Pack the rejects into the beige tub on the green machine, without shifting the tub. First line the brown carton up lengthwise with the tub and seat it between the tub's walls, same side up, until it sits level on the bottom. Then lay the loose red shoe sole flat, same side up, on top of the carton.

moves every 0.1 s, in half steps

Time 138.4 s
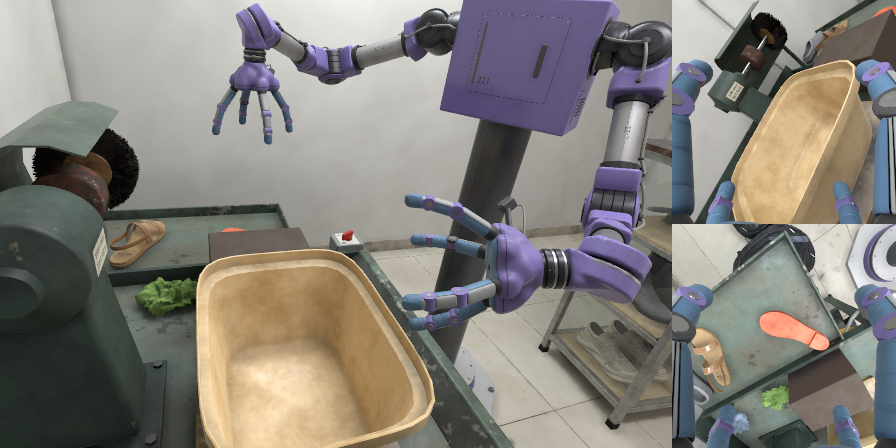C526 R449566531500600500550500413195t500390679i609500679m500609679r391500679 L542577380405522522525508597196t500610679i610500679m500390679r390500679

hold
Ri503500499r497500499
Ri513500494r487500494
Ri523500489r477500489
Ri526500486r474500486
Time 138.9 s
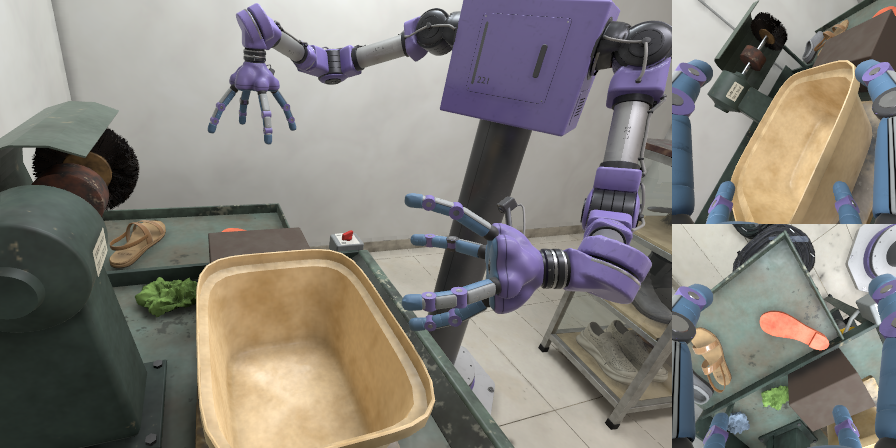C526 R449566531500600500550500413195t500390679i627500671m500609679r373500671 L542577380405522522525508597196t500610679i610500679m500390679r390500679

Ri521500486r479500486
Ri514500489r486500489
Ri505500495r495500495
Ri505500496r495500496
Ri505500496r495500496
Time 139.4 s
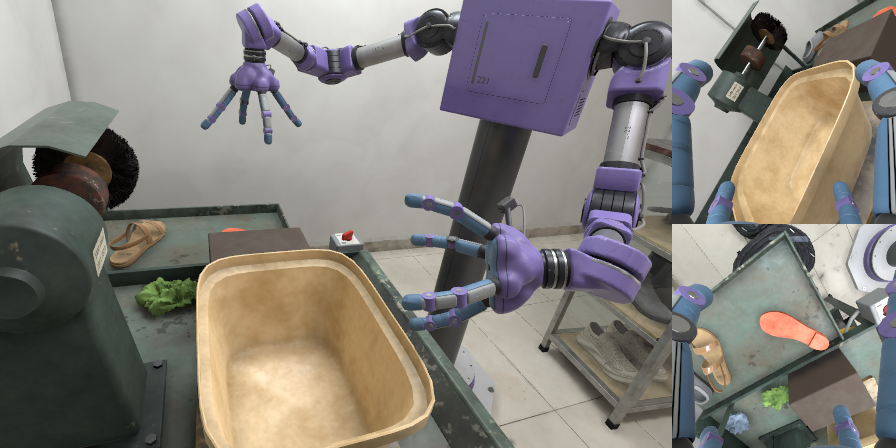C526 R449566531500600500550500413195t500390679i640500663m500609679r360500663 L542577380405522522525508597196t500610679i610500679m500390679r390500679

R504504488500500502500 L507500505
R510510469497502506500i504500496r496500496 L518500515
R518518442494506511500 L529500524
R525526421494506517500 L536500531
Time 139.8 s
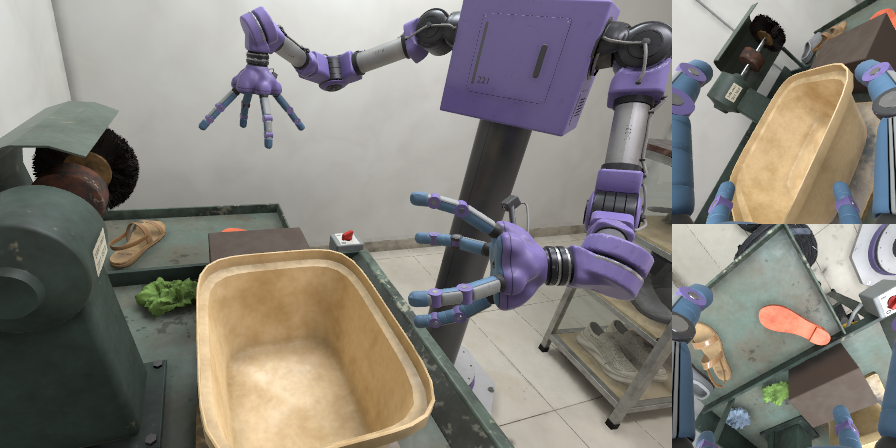C526 R451568525496600498548500412195t500390679i645500658m500609679r355500658 L546577383405522522524508597196t500610679i610500679m500390679r390500679

R529530407491506519500 L535500527
R529530407491506521500 L528500520
R529530409491508519500 L518500515
R529528411491508519500
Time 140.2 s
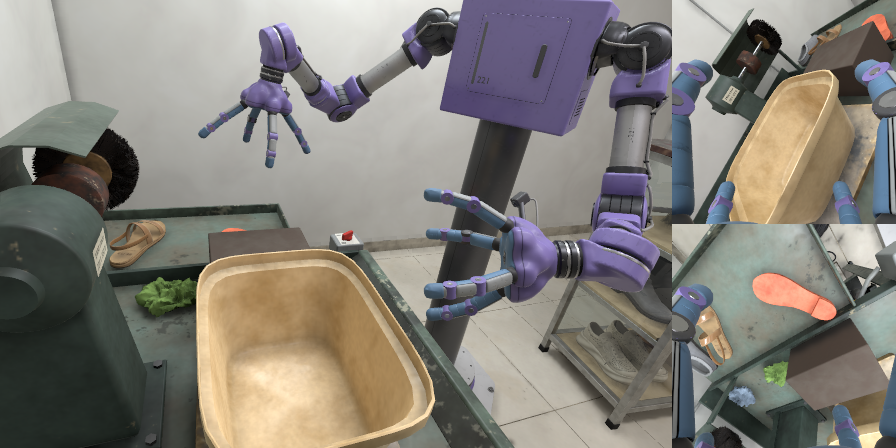C526 R456574505482598492543501410195t500390679i646500657m500609679r354500657 L552577388405522522524508597196t500610679i610500679m500390679r390500679

R528526413491506519500
R528528417493506519500
R528528417494506517500
R526528417494506517500
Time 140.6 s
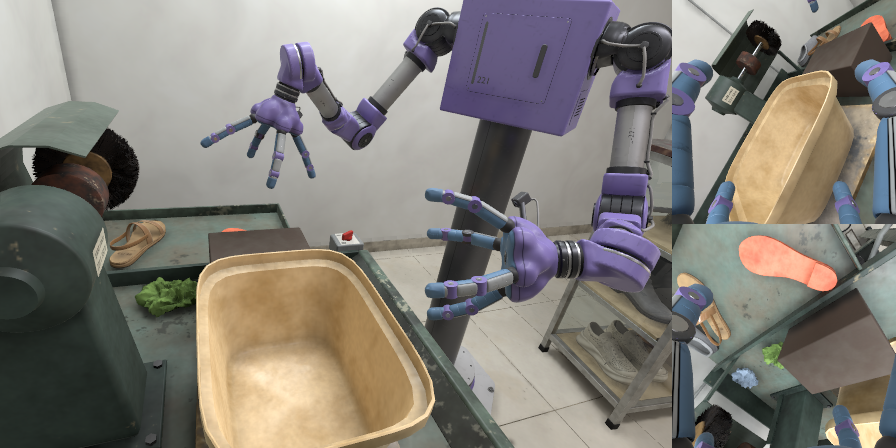C526 R462580487469594488539501408195t500390679i646500657m500609679r354500657 L552577388405522522524508597196t500610679i610500679m500390679r390500679

R525528419491506519500
R525528419491506519500
R526528417491506519500
R526530415493506519500
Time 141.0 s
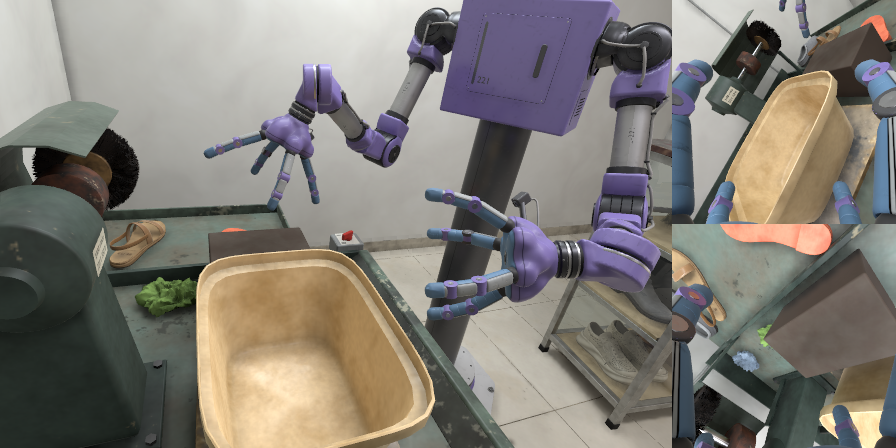C526 R467585469457589485534500406195t500390679i646500657m500609679r354500657 L552577388405522522525508597196t500610679i610500679m500390679r390500679

R522526430494504517500
R517518450494502513500
R508512473497502510500
hold
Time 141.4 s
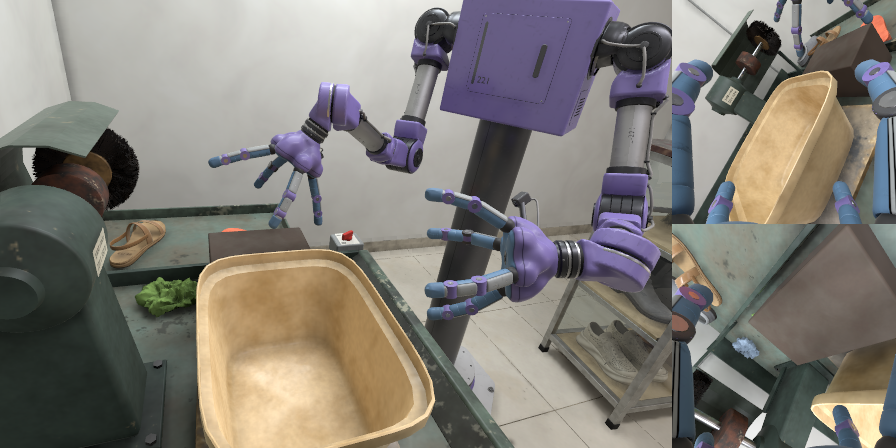C526 R470589457449584483531500405195t500390679i646500657m500609679r354500657 L552577388405522522525508597196t500610679i610500679m500390679r390500679

hold
hold
R503516490t500504500m500497500
R507536481t500505500m500495500
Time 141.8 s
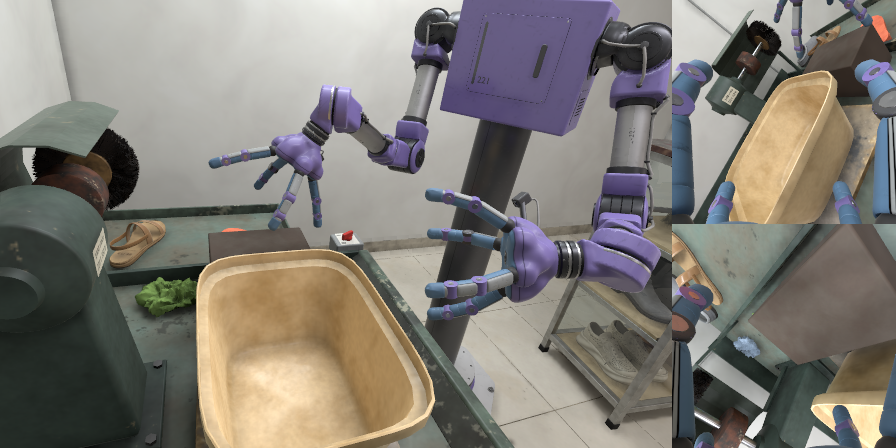C526 R470590456448584483531500405195t500391679i646500657m500609679r354500657 L552577388405522522525508597196t500610679i610500679m500390679r390500679

R507558481t500505500
R502574486t500500501m500499500
R499584494t500505502i497500502m500491503r503500502
R499584496t500502500i501500500m500498500r500500501
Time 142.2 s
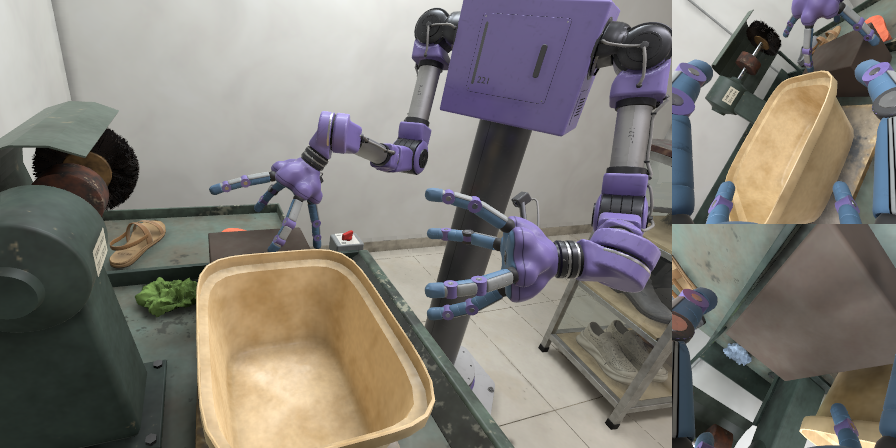C526 R471605453448584484531501405188t500396680i645500658m500603680r355500658 L552577388405522522525508597196t500610679i610500679m500390679r390500679

R499570496t500505501i498500502m500491502r502500502
R501554496t500512502i495500504m500481503r504500504
R500540498t500501500i500500501m500498500r499500500
R500530498t500495498i503500498m500509497
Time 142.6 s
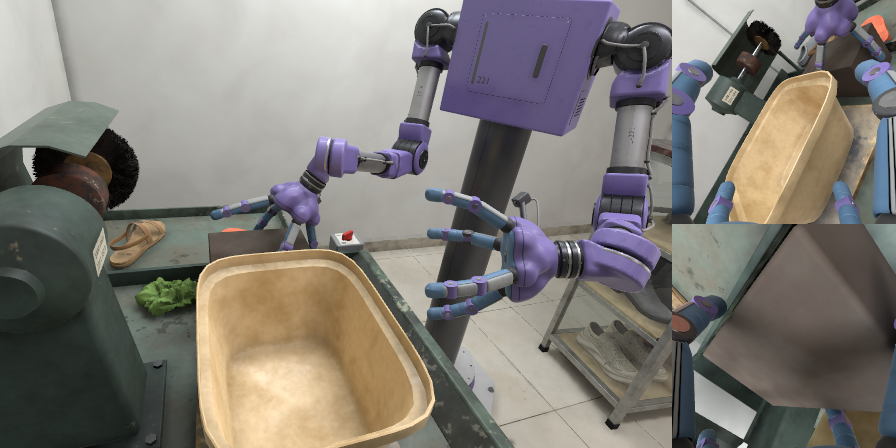C526 R470618452448584483531500405165t500405682i642500661m500590682r357500660 L552577388405522522525508597196t500610679i610500679m500390679r390500679

R500516500m500515496r497500497
R500506500m500508498
Rr499500499
Rt500509500m500494500
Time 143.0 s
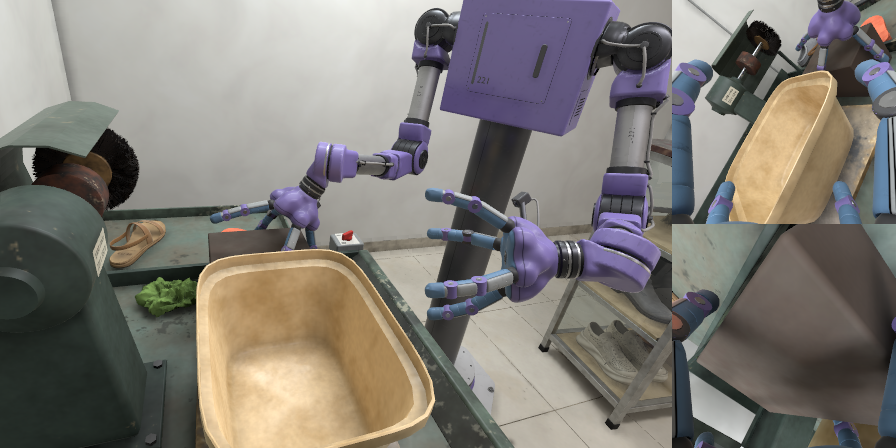C526 R470620452448584483531500405186t500398679i647500657m500603679r354500658 L552577388405522522525508597196t500610679i610500679m500390679r390500679

Rt500515500m500488500
Rt500512500m500489500
Rm500489500
Rt500502500m500489500
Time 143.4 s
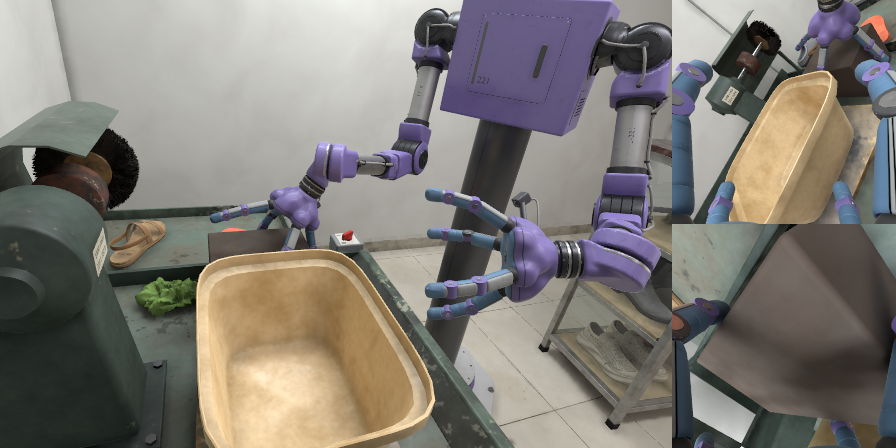C526 R470620452448584483531500405158t500411679i646500657m500589679r354500657 L552577388405522522525508597196t500610679i610500679m500390679r390500679

Rt500503500m500490500
Rm500501500
Rt500503501i498500502m500488501r503500502
Rt500511501i495500505m500474500r507500506
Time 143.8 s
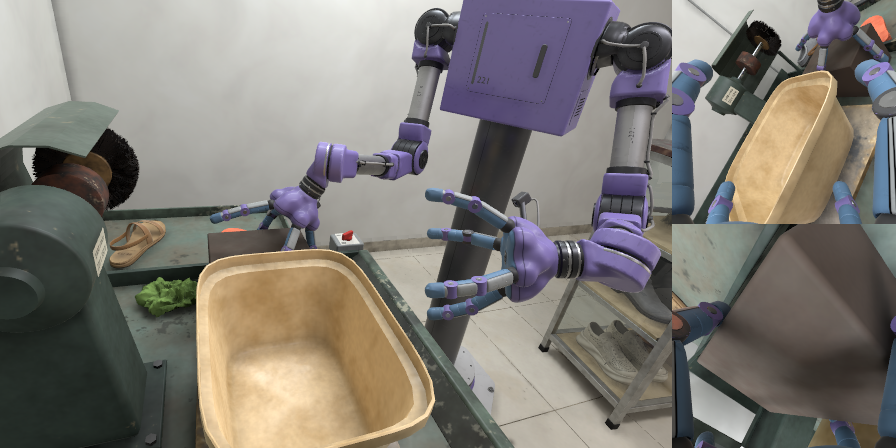C526 R470620452448584483531500405156t500413680i646500658m500588679r356500659 L552577388405522522525508597196t500610679i610500679m500390679r390500679

R500500500t500518501i492500507m500463499r508500506
Rt500518500i492500507r508500506
Rt500522499i492500506m500463497r508500506
Ri491500507m502464497r508500505
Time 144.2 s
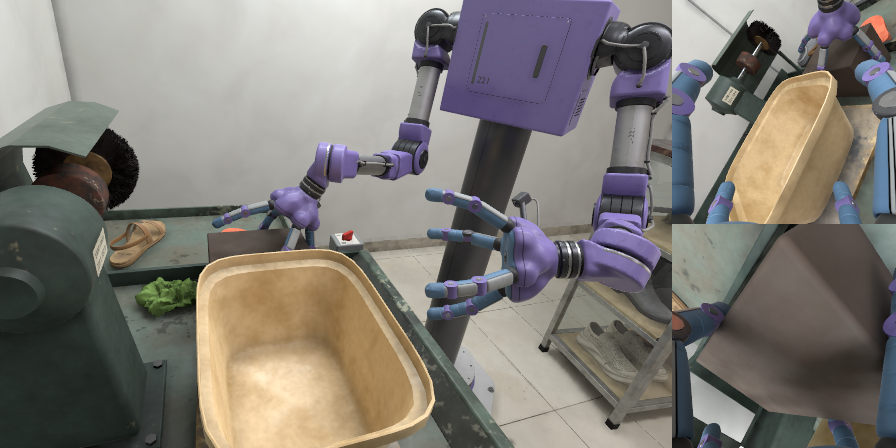C526 R471620452448584483531501405153t500414680i638500665m499586679r366500666 L552577388405522522525508597196t500610679i610500679m500390679r390500679

Ri492500506r508500505
Ri492500506r508500505
R498498502r508500505
R498488500498496498500r508500504
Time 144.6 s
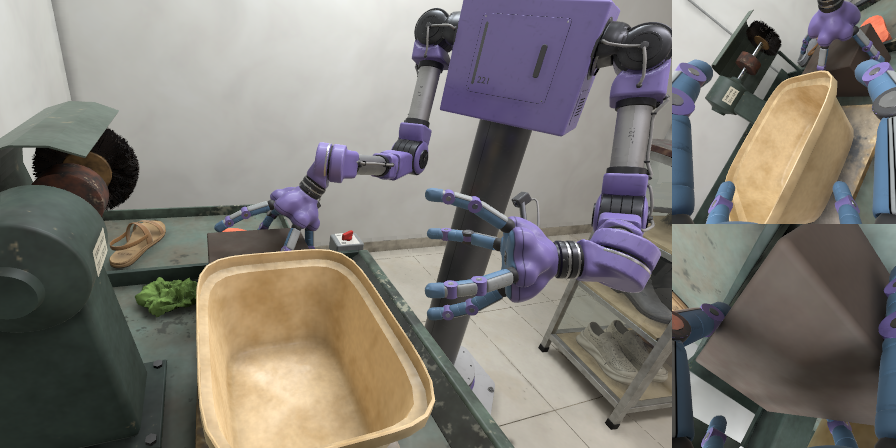C526 R471620452448584483532501405152t500414679i637500665m497586679r376500672 L552577388405522522525508597196t500610679i610500679m500390679r390500679

R500478498498492498500m505464497r508500504
R501478496498482500500r507500504
R501482494500474502500
R503486496500470502500
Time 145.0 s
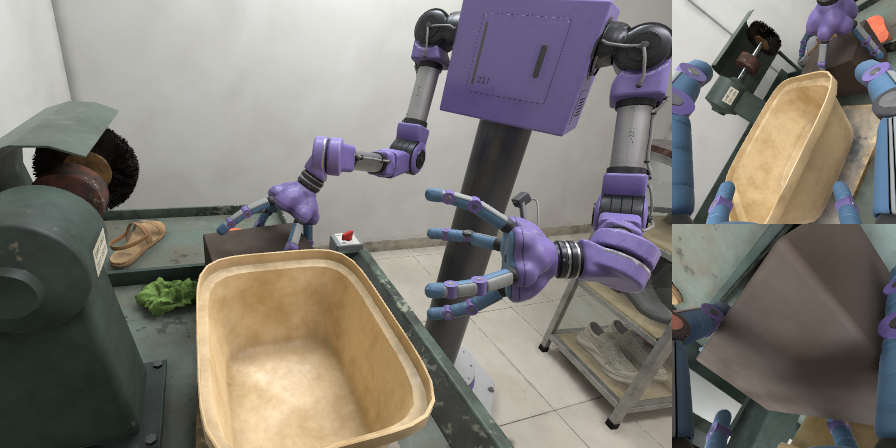C526 R471617451451584476545501411152t500413679i637500666m498585679r383500677 L552577388405522522525508597196t500610679i610500679m500390679r390500679

R503490494500470500500
R503496496500476500500
R501504496498482502500
R502512498498490502500m506465497r501500500
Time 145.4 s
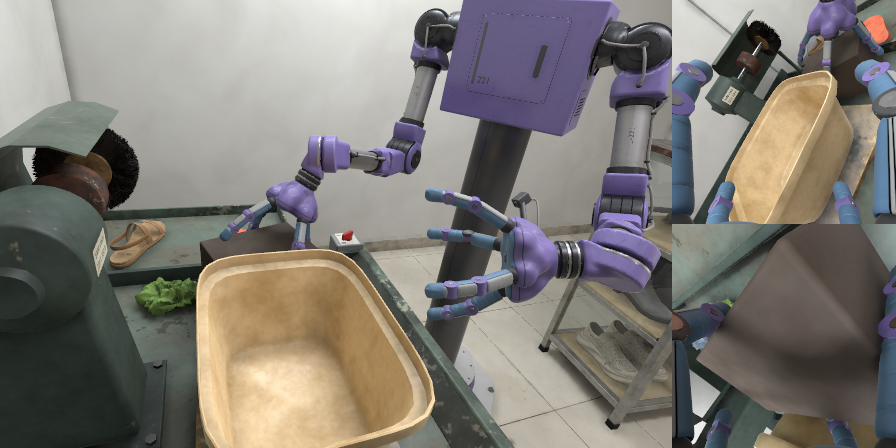C526 R471618450456584468560501420152t500413679i637500666m498585679r384500677 L552577388405522522525508597196t500610679i610500679m500390679r390500679

R500520500500496500500t500517500i496500503m504473499
R500512500500498500500t500506500i498500501m502491500r499500500
Rt500499500i499500500m500501500r499500500
R500500500t500497500m501503500
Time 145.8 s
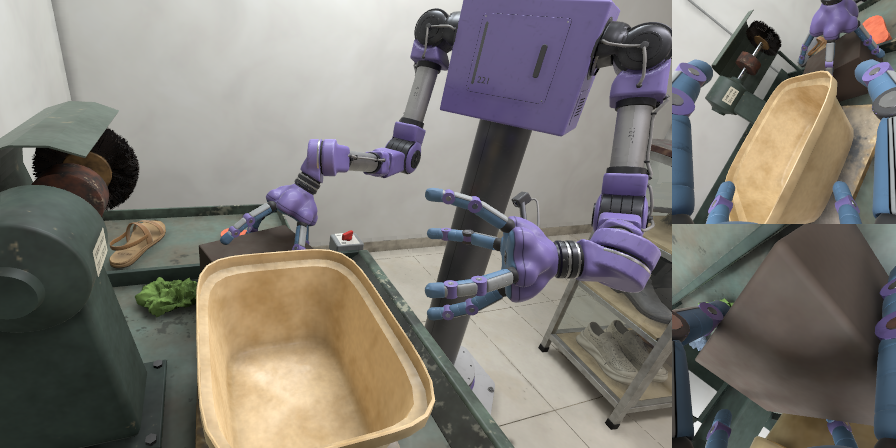C526 R471620450456583467561501421157t500411679i635501667m497587679r383500677 L552577388405522522525508597196t500610679i610500679m500390679r390500679

R500500500t500496500i501500499m501504500
R502498500500504502500t500490500m502511500r486500492
R502500500499508504500i510499492m502510500r480500488
R504502501497512506500t500495500i511499491m502506500r480500487
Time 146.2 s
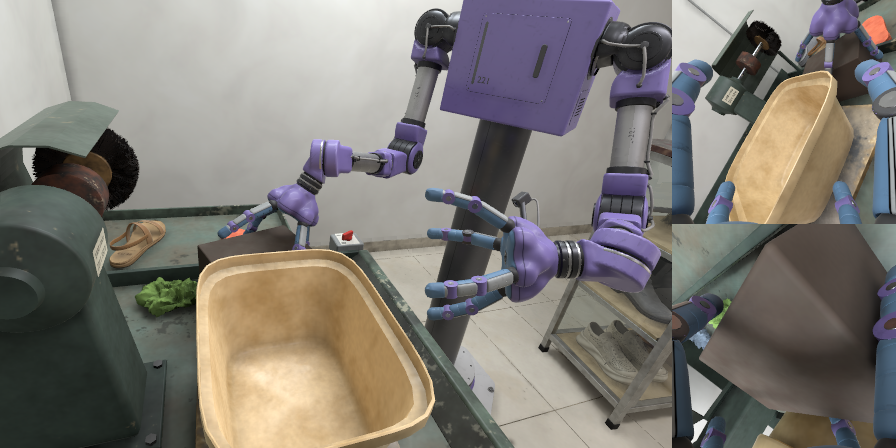C526 R471619449452582468558502418177t500401679i636500666m499597679r369500669 L552577388405522522525508597196t500610679i610500679m500390679r390500679

R504504503497516510500i508500493r485500489
R504502501497516510500t500501500i506500495r489500492
R504502499497516510500r493500494
R502502500499512508500r496500497
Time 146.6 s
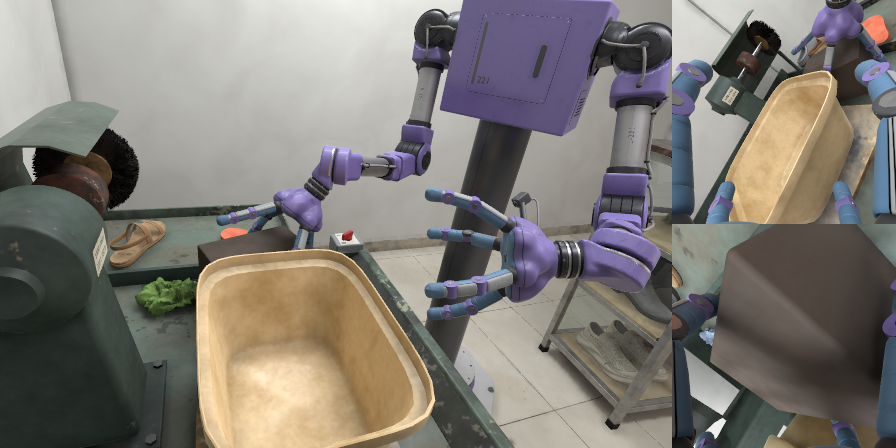C526 R472620450444578472548503412176t500402679i643500661m500598679r356500659 L552577388405522522525508597196t500610679i610500679m500390679r390500679

R502502500499508506500i504500496
Rr496500497
Ri503500497r498500498
Ri505500496
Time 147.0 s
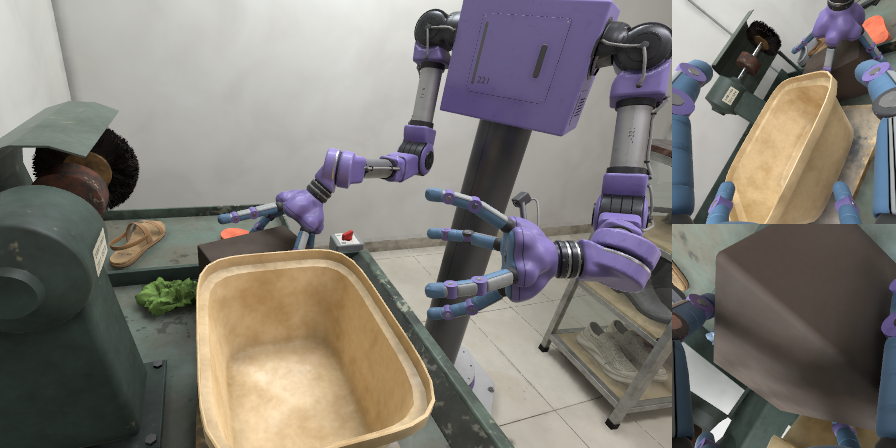C526 R472620450442577473545503411176t500402679i643500661m500598679r355500659 L552577388405522522525508597196t500610679i610500679m500390679r390500679

R500500502
Rt500504500i502500498m500497500
R496500497500502500500
R493502493t500509500m500491500
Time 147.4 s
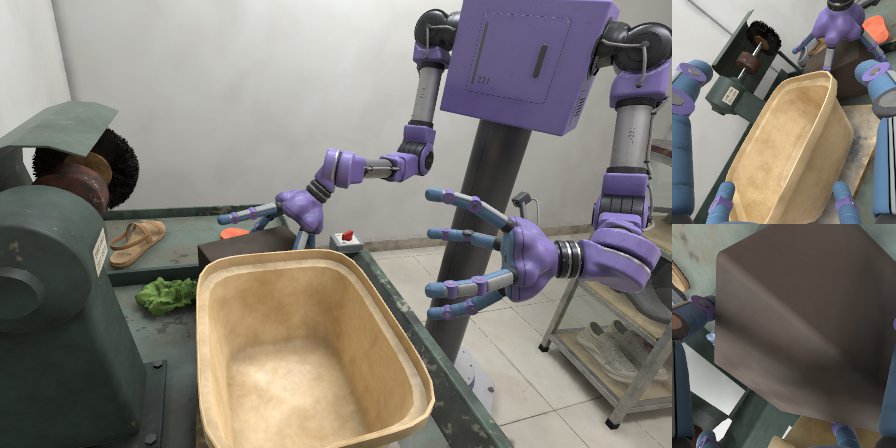C526 R471620449441577474545503411170t500406679i646500658m500595679r356500660 L552577388405522522525508597196t500610679i610500679m500390679r390500679

R493502495500502500500t500510500m500490500
R496500499m500490500
Rt500495500m501500500
Rt500504501i497500503m500486501r500500499
Rt500516502i492500506m500472501r503500503
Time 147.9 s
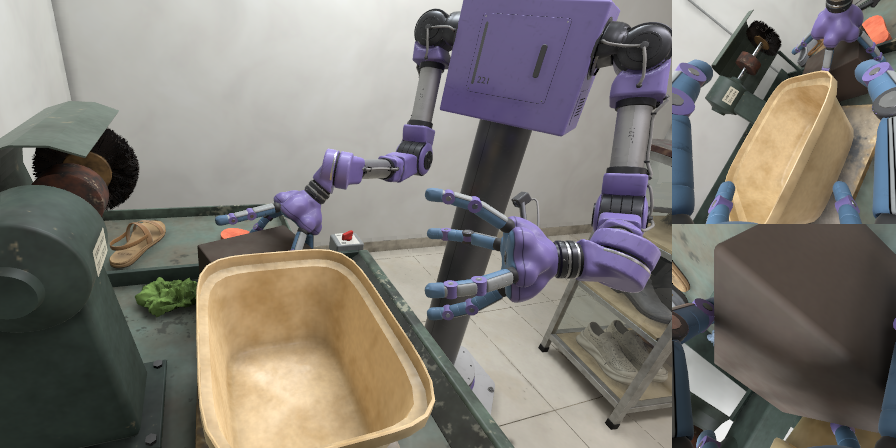C526 R470620449441577474544503410162t500408679i645500658m500590679r357500660 L552577388405522522525508597196t500610679i610500679m500390679r390500679

Rt500525501m499463499r507500505
Ri492500506r507500506
Rt500525499i492500506m500462497r508500506
Rt500524500i492500505m500461497r508500505
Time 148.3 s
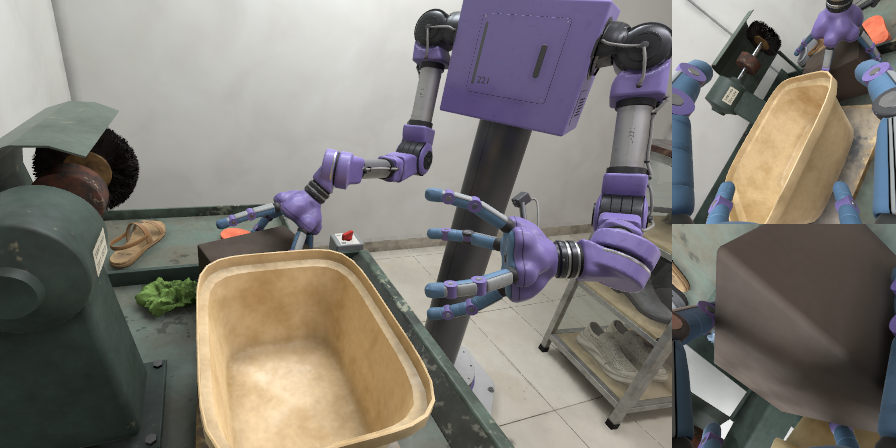C526 R470620449441577474544503410156t500412679i637500665m499588679r366500667 L552577388405522522525508597196t500610679i610500679m500390679r390500679

Ri492500505m501461497r507500505
R500496498i492500505r506500504
R502480498r506500503
R500458498i492499505r502500501
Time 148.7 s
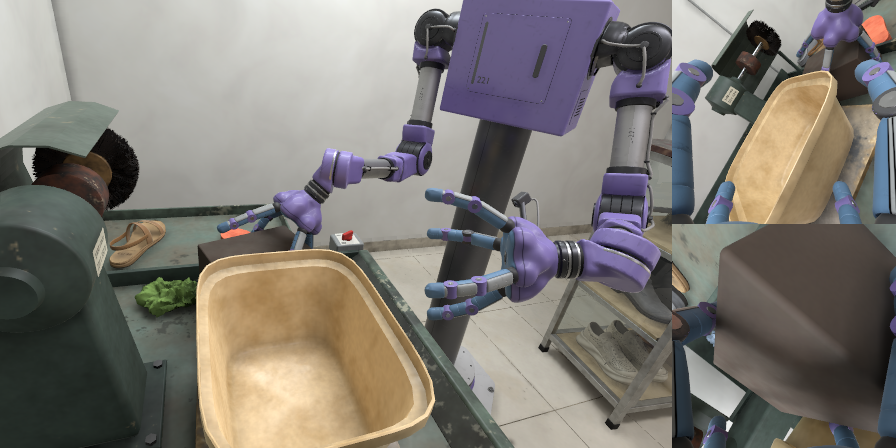C526 R471620449442577474544503410156t500413679i636500665m500588679r374500673 L552577388405522522525508597196t500610679i610500679m500390679r390500679

R496426499496500499500r502500501
R495400503t500522500r504500502
R491388507r503500502
R485386508
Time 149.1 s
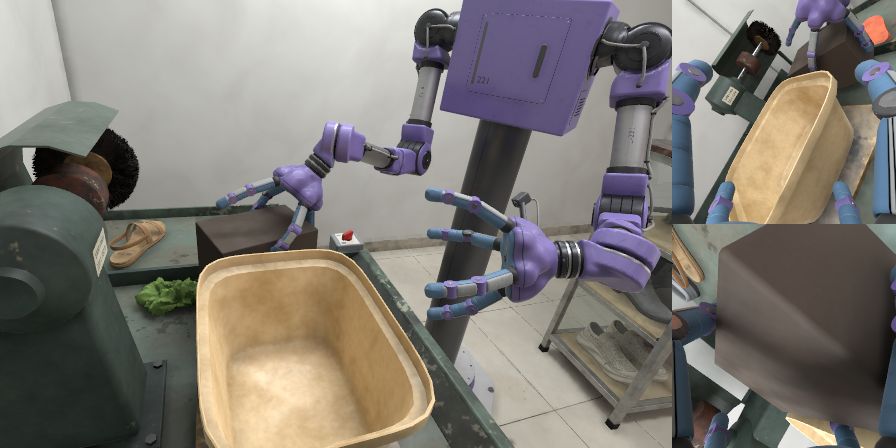C526 R470602450442577473544502410156t500413679i637500664m500588679r378500675 L552577388405522522525508597196t500610679i610500679m500390679r390500679

R479386509i492500505r502500501
R479386509m499460497r500500499
R481386507
R483388504502500502500r501500500
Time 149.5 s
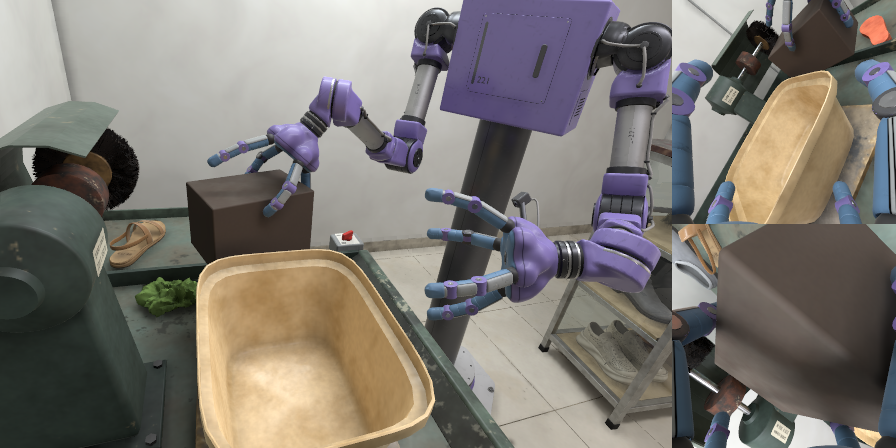C526 R465579451442577473544502410156t500413679i637500664m500588679r379500675 L552577388405522522525508597196t500610679i610500679m500390679r390500679

R491394491r505500502
R499406476502496502500
R507430463500482502500
R514456458500470502500
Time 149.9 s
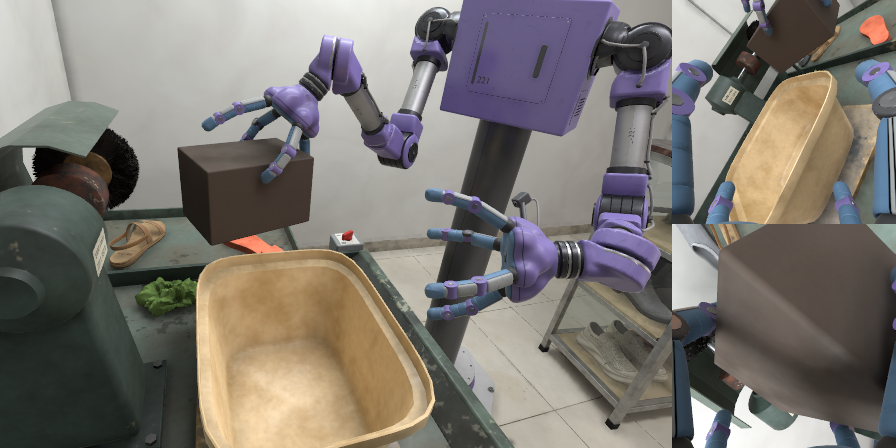C526 R465560447443577471550503413156t500413679i636500664m500588679r383500676 L552577388405522522525508597196t500610679i610500679m500390679r390500679

R519474450498464500500
R524482441498464500500
R529488435498464502500
R534494430498462502500
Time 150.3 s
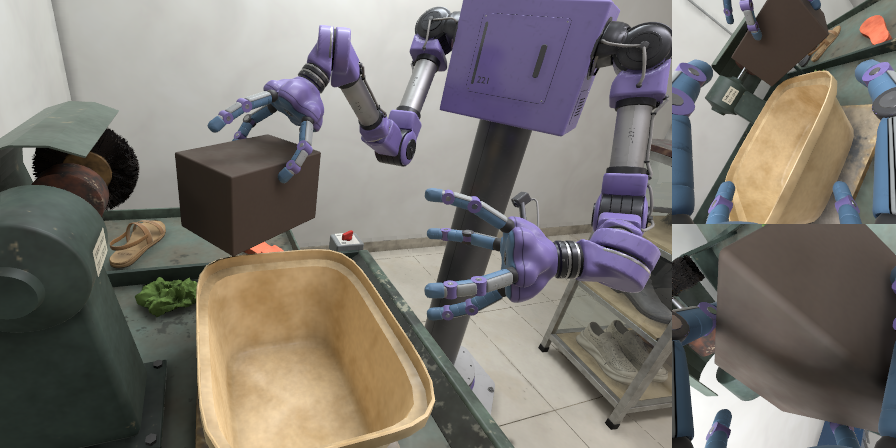C526 R470557434453577457571504429156t500413679i636500664m500588679r383500676 L552577388405522522525508597196t500610679i610500679m500390679r390500679

R534496428498462500500
R532494428498464500500
R534494428498464500500
R534494428498462500500
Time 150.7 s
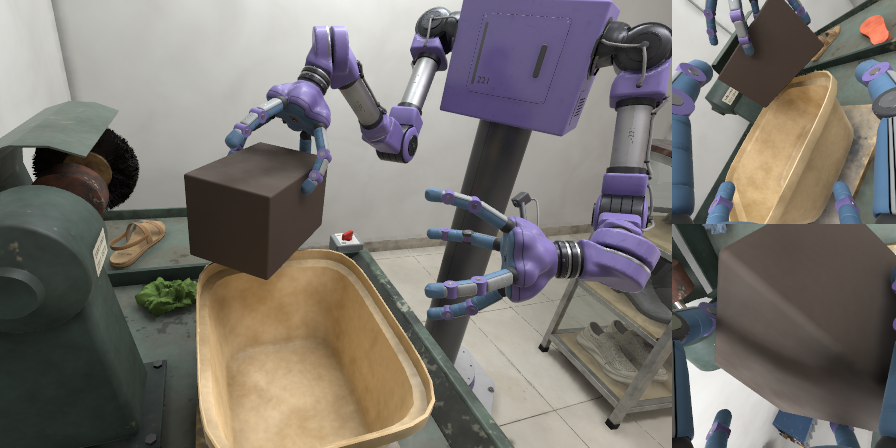C526 R477557418467577446587504452156t500413679i637500664m500588679r383500676 L552577388405522522525508597196t500610679i610500679m500390679r390500679

R532496428498462500500
R532498428496464499500
R532498428496464499500
R535500426498464500500
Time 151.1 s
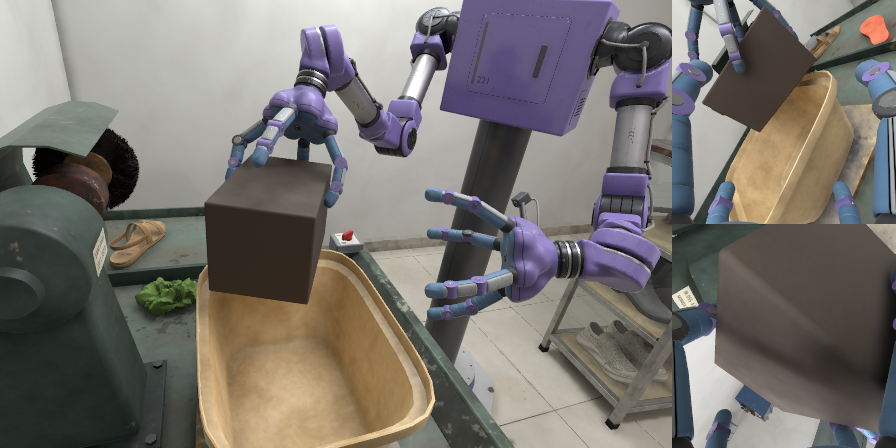C526 R484558402483577439597503478156t500413679i637500664m500588679r383500676 L552577388405522522525508597196t500610679i610500679m500390679r390500679

R536504418498466500500
R538508412498468500500
R538510412496470499500
R538510418496472499500m498461497r501500501
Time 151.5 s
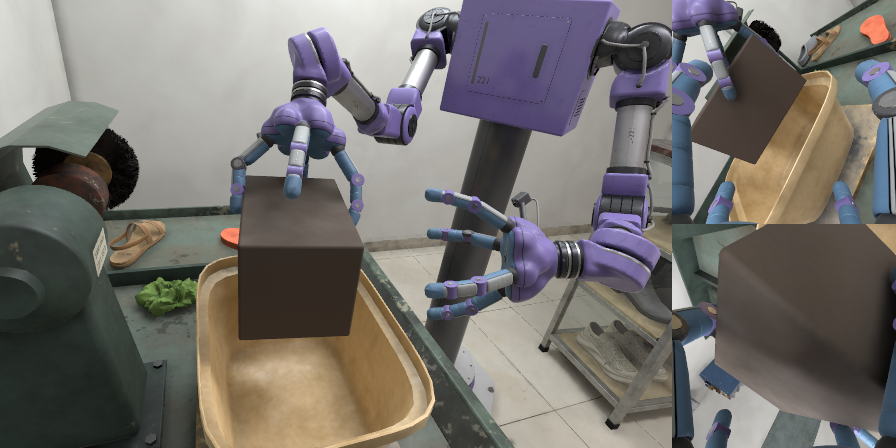C526 R492560383499577437600503502156t500413679i637500664m500588679r383500676 L552577388405522522524508597196t500610679i610500679m500390679r390500679

R529508435498478500500
R520504456498486500500
R509500481
R503496494
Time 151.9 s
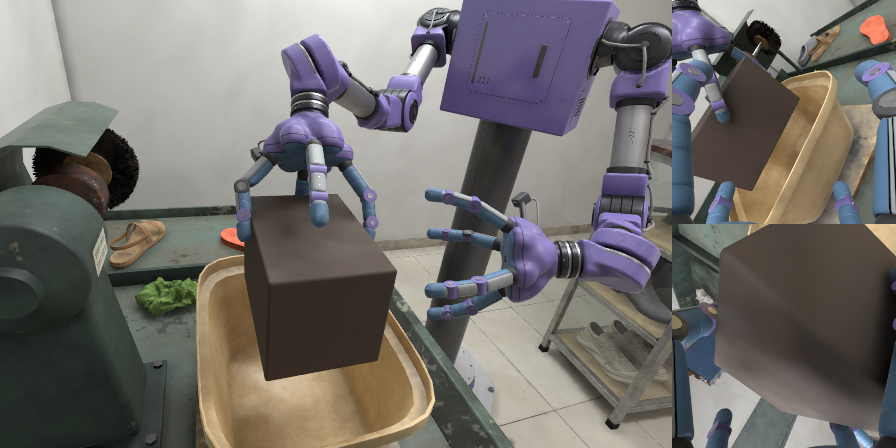C526 R497563373507577437599503514156t500413679i636500665m499589679r384500677 L552577388405522522525508597196t500610679i610500679m500390679r390500679

R500494500498500500500
hold
R500496502498500500500
R500498502
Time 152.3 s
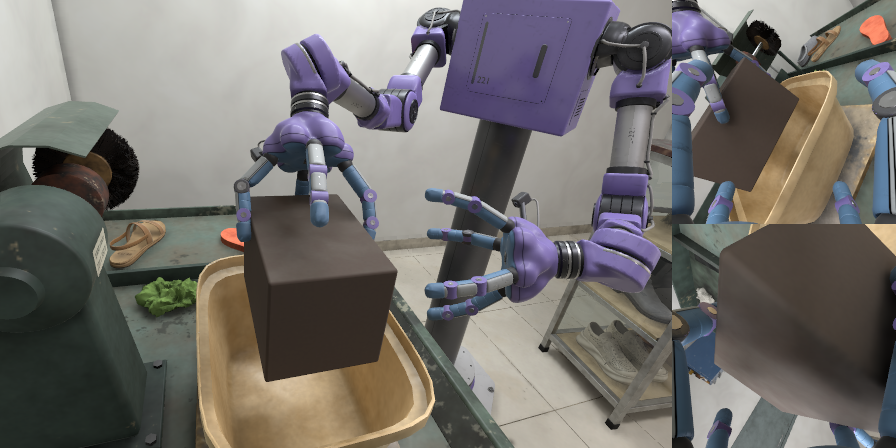C526 R497562373507577437599503515156t500413679i636500665m499589679r384500677 L552577388405522522525508597196t500610679i610500679m500390679r390500679

R500514502
R500536502
R497564504
R497580504
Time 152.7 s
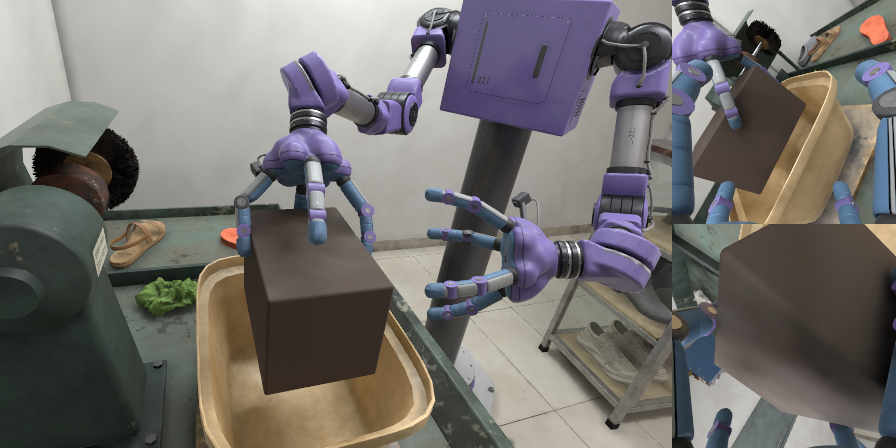C526 R497571373507577437599503515156t500413679i636500665m499589679r384500677 L552577388405522522525508597196t500610679i610500679m500390679r390500679

R497594504
R497598504
R500596502
R500592502
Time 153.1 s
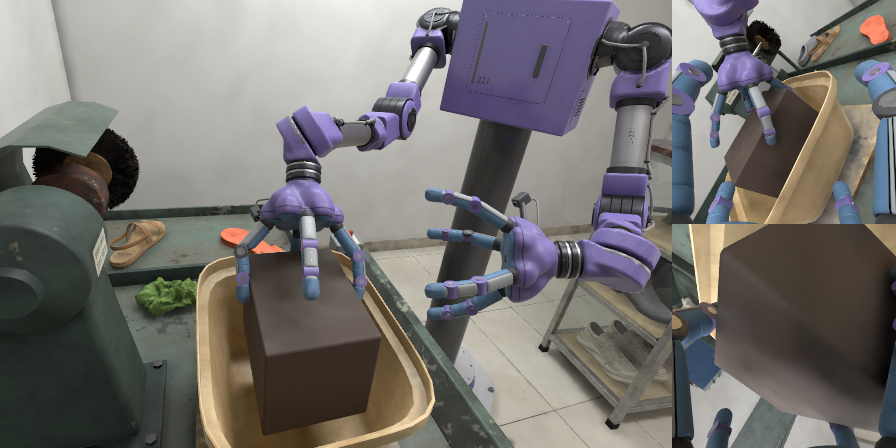C526 R496592373507577437599503515156t500413679i636500665m499589679r384500677 L552577388405522522525508597196t500610679i610500679m500390679r390500679

R500580502
R500568502
R500548500
R500532500
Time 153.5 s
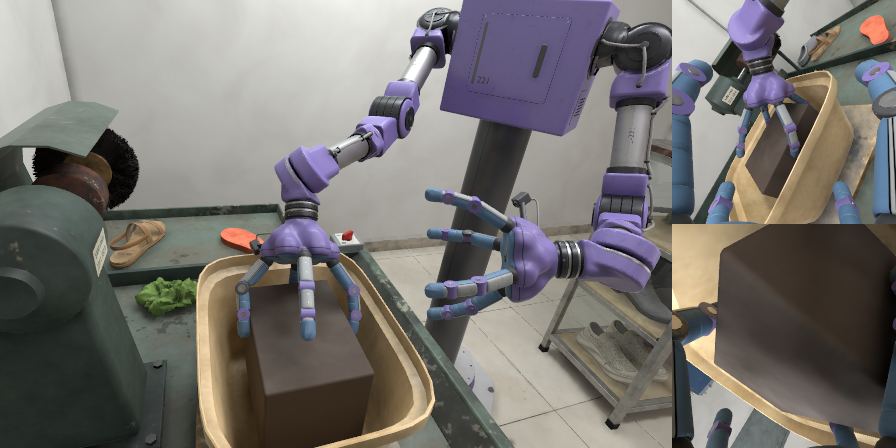C526 R497609373507577436599503515156t500414679i636500665m500589679r384500677 L552577388405522522525508597196t500610679i610500679m500390679r390500679

R500522500
R500520502
R498518500
R498516500
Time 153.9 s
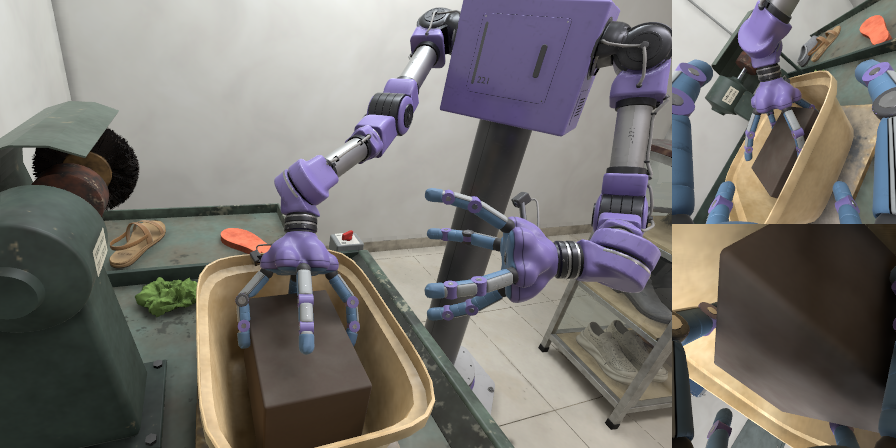C526 R497614373507577436599503514156t500414679i636500665m499589679r384500677 L552577388405522522525508597196t500610679i610500679m500390679r390500679

R500508500
hold
Ri492499505m501460497
hold
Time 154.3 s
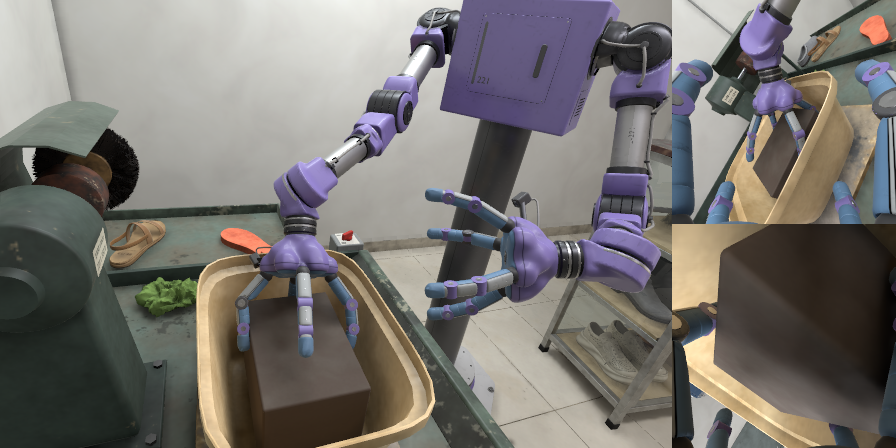C526 R496615373507577437599503515156t500413679i635501665m498589679r384500677 L552577388405522522525508597196t500610679i610500679m500390679r390500679

R500496502
hold
hold
hold
R500496502
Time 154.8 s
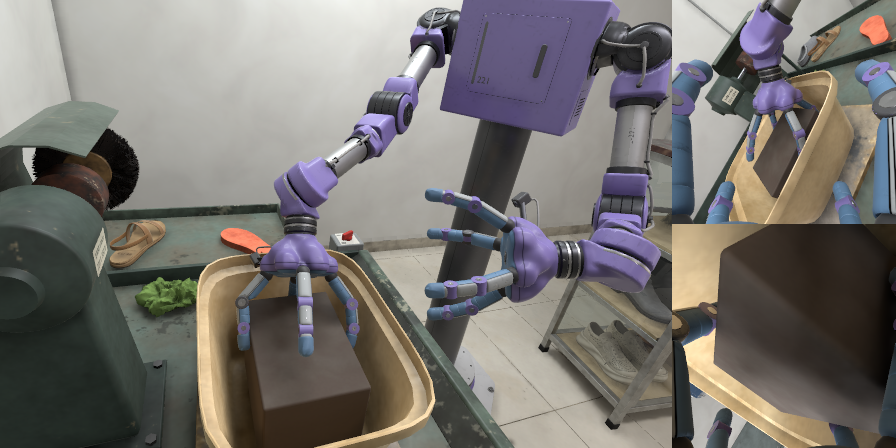C526 R496615373507577437599503514156t500413679i636501665m499589679r384500677 L552577388405522522525508597196t500610679i610500679m500390679r390500679

hold
hold
hold
R500496502
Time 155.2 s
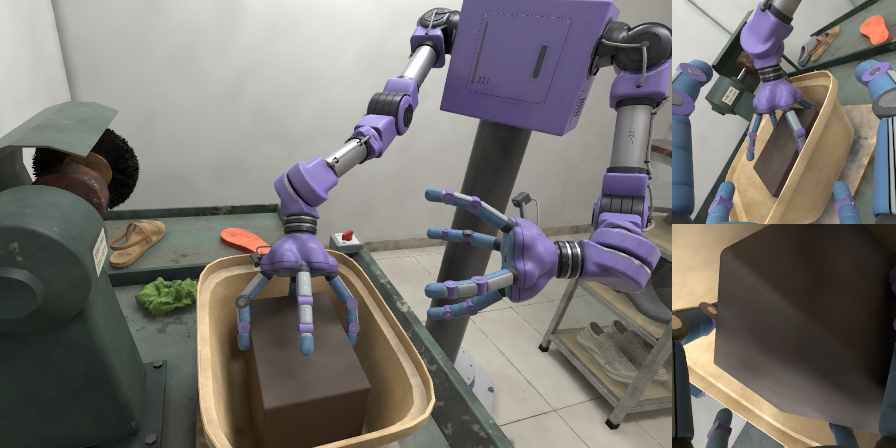C526 R497615374507577437599503514156t500413679i636501665m499589679r384500677 L552577388405522522525508597196t500610679i610500679m500390679r390500679

hold
hold
Rm502460497
hold
R500500498500500500500t500512501i496500503m501478501
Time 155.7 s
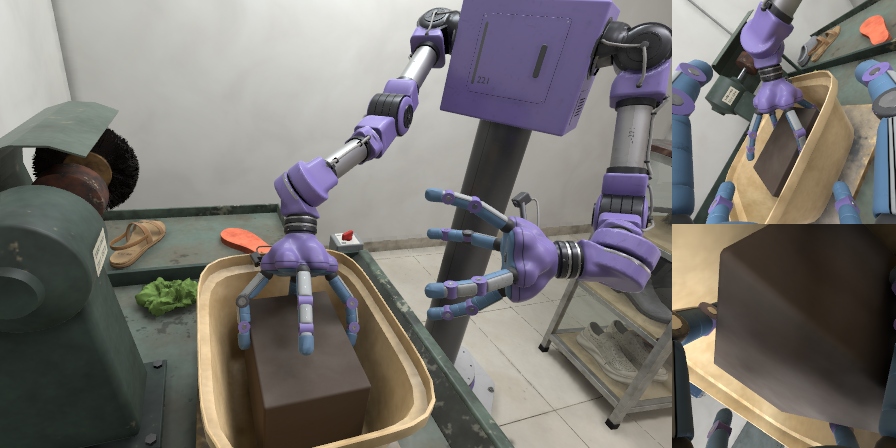C526 R497615374507577437599503514156t500413679i636500665m499589679r384500677 L552577388405522522525508597196t500610679i610500679m500390679r390500679

Rt500501500i499500500m500498500
Rt500498500i499500500m499502500
Rt500496500i499500500m499503500
Rt500491500i500500501m500508500r493500496
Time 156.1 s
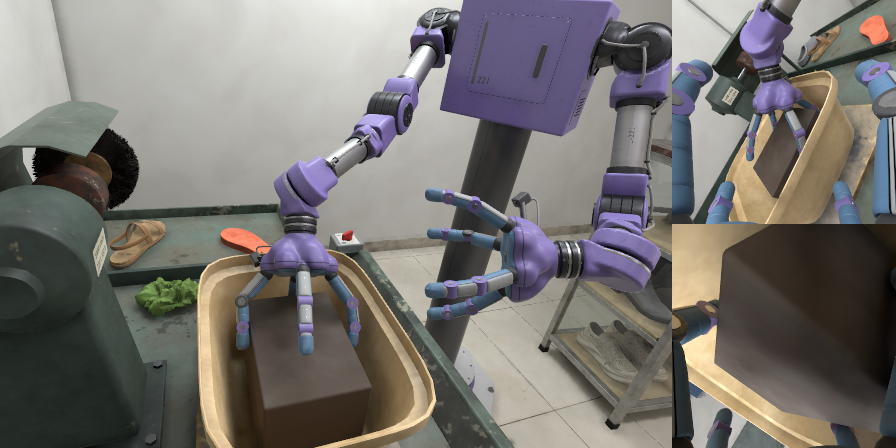C526 R496614374507577437599503514164t500409679i636500664m499593679r384500677 L552577388405522522525508597196t500610679i610500679m500390679r390500679

Rt500489500i506500497m500508500r483500491
Rt500492500m501505500r483500490
Rt500498500i506500495m501501500r484500489
Ri504500497r487500490
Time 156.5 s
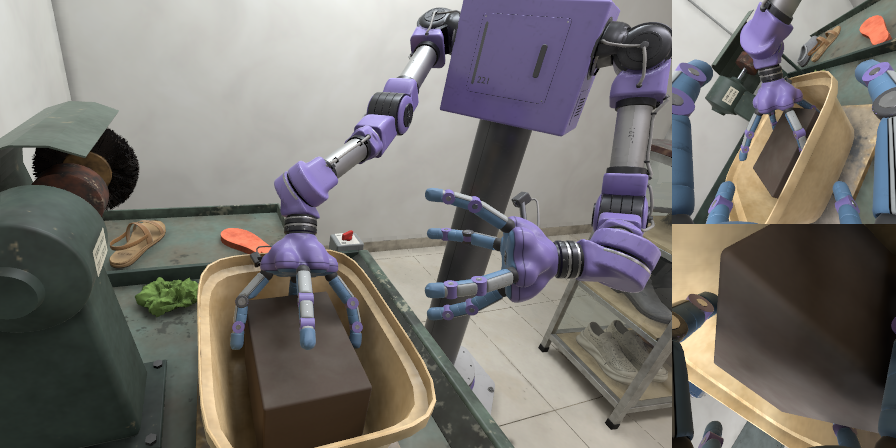C526 R497615374507577437599503514179t500401679i643500660m500599679r365500666 L552577388405522522525508597196t500610679i610500679m500390679r390500679

Rr488500491
R500494500r492500494
R500480498r496500497
R499458496
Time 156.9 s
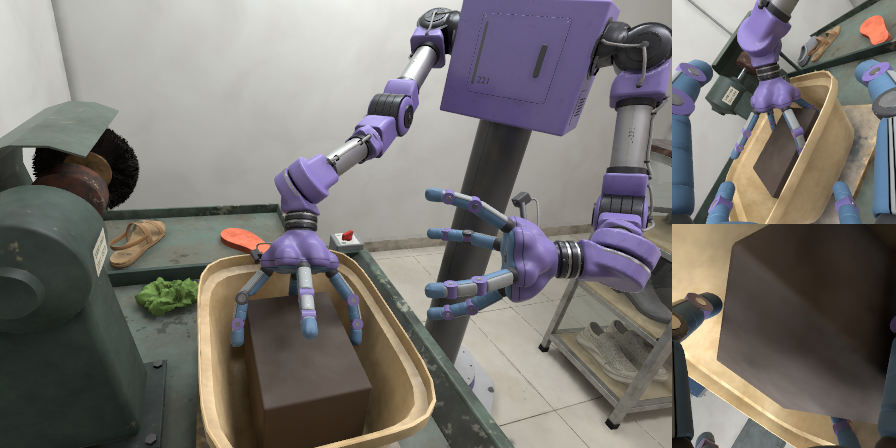C526 R497612374507577437599503514178t500401679i646500658m500599679r354500658 L552577388405522522525508597196t500610679i610500679m500390679r390500679

R499432496i500500499
R500410498
R502400500
R500394500
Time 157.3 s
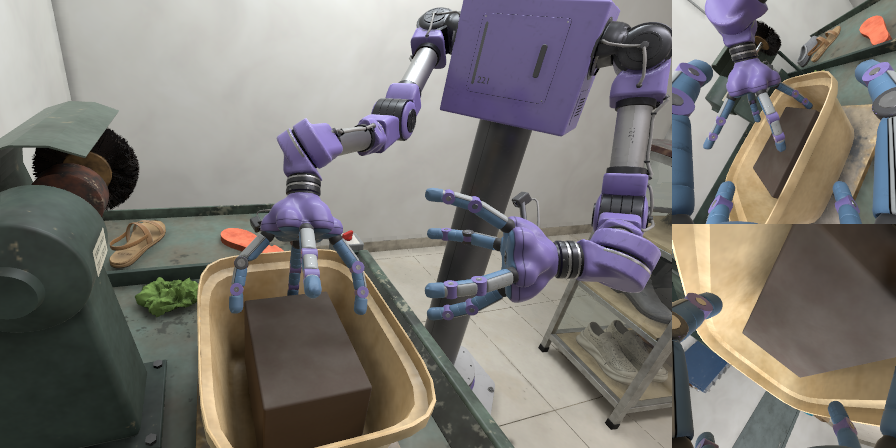C526 R496592373506577436599503514178t500401679i645500657m500599679r354500658 L552577388405522523525508597196t500610679i610500679m500390679r390500679

R500392498i501500500
R503396505
R506404515
R509422523
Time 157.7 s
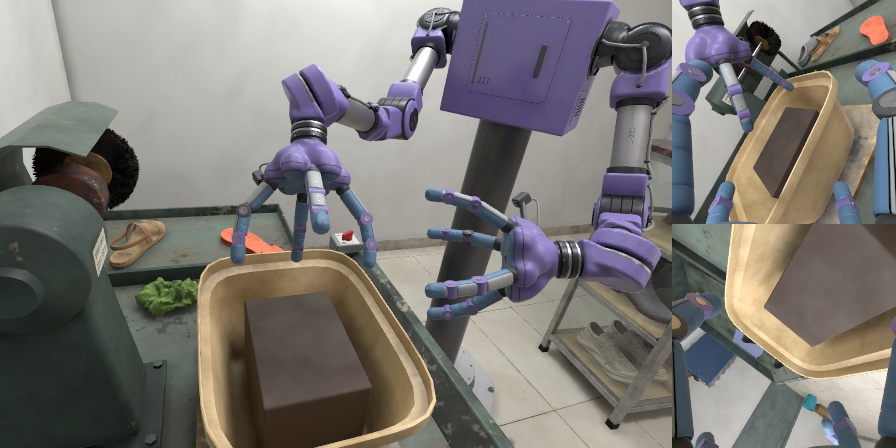C526 R497571376506577436599504514178t500401679i646500657m500599679r354500658 L552577388405522523525508597196t500610679i610500679m500390679r390500679

R511450526
R509474519
R505492511
R502498502
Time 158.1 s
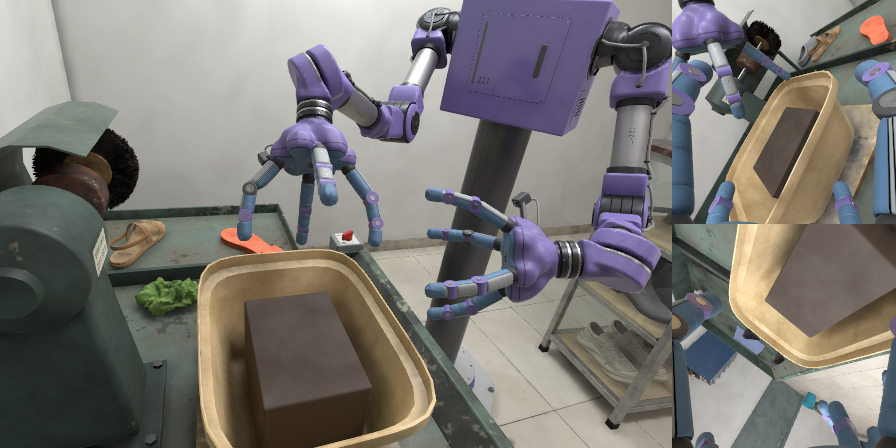C526 R499566379507577437599503514178t500401679i646500658m500599679r354500658 L552577388405522522525508597196t500610679i610500679m500390679r390500679

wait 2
Ri499500501r501500501
Rt500497500i491500507m500503500r508500506
Rt500493500i478500515m500507500r521500514
Rt500492501i470500518m500509500r529500517
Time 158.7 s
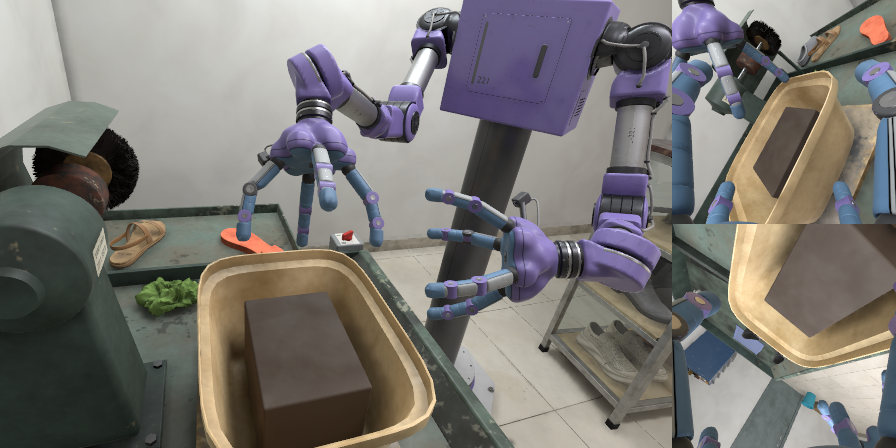C526 R499566379507577437599503514185t500398679i636500665m500603679r364500665 L552577388405522522525508597196t500610679i610500679m500390679r390500679

Rt500493501i473500514m500507500r526500514
Rt500496500r517500508
hold
Rr503500501
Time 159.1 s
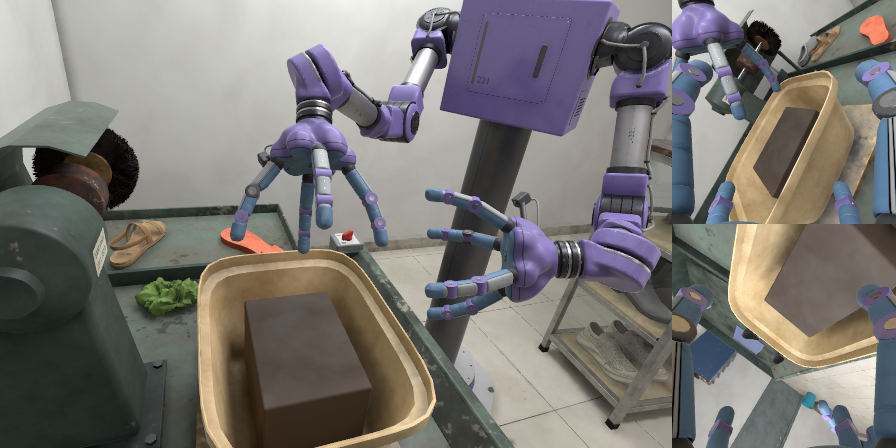C526 R499566379507577437599503514195t500390679i610501679m500610679r389500679 L552577388405522522525508597196t500610679i610500679m500390679r390500679

hold
R497500508500502500500t500511500i489499500m500489500r511500500
R492498527502508500500t500512500i488499500m500488500r512500500
R485496550506518503500t500510499i490500499m500490499r511500499
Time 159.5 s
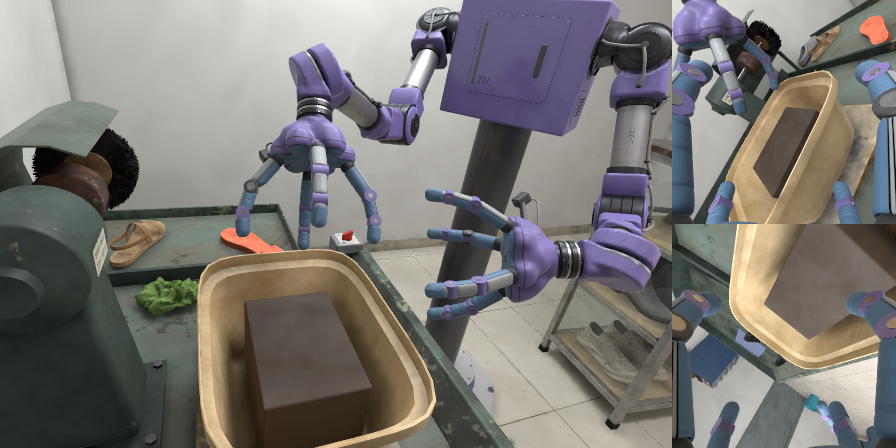C526 R498566383504578437599503510178t500401679i599500679m500599679r401500679 L552577388405522522525508597196t500610679i610500679m500390679r390500679

R476494571508526503500t500506499i490500499m500490499r510500499
R470494587507530505500t500505500i489500500m500489500r511500500
R466494598509530505500t500505500i488500500m500488500r512500500
R468496601510530503500t500507500i488500500m500488500r513500500
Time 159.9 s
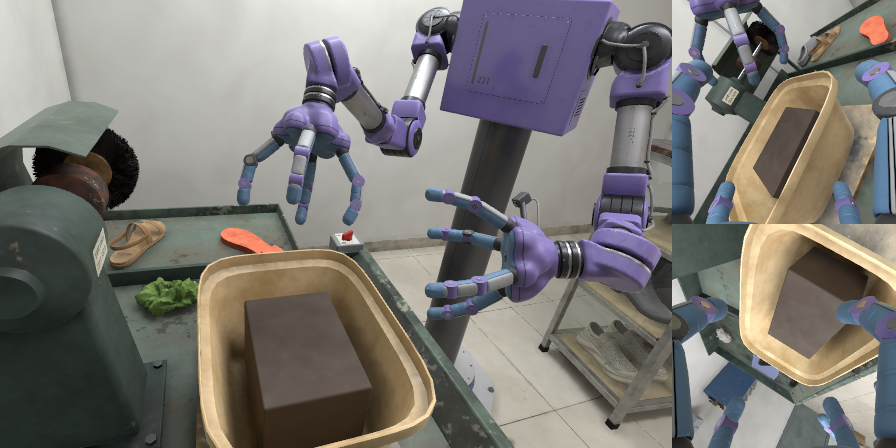C526 R491564402488581442599507489158t500408679i586500679m500586679r414500679 L552577388405522523525508597196t500610679i610500679m500390679r390500679

R466496600510530503500t500508500i488500500m500488500r512500500
R464498602509530505500t500508500i488500500m500488500r512500500
R464498602511530506500t500508500i488500500m500488500r512500500
R464500602510528503500t500509500i495500500m500495500r505500500
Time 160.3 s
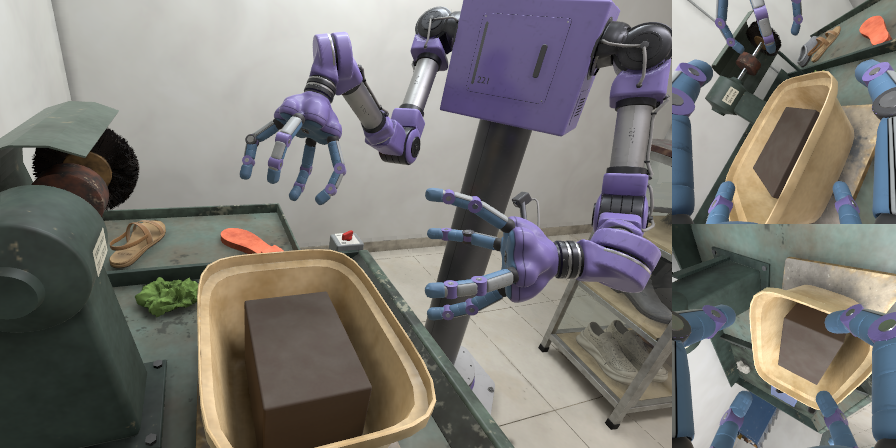C526 R483564424473583451594511468133t500419679i571500679m500571679r429500679 L552577388405522523525508597196t500610679i610500679m500390679r390500679

R464498600510526503500t500509500i495500500m500495500r505500500
R466500600510526503500t500510500
R466502600510528503500t500503500i499500500m500499500r501500500
R464506600509532505500t500504500i490500499m500490499r510500499
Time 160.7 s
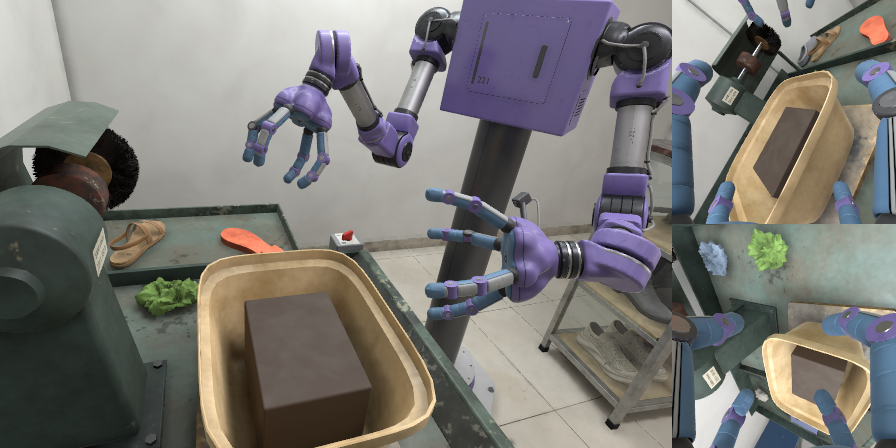C526 R476564446462585462585516450121t500428679i569500679m500569679r432500679 L552577388405522523525508597196t500610679i610500679m500390679r390500679

R464512600511534506500t500503500i499500500m500499500r501500500
R466522596512534504500t500506499i493500499m500493499r507500499
R467532592512536504500t500503500i504500500m500504500r496500500
R468542588511536506500t500501500
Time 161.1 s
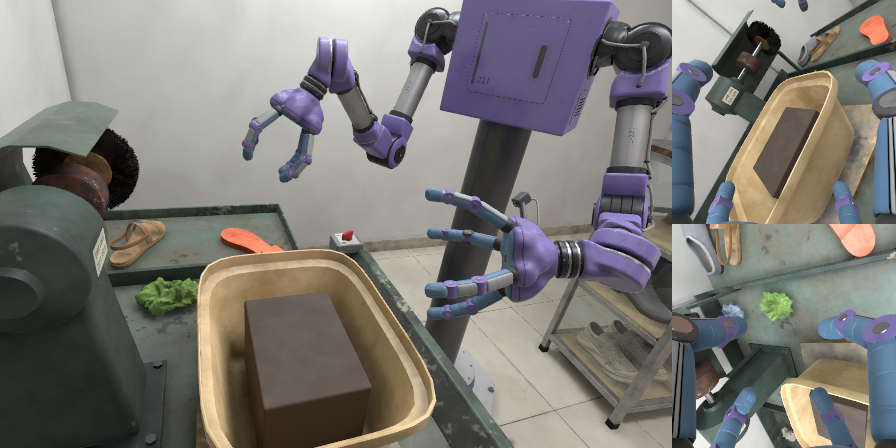C526 R468569467452585479569522431112t500433678i565500678m500565678r436500678 L552577388405522523525508597196t500610679i610500679m500390679r390500679

R470550583511536506500r496500501
R471558577511536506500
R474566571511536506500
R476574567511534506500
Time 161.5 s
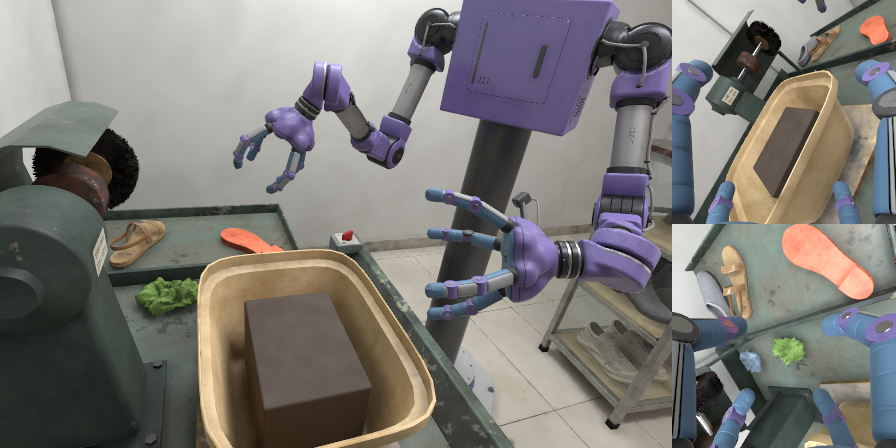C526 R462582484446584500548531418116t500433679i568500678m500568678r433500679 L552577388405522522525508597196t500610679i610500679m500390679r390500679

R477582563511534506500
R480588556509534505500
R481592550509532505500
R483594546509530505500
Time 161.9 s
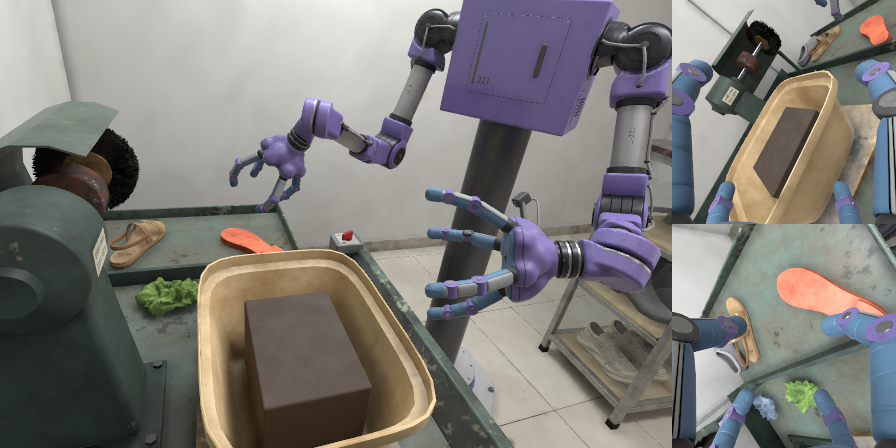C526 R458601497445581519525538411116t500433679i568500678m500568678r433500679 L552577388405522522525508597196t500610679i610500679m500390679r390500679

R484598542509530505500
R487596539507528505500
R487592533507526505500
R490578529505524505500
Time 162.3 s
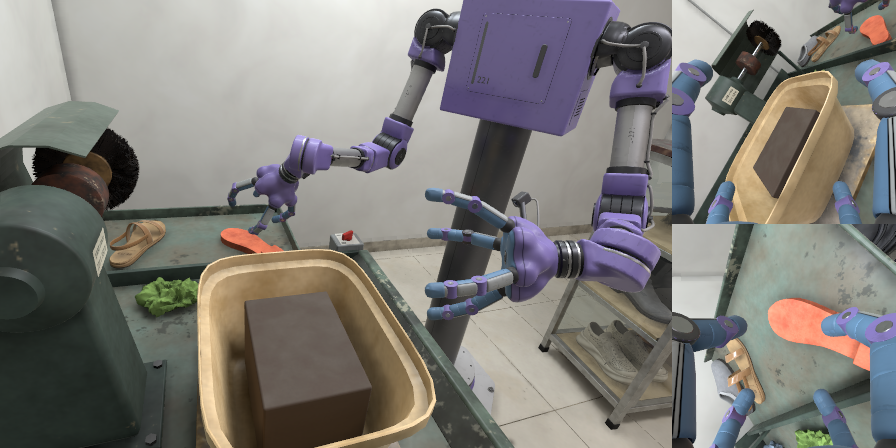C526 R455621506448578535505544410116t500433679i568500678m500568678r433500679 L552577388405522522525508597196t500610679i610500679m500390679r390500679

R491556519504518503500
R494534513504510503500
R499514506502504500500
hold
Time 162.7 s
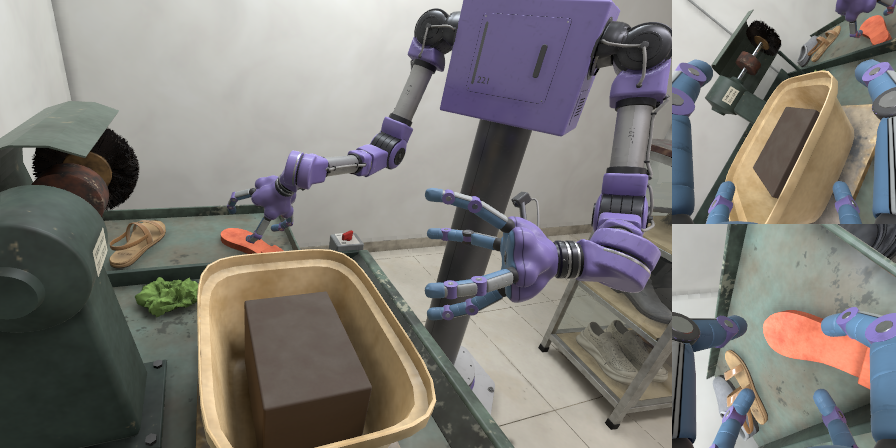C526 R454628508450576541498546411116t500433679i568500678m500568678r433500679 L552577388405522522525508597196t500610679i610500679m500390679r390500679

hold
hold
R494514503
R487528508
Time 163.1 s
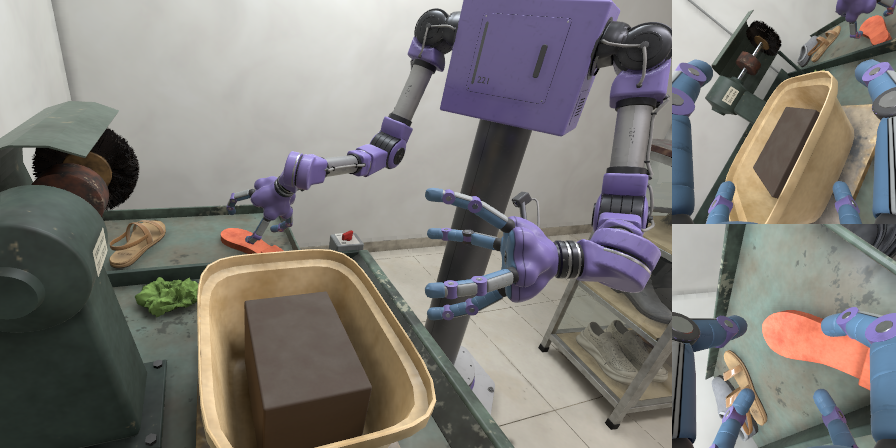C526 R453630509450577540498546411116t500433679i568500678m500568678r433500679 L552577388405522522525508597196t500610679i610500679m500390679r390500679

R482542514
R482548516
R484544512
R489536507
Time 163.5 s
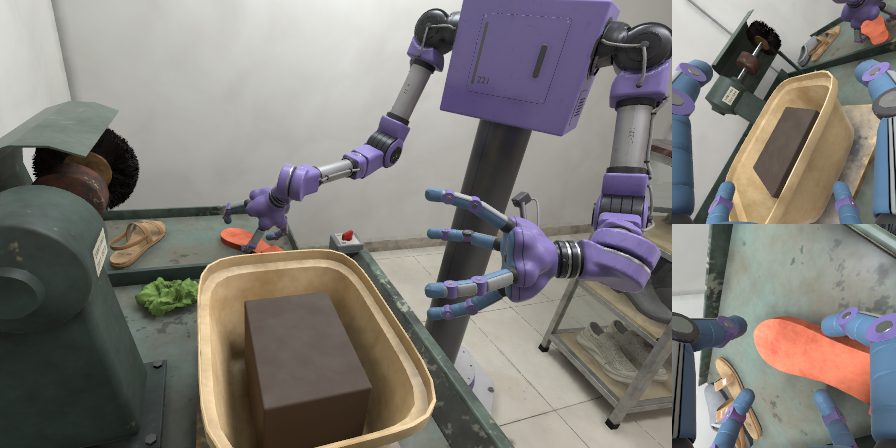C526 R449639512450576541498546411116t500433679i568500678m500568678r433500679 L552577388405522522525508597196t500610679i610500679m500390679r390500679

R495528503
R500524502t500506500i494500500m500494500r506500500
R502516500t500512500i488500500m500488500r512500500
R503508496t500512500i488500500m500488500r512500500
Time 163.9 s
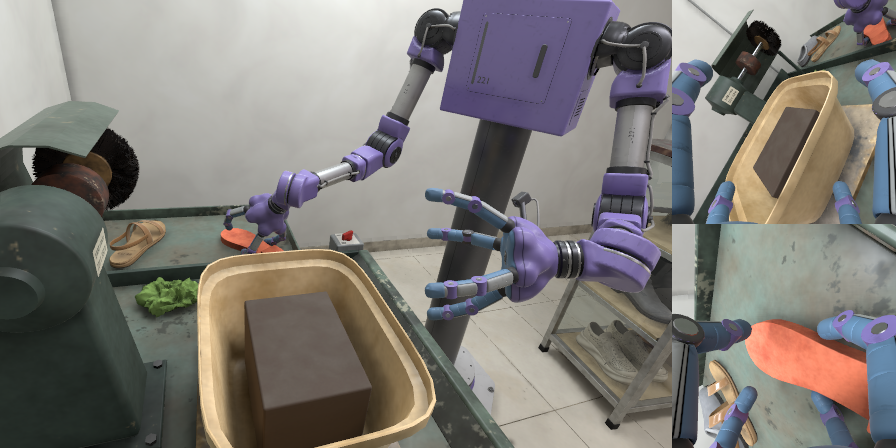C526 R449643512450577540498546411101t500441679i560500679m500561679r440500679 L552577388405522522525508597196t500610679i610500679m500390679r390500679

R503504496t500512500i488500500m500499500r512500500
R502502498t500512500i501500500m500503500r512500500
R504502499t500500499i497501499m501496499r502500499
R505502497t500499499i493501499m501490499r503500498
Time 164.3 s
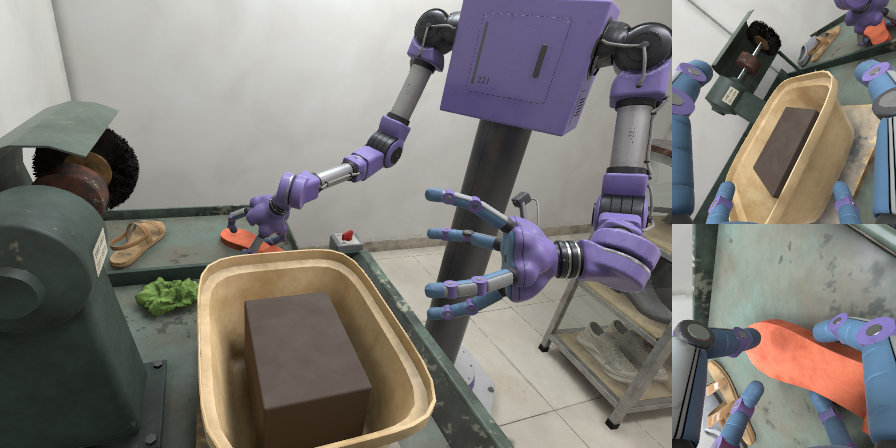C526 R450644511450577540498546411091t500450678i557499678m499560678r450500679 L552577388405522522525508597196t500610679i610500679m500390679r390500679

R505504497t500501498i488501497m501486497r506500497
Rm501487498
R502502498i491502498
R503502496
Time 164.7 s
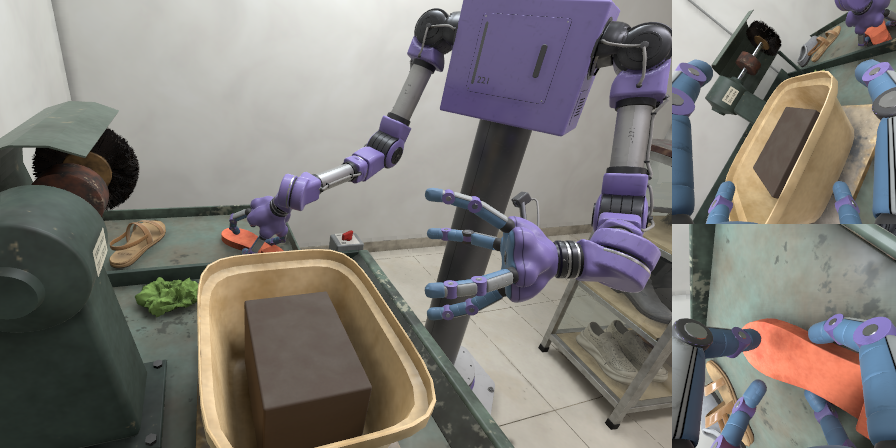C526 R451645511450577540498546411082t500452677i553497678m496554678r456500676 L552577388405522522525508597196t500610679i610500679m500390679r390500679

hold
hold
hold
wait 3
R500480500
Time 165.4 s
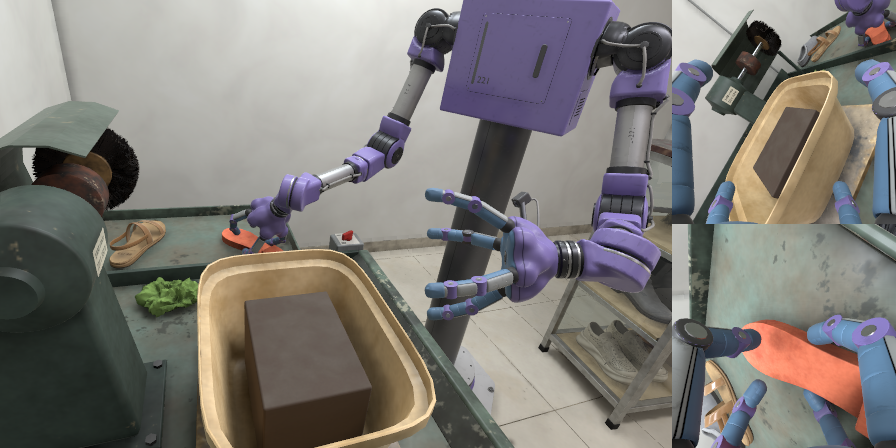C526 R451645511450577540498546411080t500452677i551497678m497552678r456500676 L552577388405522522525508597196t500610679i610500679m500390679r390500679

R500460498m503494498
R503436494
R506420487500498500500
R508410475500488500500
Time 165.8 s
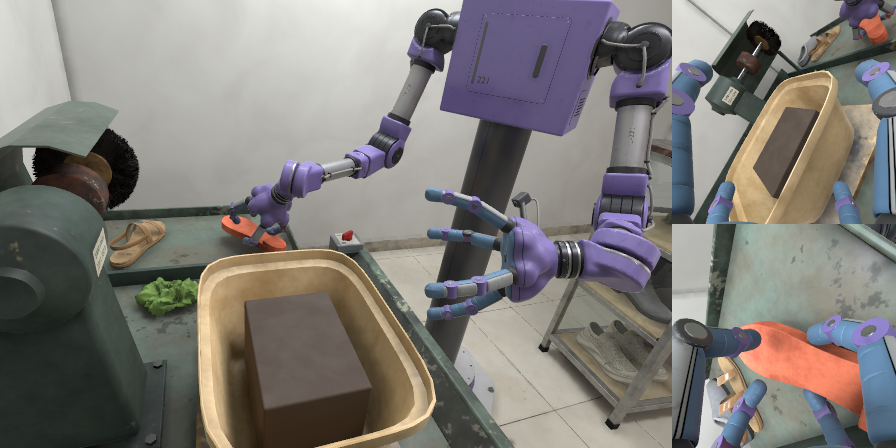C526 R451632509449576540499546411080t500452677i551496678m497552677r456500676 L552577388405522522525508597196t500610679i610500679m500390679r390500679

R513412463500478500500m503495499
R519418452500470500500
R520422442500466500500
R521424438500464500500
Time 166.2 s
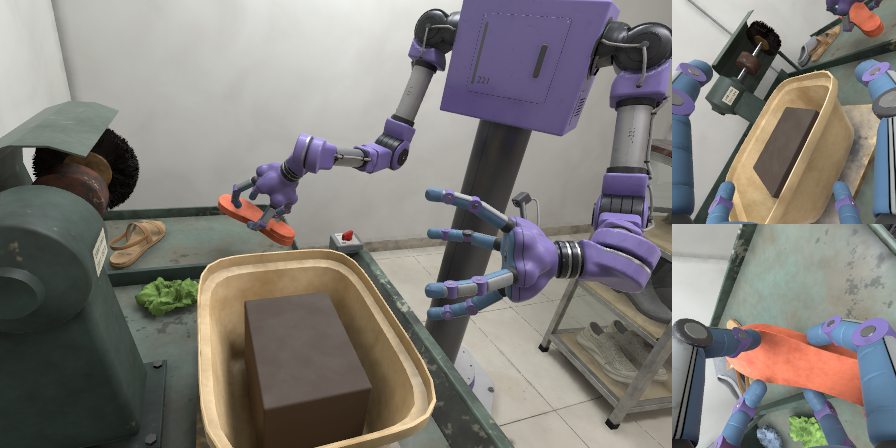C526 R455614499442577528518545413080t500452677i551497678m497552678r457500676 L552577388405522522525508597196t500610679i610500679m500390679r390500679

R521424438500464500500
R519426438500464500500
R519428436500464500500
R519434434500464500500
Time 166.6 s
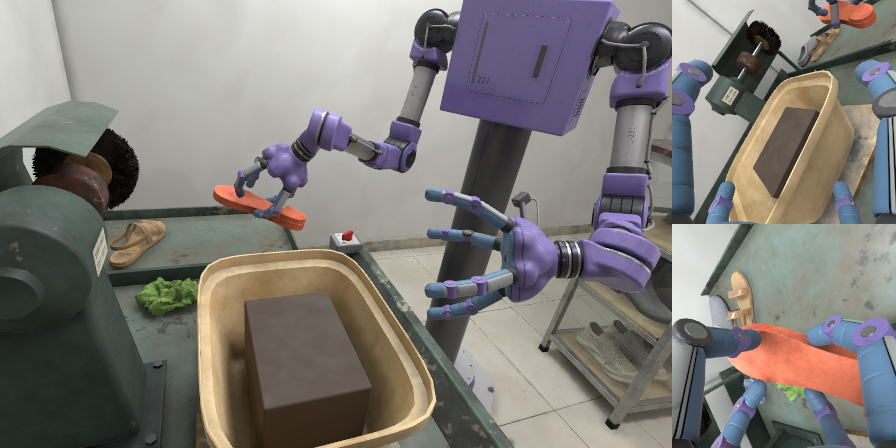C526 R459599485437577512541546421080t500452677i551497678m497552678r457500676 L552577388405522522525508597196t500610679i610500679m500390679r390500679

R519440434500464500500
R516446431500464500500
R516452430498464500500
R514456427498464500500
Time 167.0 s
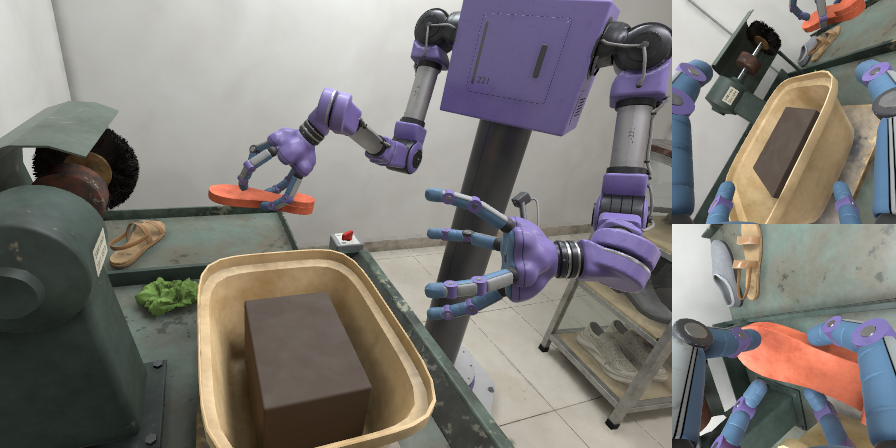C526 R462587469436577494560546435080t500452677i551497678m498552678r457500676 L552577388405522522525508597196t500610679i610500679m500390679r390500679

R514464425500464500500
R513472421500464500500
R511476419498464500500
R512482417498464500500
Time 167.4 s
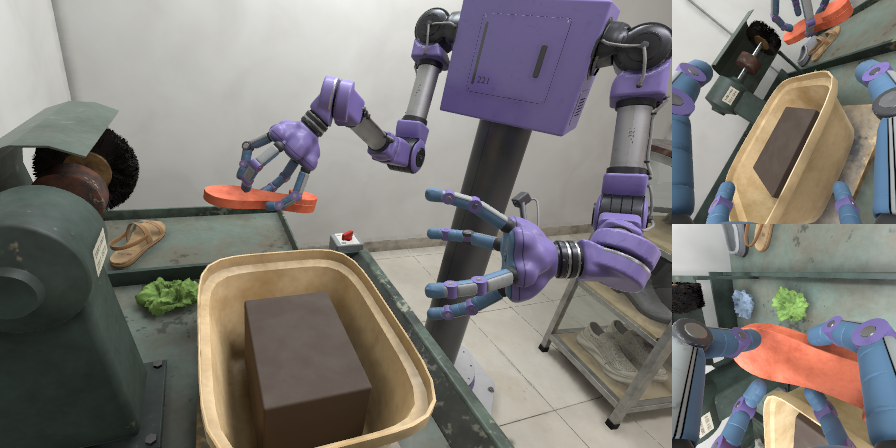C526 R465580452440577478576546453080t500452677i551497678m498552678r457500676 L552577388405522522525508597196t500610679i610500679m500390679r390500679

R512488413498464500500
R515494409498464500500
R517496407498464500500
R521500406498464500500
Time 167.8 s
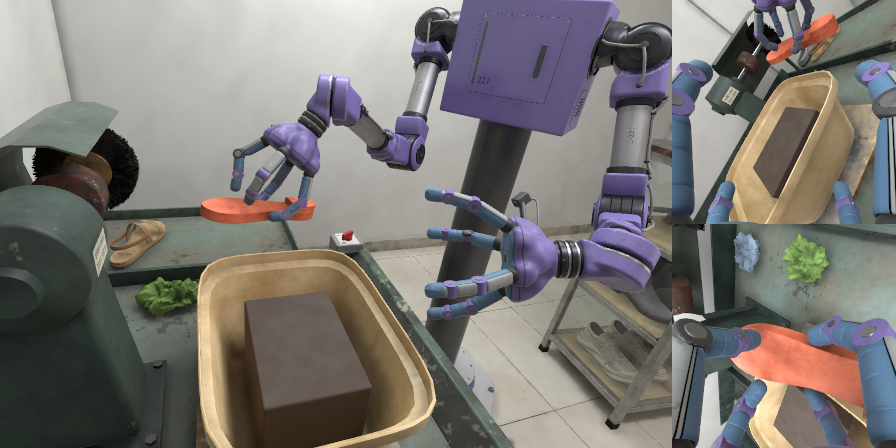C526 R468579432448577463585546475080t500452677i551497678m498552678r457500676 L552577388405522522525508597196t500610679i610500679m500390679r390500679

R524500402498464500500
R528500401498464500500
R534498400498462500500
R540500401498462500500
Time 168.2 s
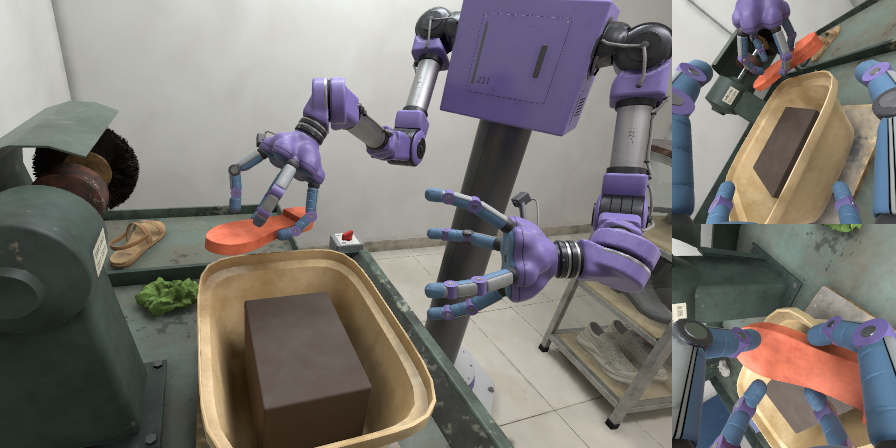C526 R474579410460577450589546499080t500452677i551497678m498552678r457500676 L552577388405522522525508597196t500610679i610500679m500390679r390500679

R542500401498464500500
R544506403498464500500
R545512405498464498500
R547522410500464498500
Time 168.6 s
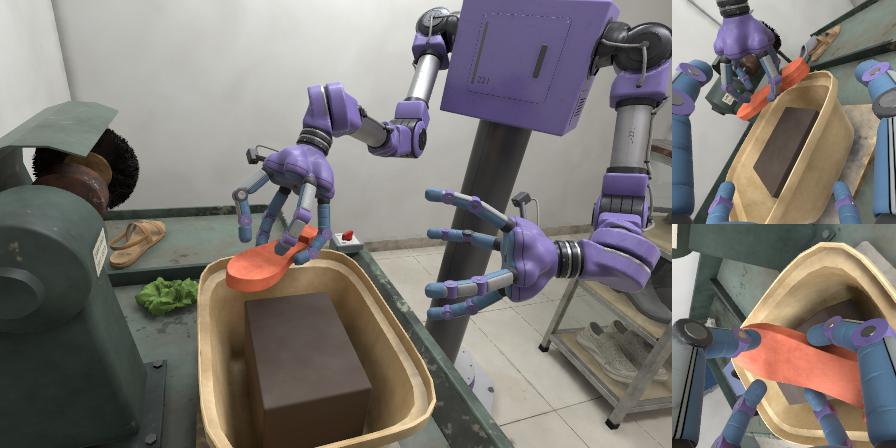C526 R484580388475577441586546523080t500452677i551497678m498552678r457500676 L552577388405522522524508597196t500610679i610500679m500390679r390500679

R550530414500464500500
R547540422498466500500
R540544433498468500500
R527538449498474500500
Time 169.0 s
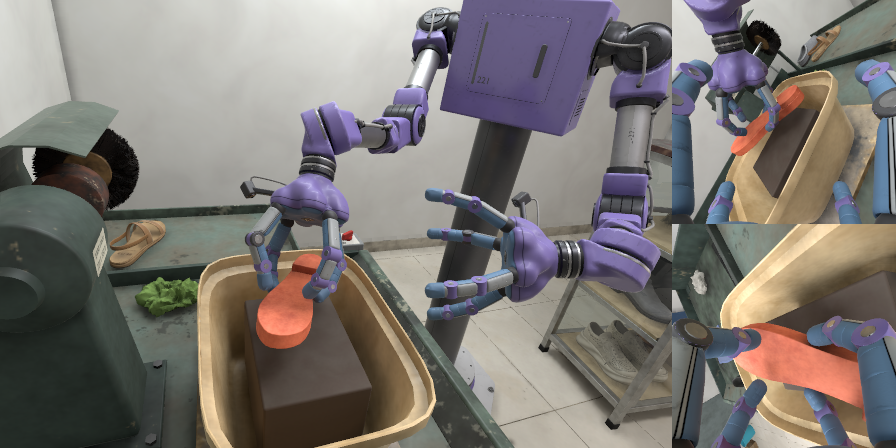C526 R494588371490577437577546544080t500452677i550497678m498552678r457500676 L552577388405522522524508597196t500610679i610500679m500390679r390500679

R517528466498484498500
R508516485500492498500
hold
hold
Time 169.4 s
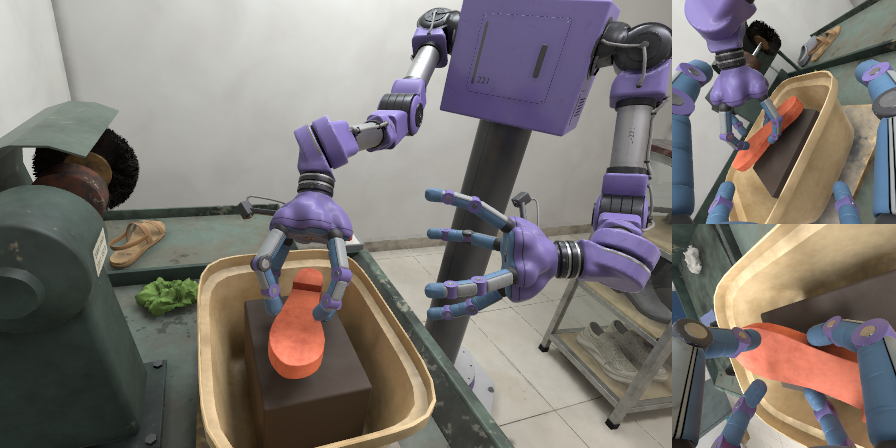C526 R497592366496577436574546550080t500452677i550497678m498552678r457500676 L552577388405522522525508597196t500610679i610500679m500390679r390500679

hold
hold
hold
hold
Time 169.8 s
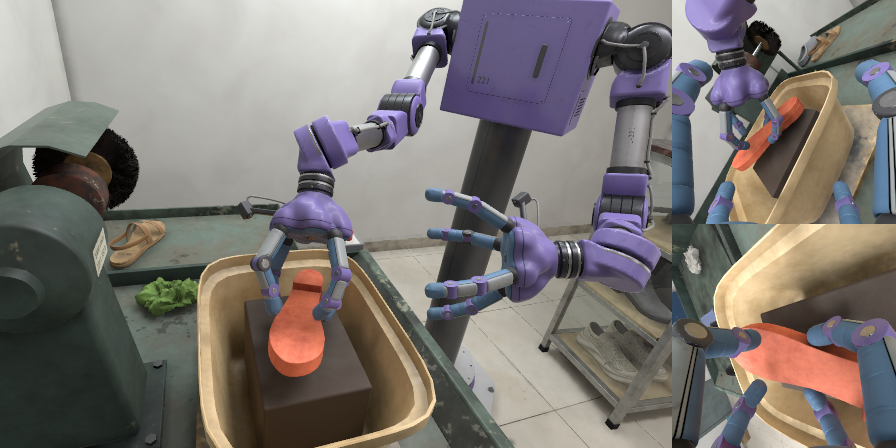C526 R497592366496577436574545550080t500452677i550497678m498552678r457500676 L552577388405522522525508597196t500610679i610500679m500390679r390500679

hold
hold
hold
hold
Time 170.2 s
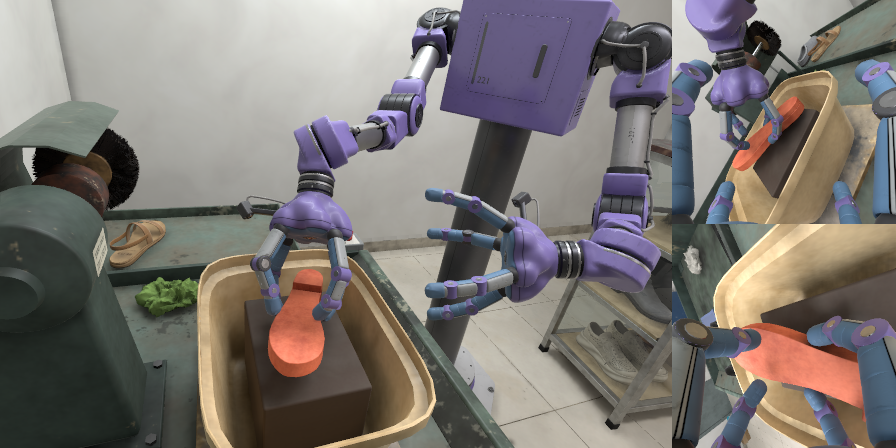C526 R497592366496577436574545550080t500452677i550497678m498552678r457500676 L552577388405522522525508597196t500610679i610500679m500390679r390500679

hold
hold
hold
hold
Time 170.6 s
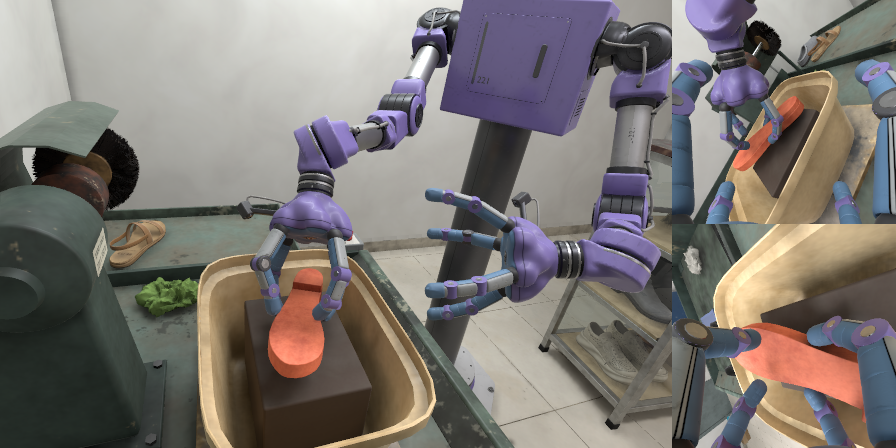C526 R497592366496577436574545550080t500452677i550497678m498552678r457500676 L552577388405522522525508597196t500610679i610500679m500390679r390500679

hold
hold
hold
hold
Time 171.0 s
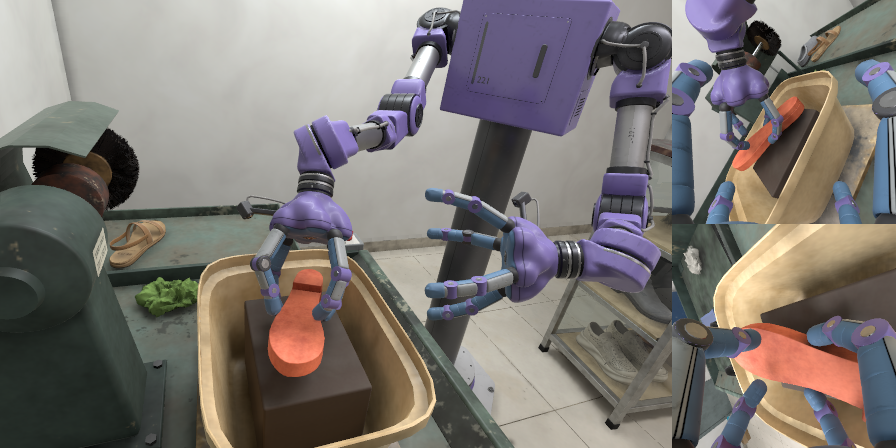C526 R497592366496577436574545550080t500452677i550497678m498552678r457500676 L552577388405522522525508597196t500610679i610500679m500390679r390500679

hold
hold
hold
hold
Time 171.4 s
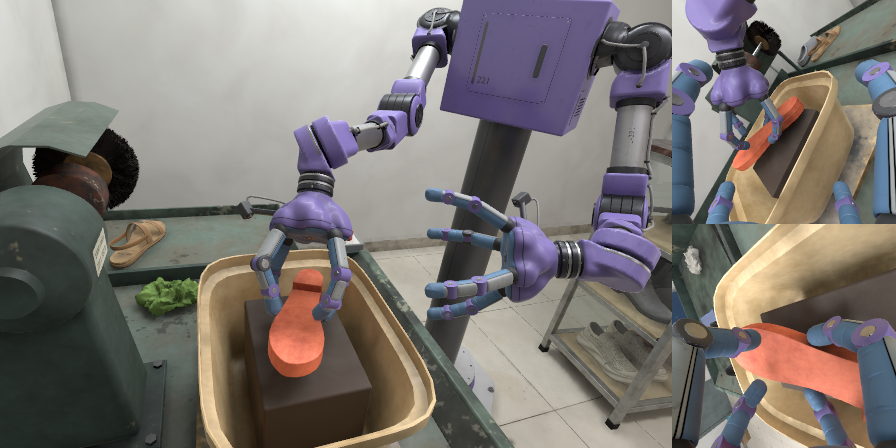C526 R497592366496577436574545550080t500452677i550497678m498552678r457500676 L552577388405522522525508597196t500610679i610500679m500390679r390500679

hold
hold
hold
hold
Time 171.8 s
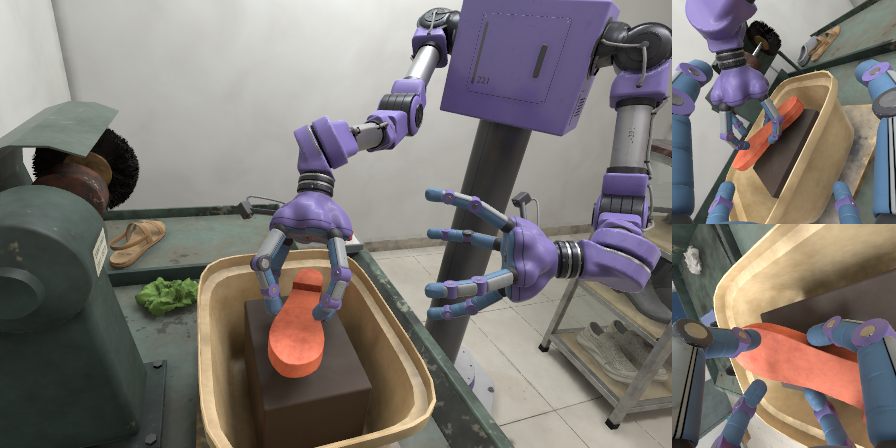C526 R497592366496577436574545550080t500452677i550497678m498552678r457500676 L552577388405522522525508597196t500610679i610500679m500390679r390500679

hold
hold
hold
hold
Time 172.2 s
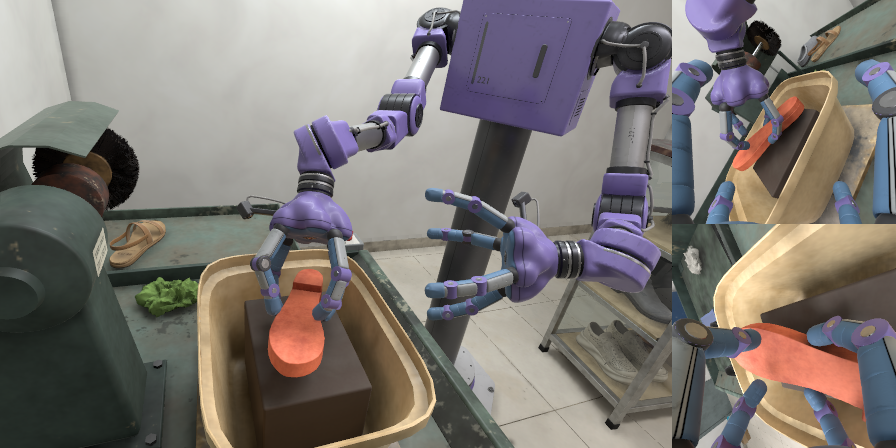C526 R497592366496577436574545550080t500452677i550497678m498552678r457500676 L552577388405522522525508597196t500610679i610500679m500390679r390500679

hold
hold
hold
hold
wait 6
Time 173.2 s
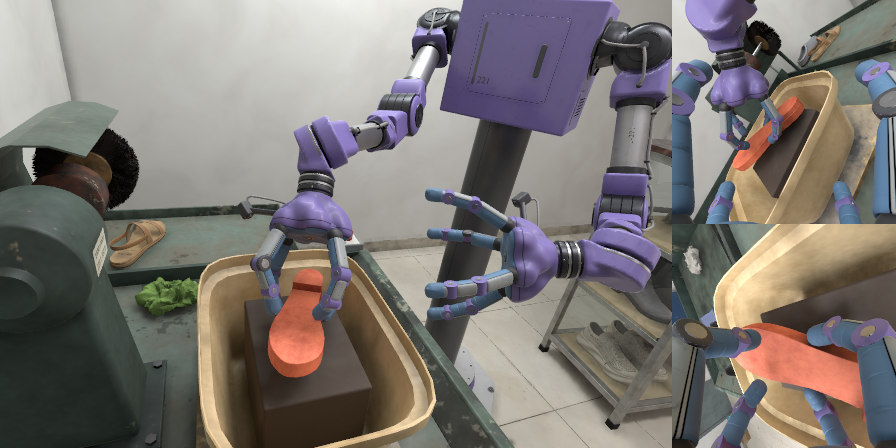C526 R497592366496577436574545550080t500452677i550497678m498552678r457500676 L552577388405522522525508597196t500610679i610500679m500390679r390500679

hold
hold
hold
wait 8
R500514500
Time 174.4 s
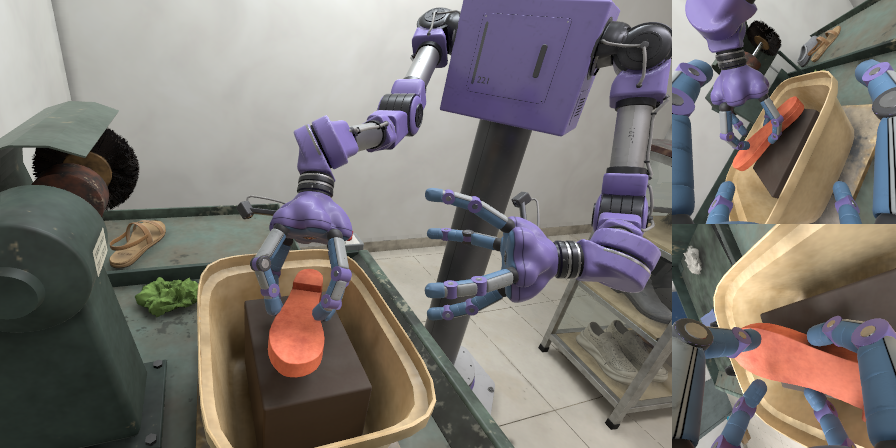C526 R497592366496577436574545550080t500452677i550497678m498552678r457500676 L552577388405522522525508597196t500610679i610500679m500390679r390500679

R500528500
R500534500
R500528500
R500524500
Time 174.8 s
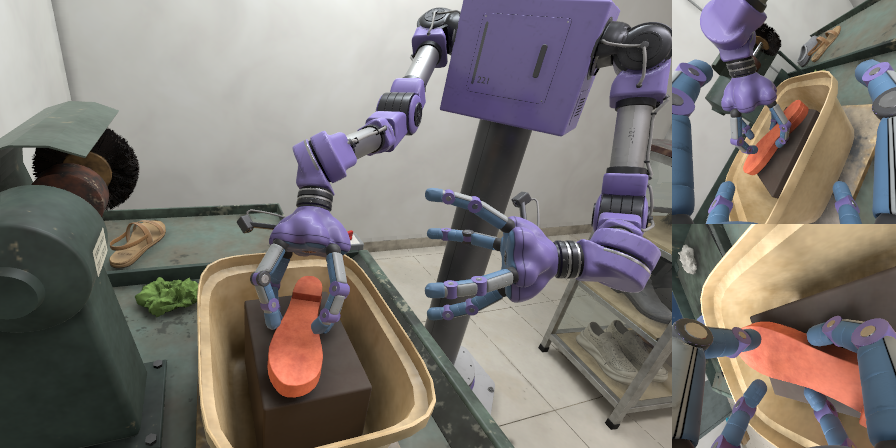C526 R497599366496577436574545550080t500452677i550497678m498552678r457500676 L552577388405522522525508597196t500610679i610500679m500390679r390500679

R500520500
R500512500
R500504502
hold
hold
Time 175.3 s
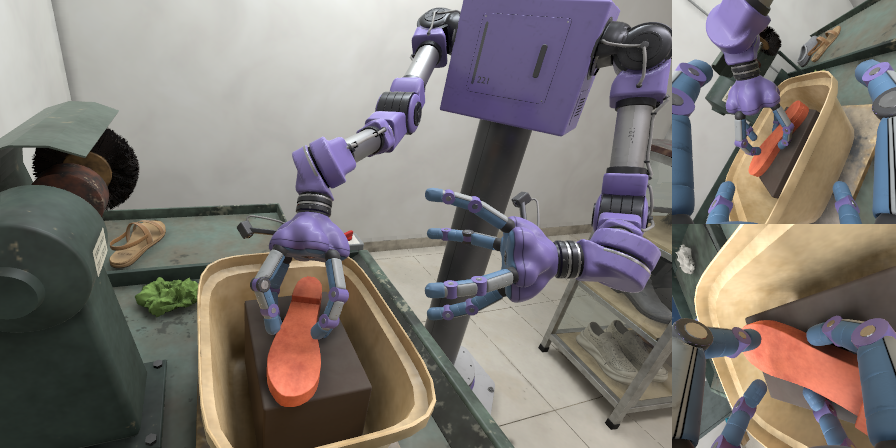C526 R497601366496577436574545550078t500452677i550497677m497550677r457500676 L552577388405522522525508597196t500610679i610500679m500390679r390500679

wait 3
R500498498i496503499m503497499r499500500
R501496494t500494501i502503500m503503500r492500501
R499494492t500484502i513503501m503513501r481500502
R499492492t500479502i519502501m502519502r475500503
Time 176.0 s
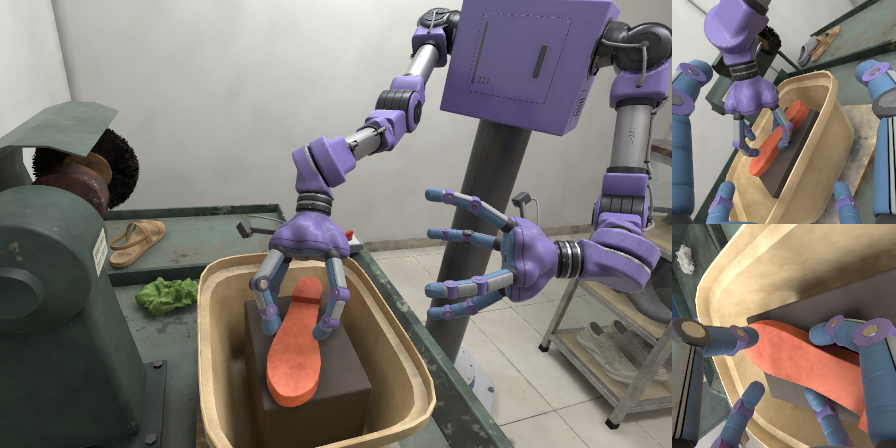C526 R497600365496577436574545550089t500446678i554499678m499554677r449500677 L552577388405522522525508597196t500610679i610500679m500390679r390500679

R501494494t500484501i517501501m501517501
R501496496
R501498496i507500500m501507500
R499496496i506501500m501506500
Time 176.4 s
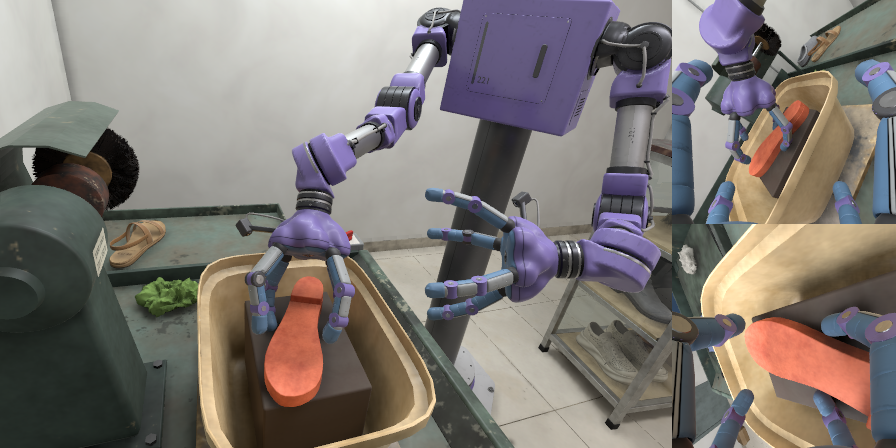C526 R497599364496577436574545550119t500430679i569500679m500569678r430500679 L552577388405522522525508597196t500610679i610500679m500390679r390500679

R500484498
R500466500m500504501
R500444500i499500500m500499500
R502428502i498499500m500497500
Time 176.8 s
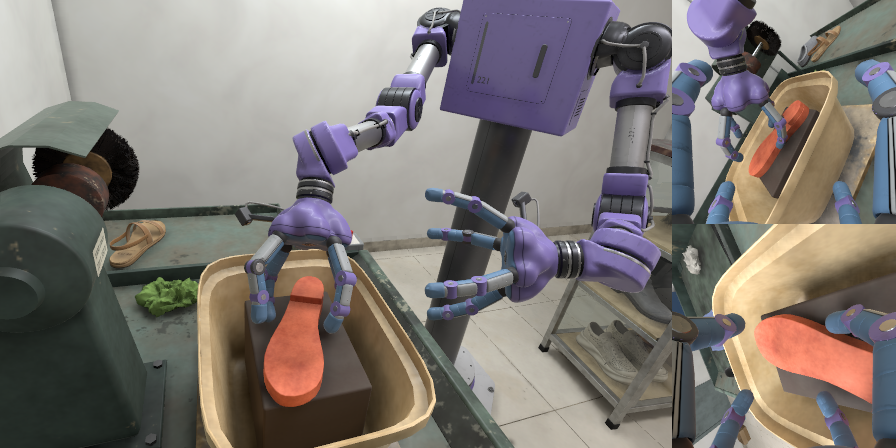C526 R496592364496577436574545550124t500430679i573501679m500574679r430500679 L552577388405522522525508597196t500610679i610500679m500390679r390500679

R506418513
R509416521i498500500
R510424530
R511438534
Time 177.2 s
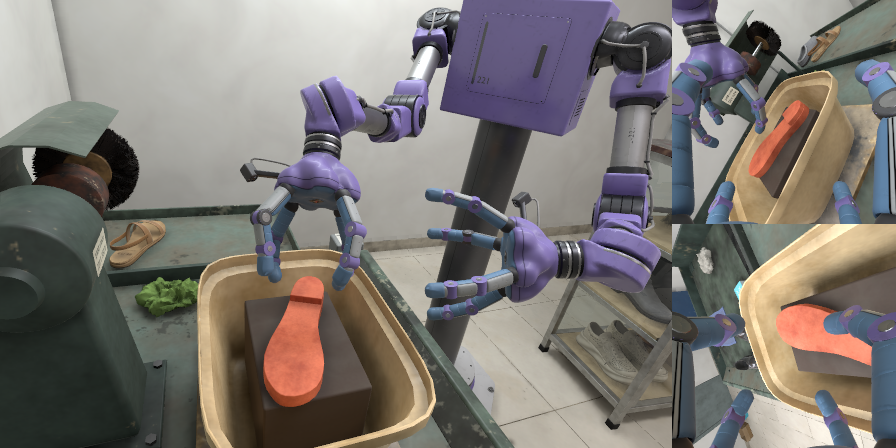C526 R498574368496577436574546550122t500430679i571500679m500571679r430500679 L552577388405522523525508597196t500610679i610500679m500390679r390500679

R512456528
R509472519
R505488509
hold
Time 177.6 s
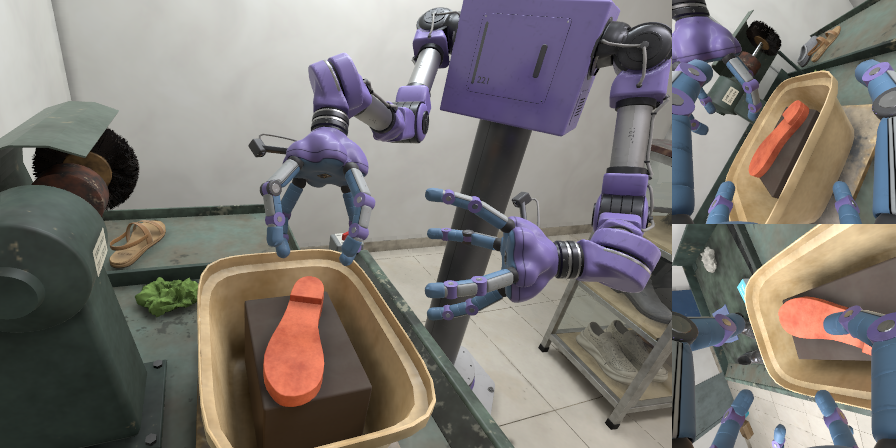C526 R500567373496577436574546550122t500430679i571500679m500571679r430500679 L552577388405522522525508597196t500610679i610500679m500390679r390500679

R500498500
hold
hold
hold
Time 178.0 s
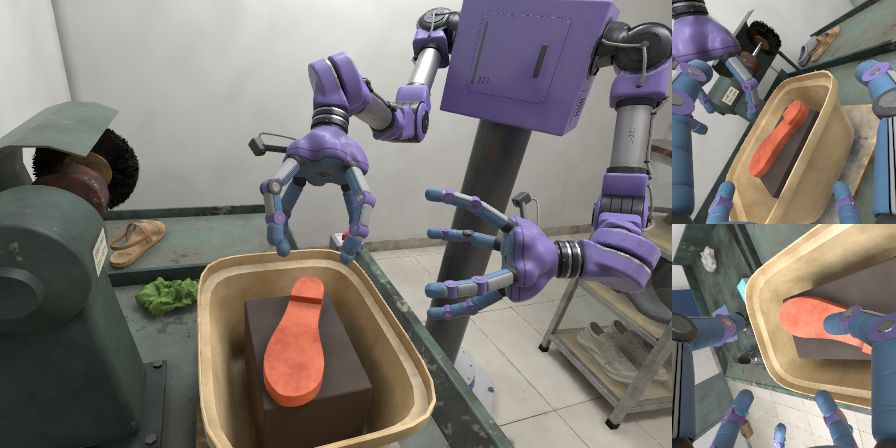C526 R500567373496577436574545550122t500430679i571500679m500571679r430500679 L552577388405522522525508597196t500610679i610500679m500390679r390500679

hold
hold
hold
hold
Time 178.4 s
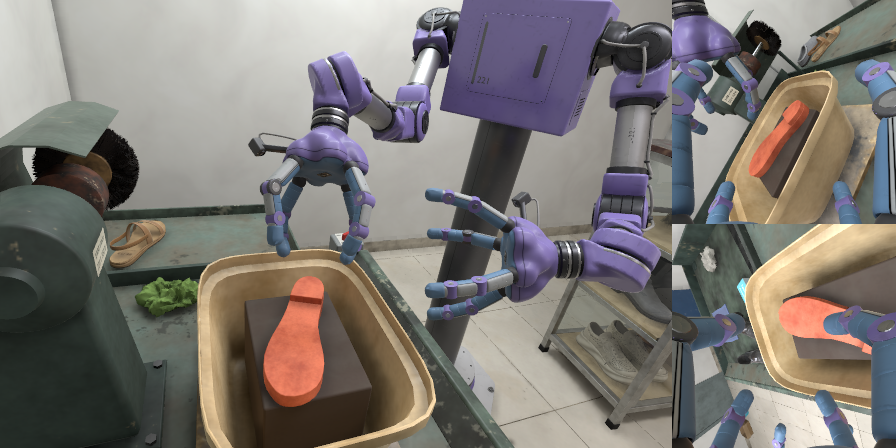C526 R500567373496577436574545550122t500430679i571500679m500571679r430500679 L552577388405522522525508597196t500610679i610500679m500390679r390500679

hold
hold
hold
hold
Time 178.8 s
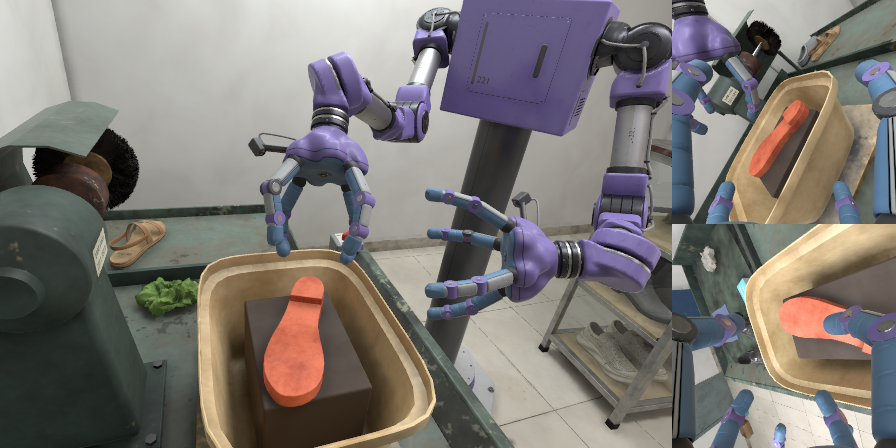C526 R500567373496577436574545550122t500430679i571500679m500571679r430500679 L552577388405522522525508597196t500610679i610500679m500390679r390500679

done
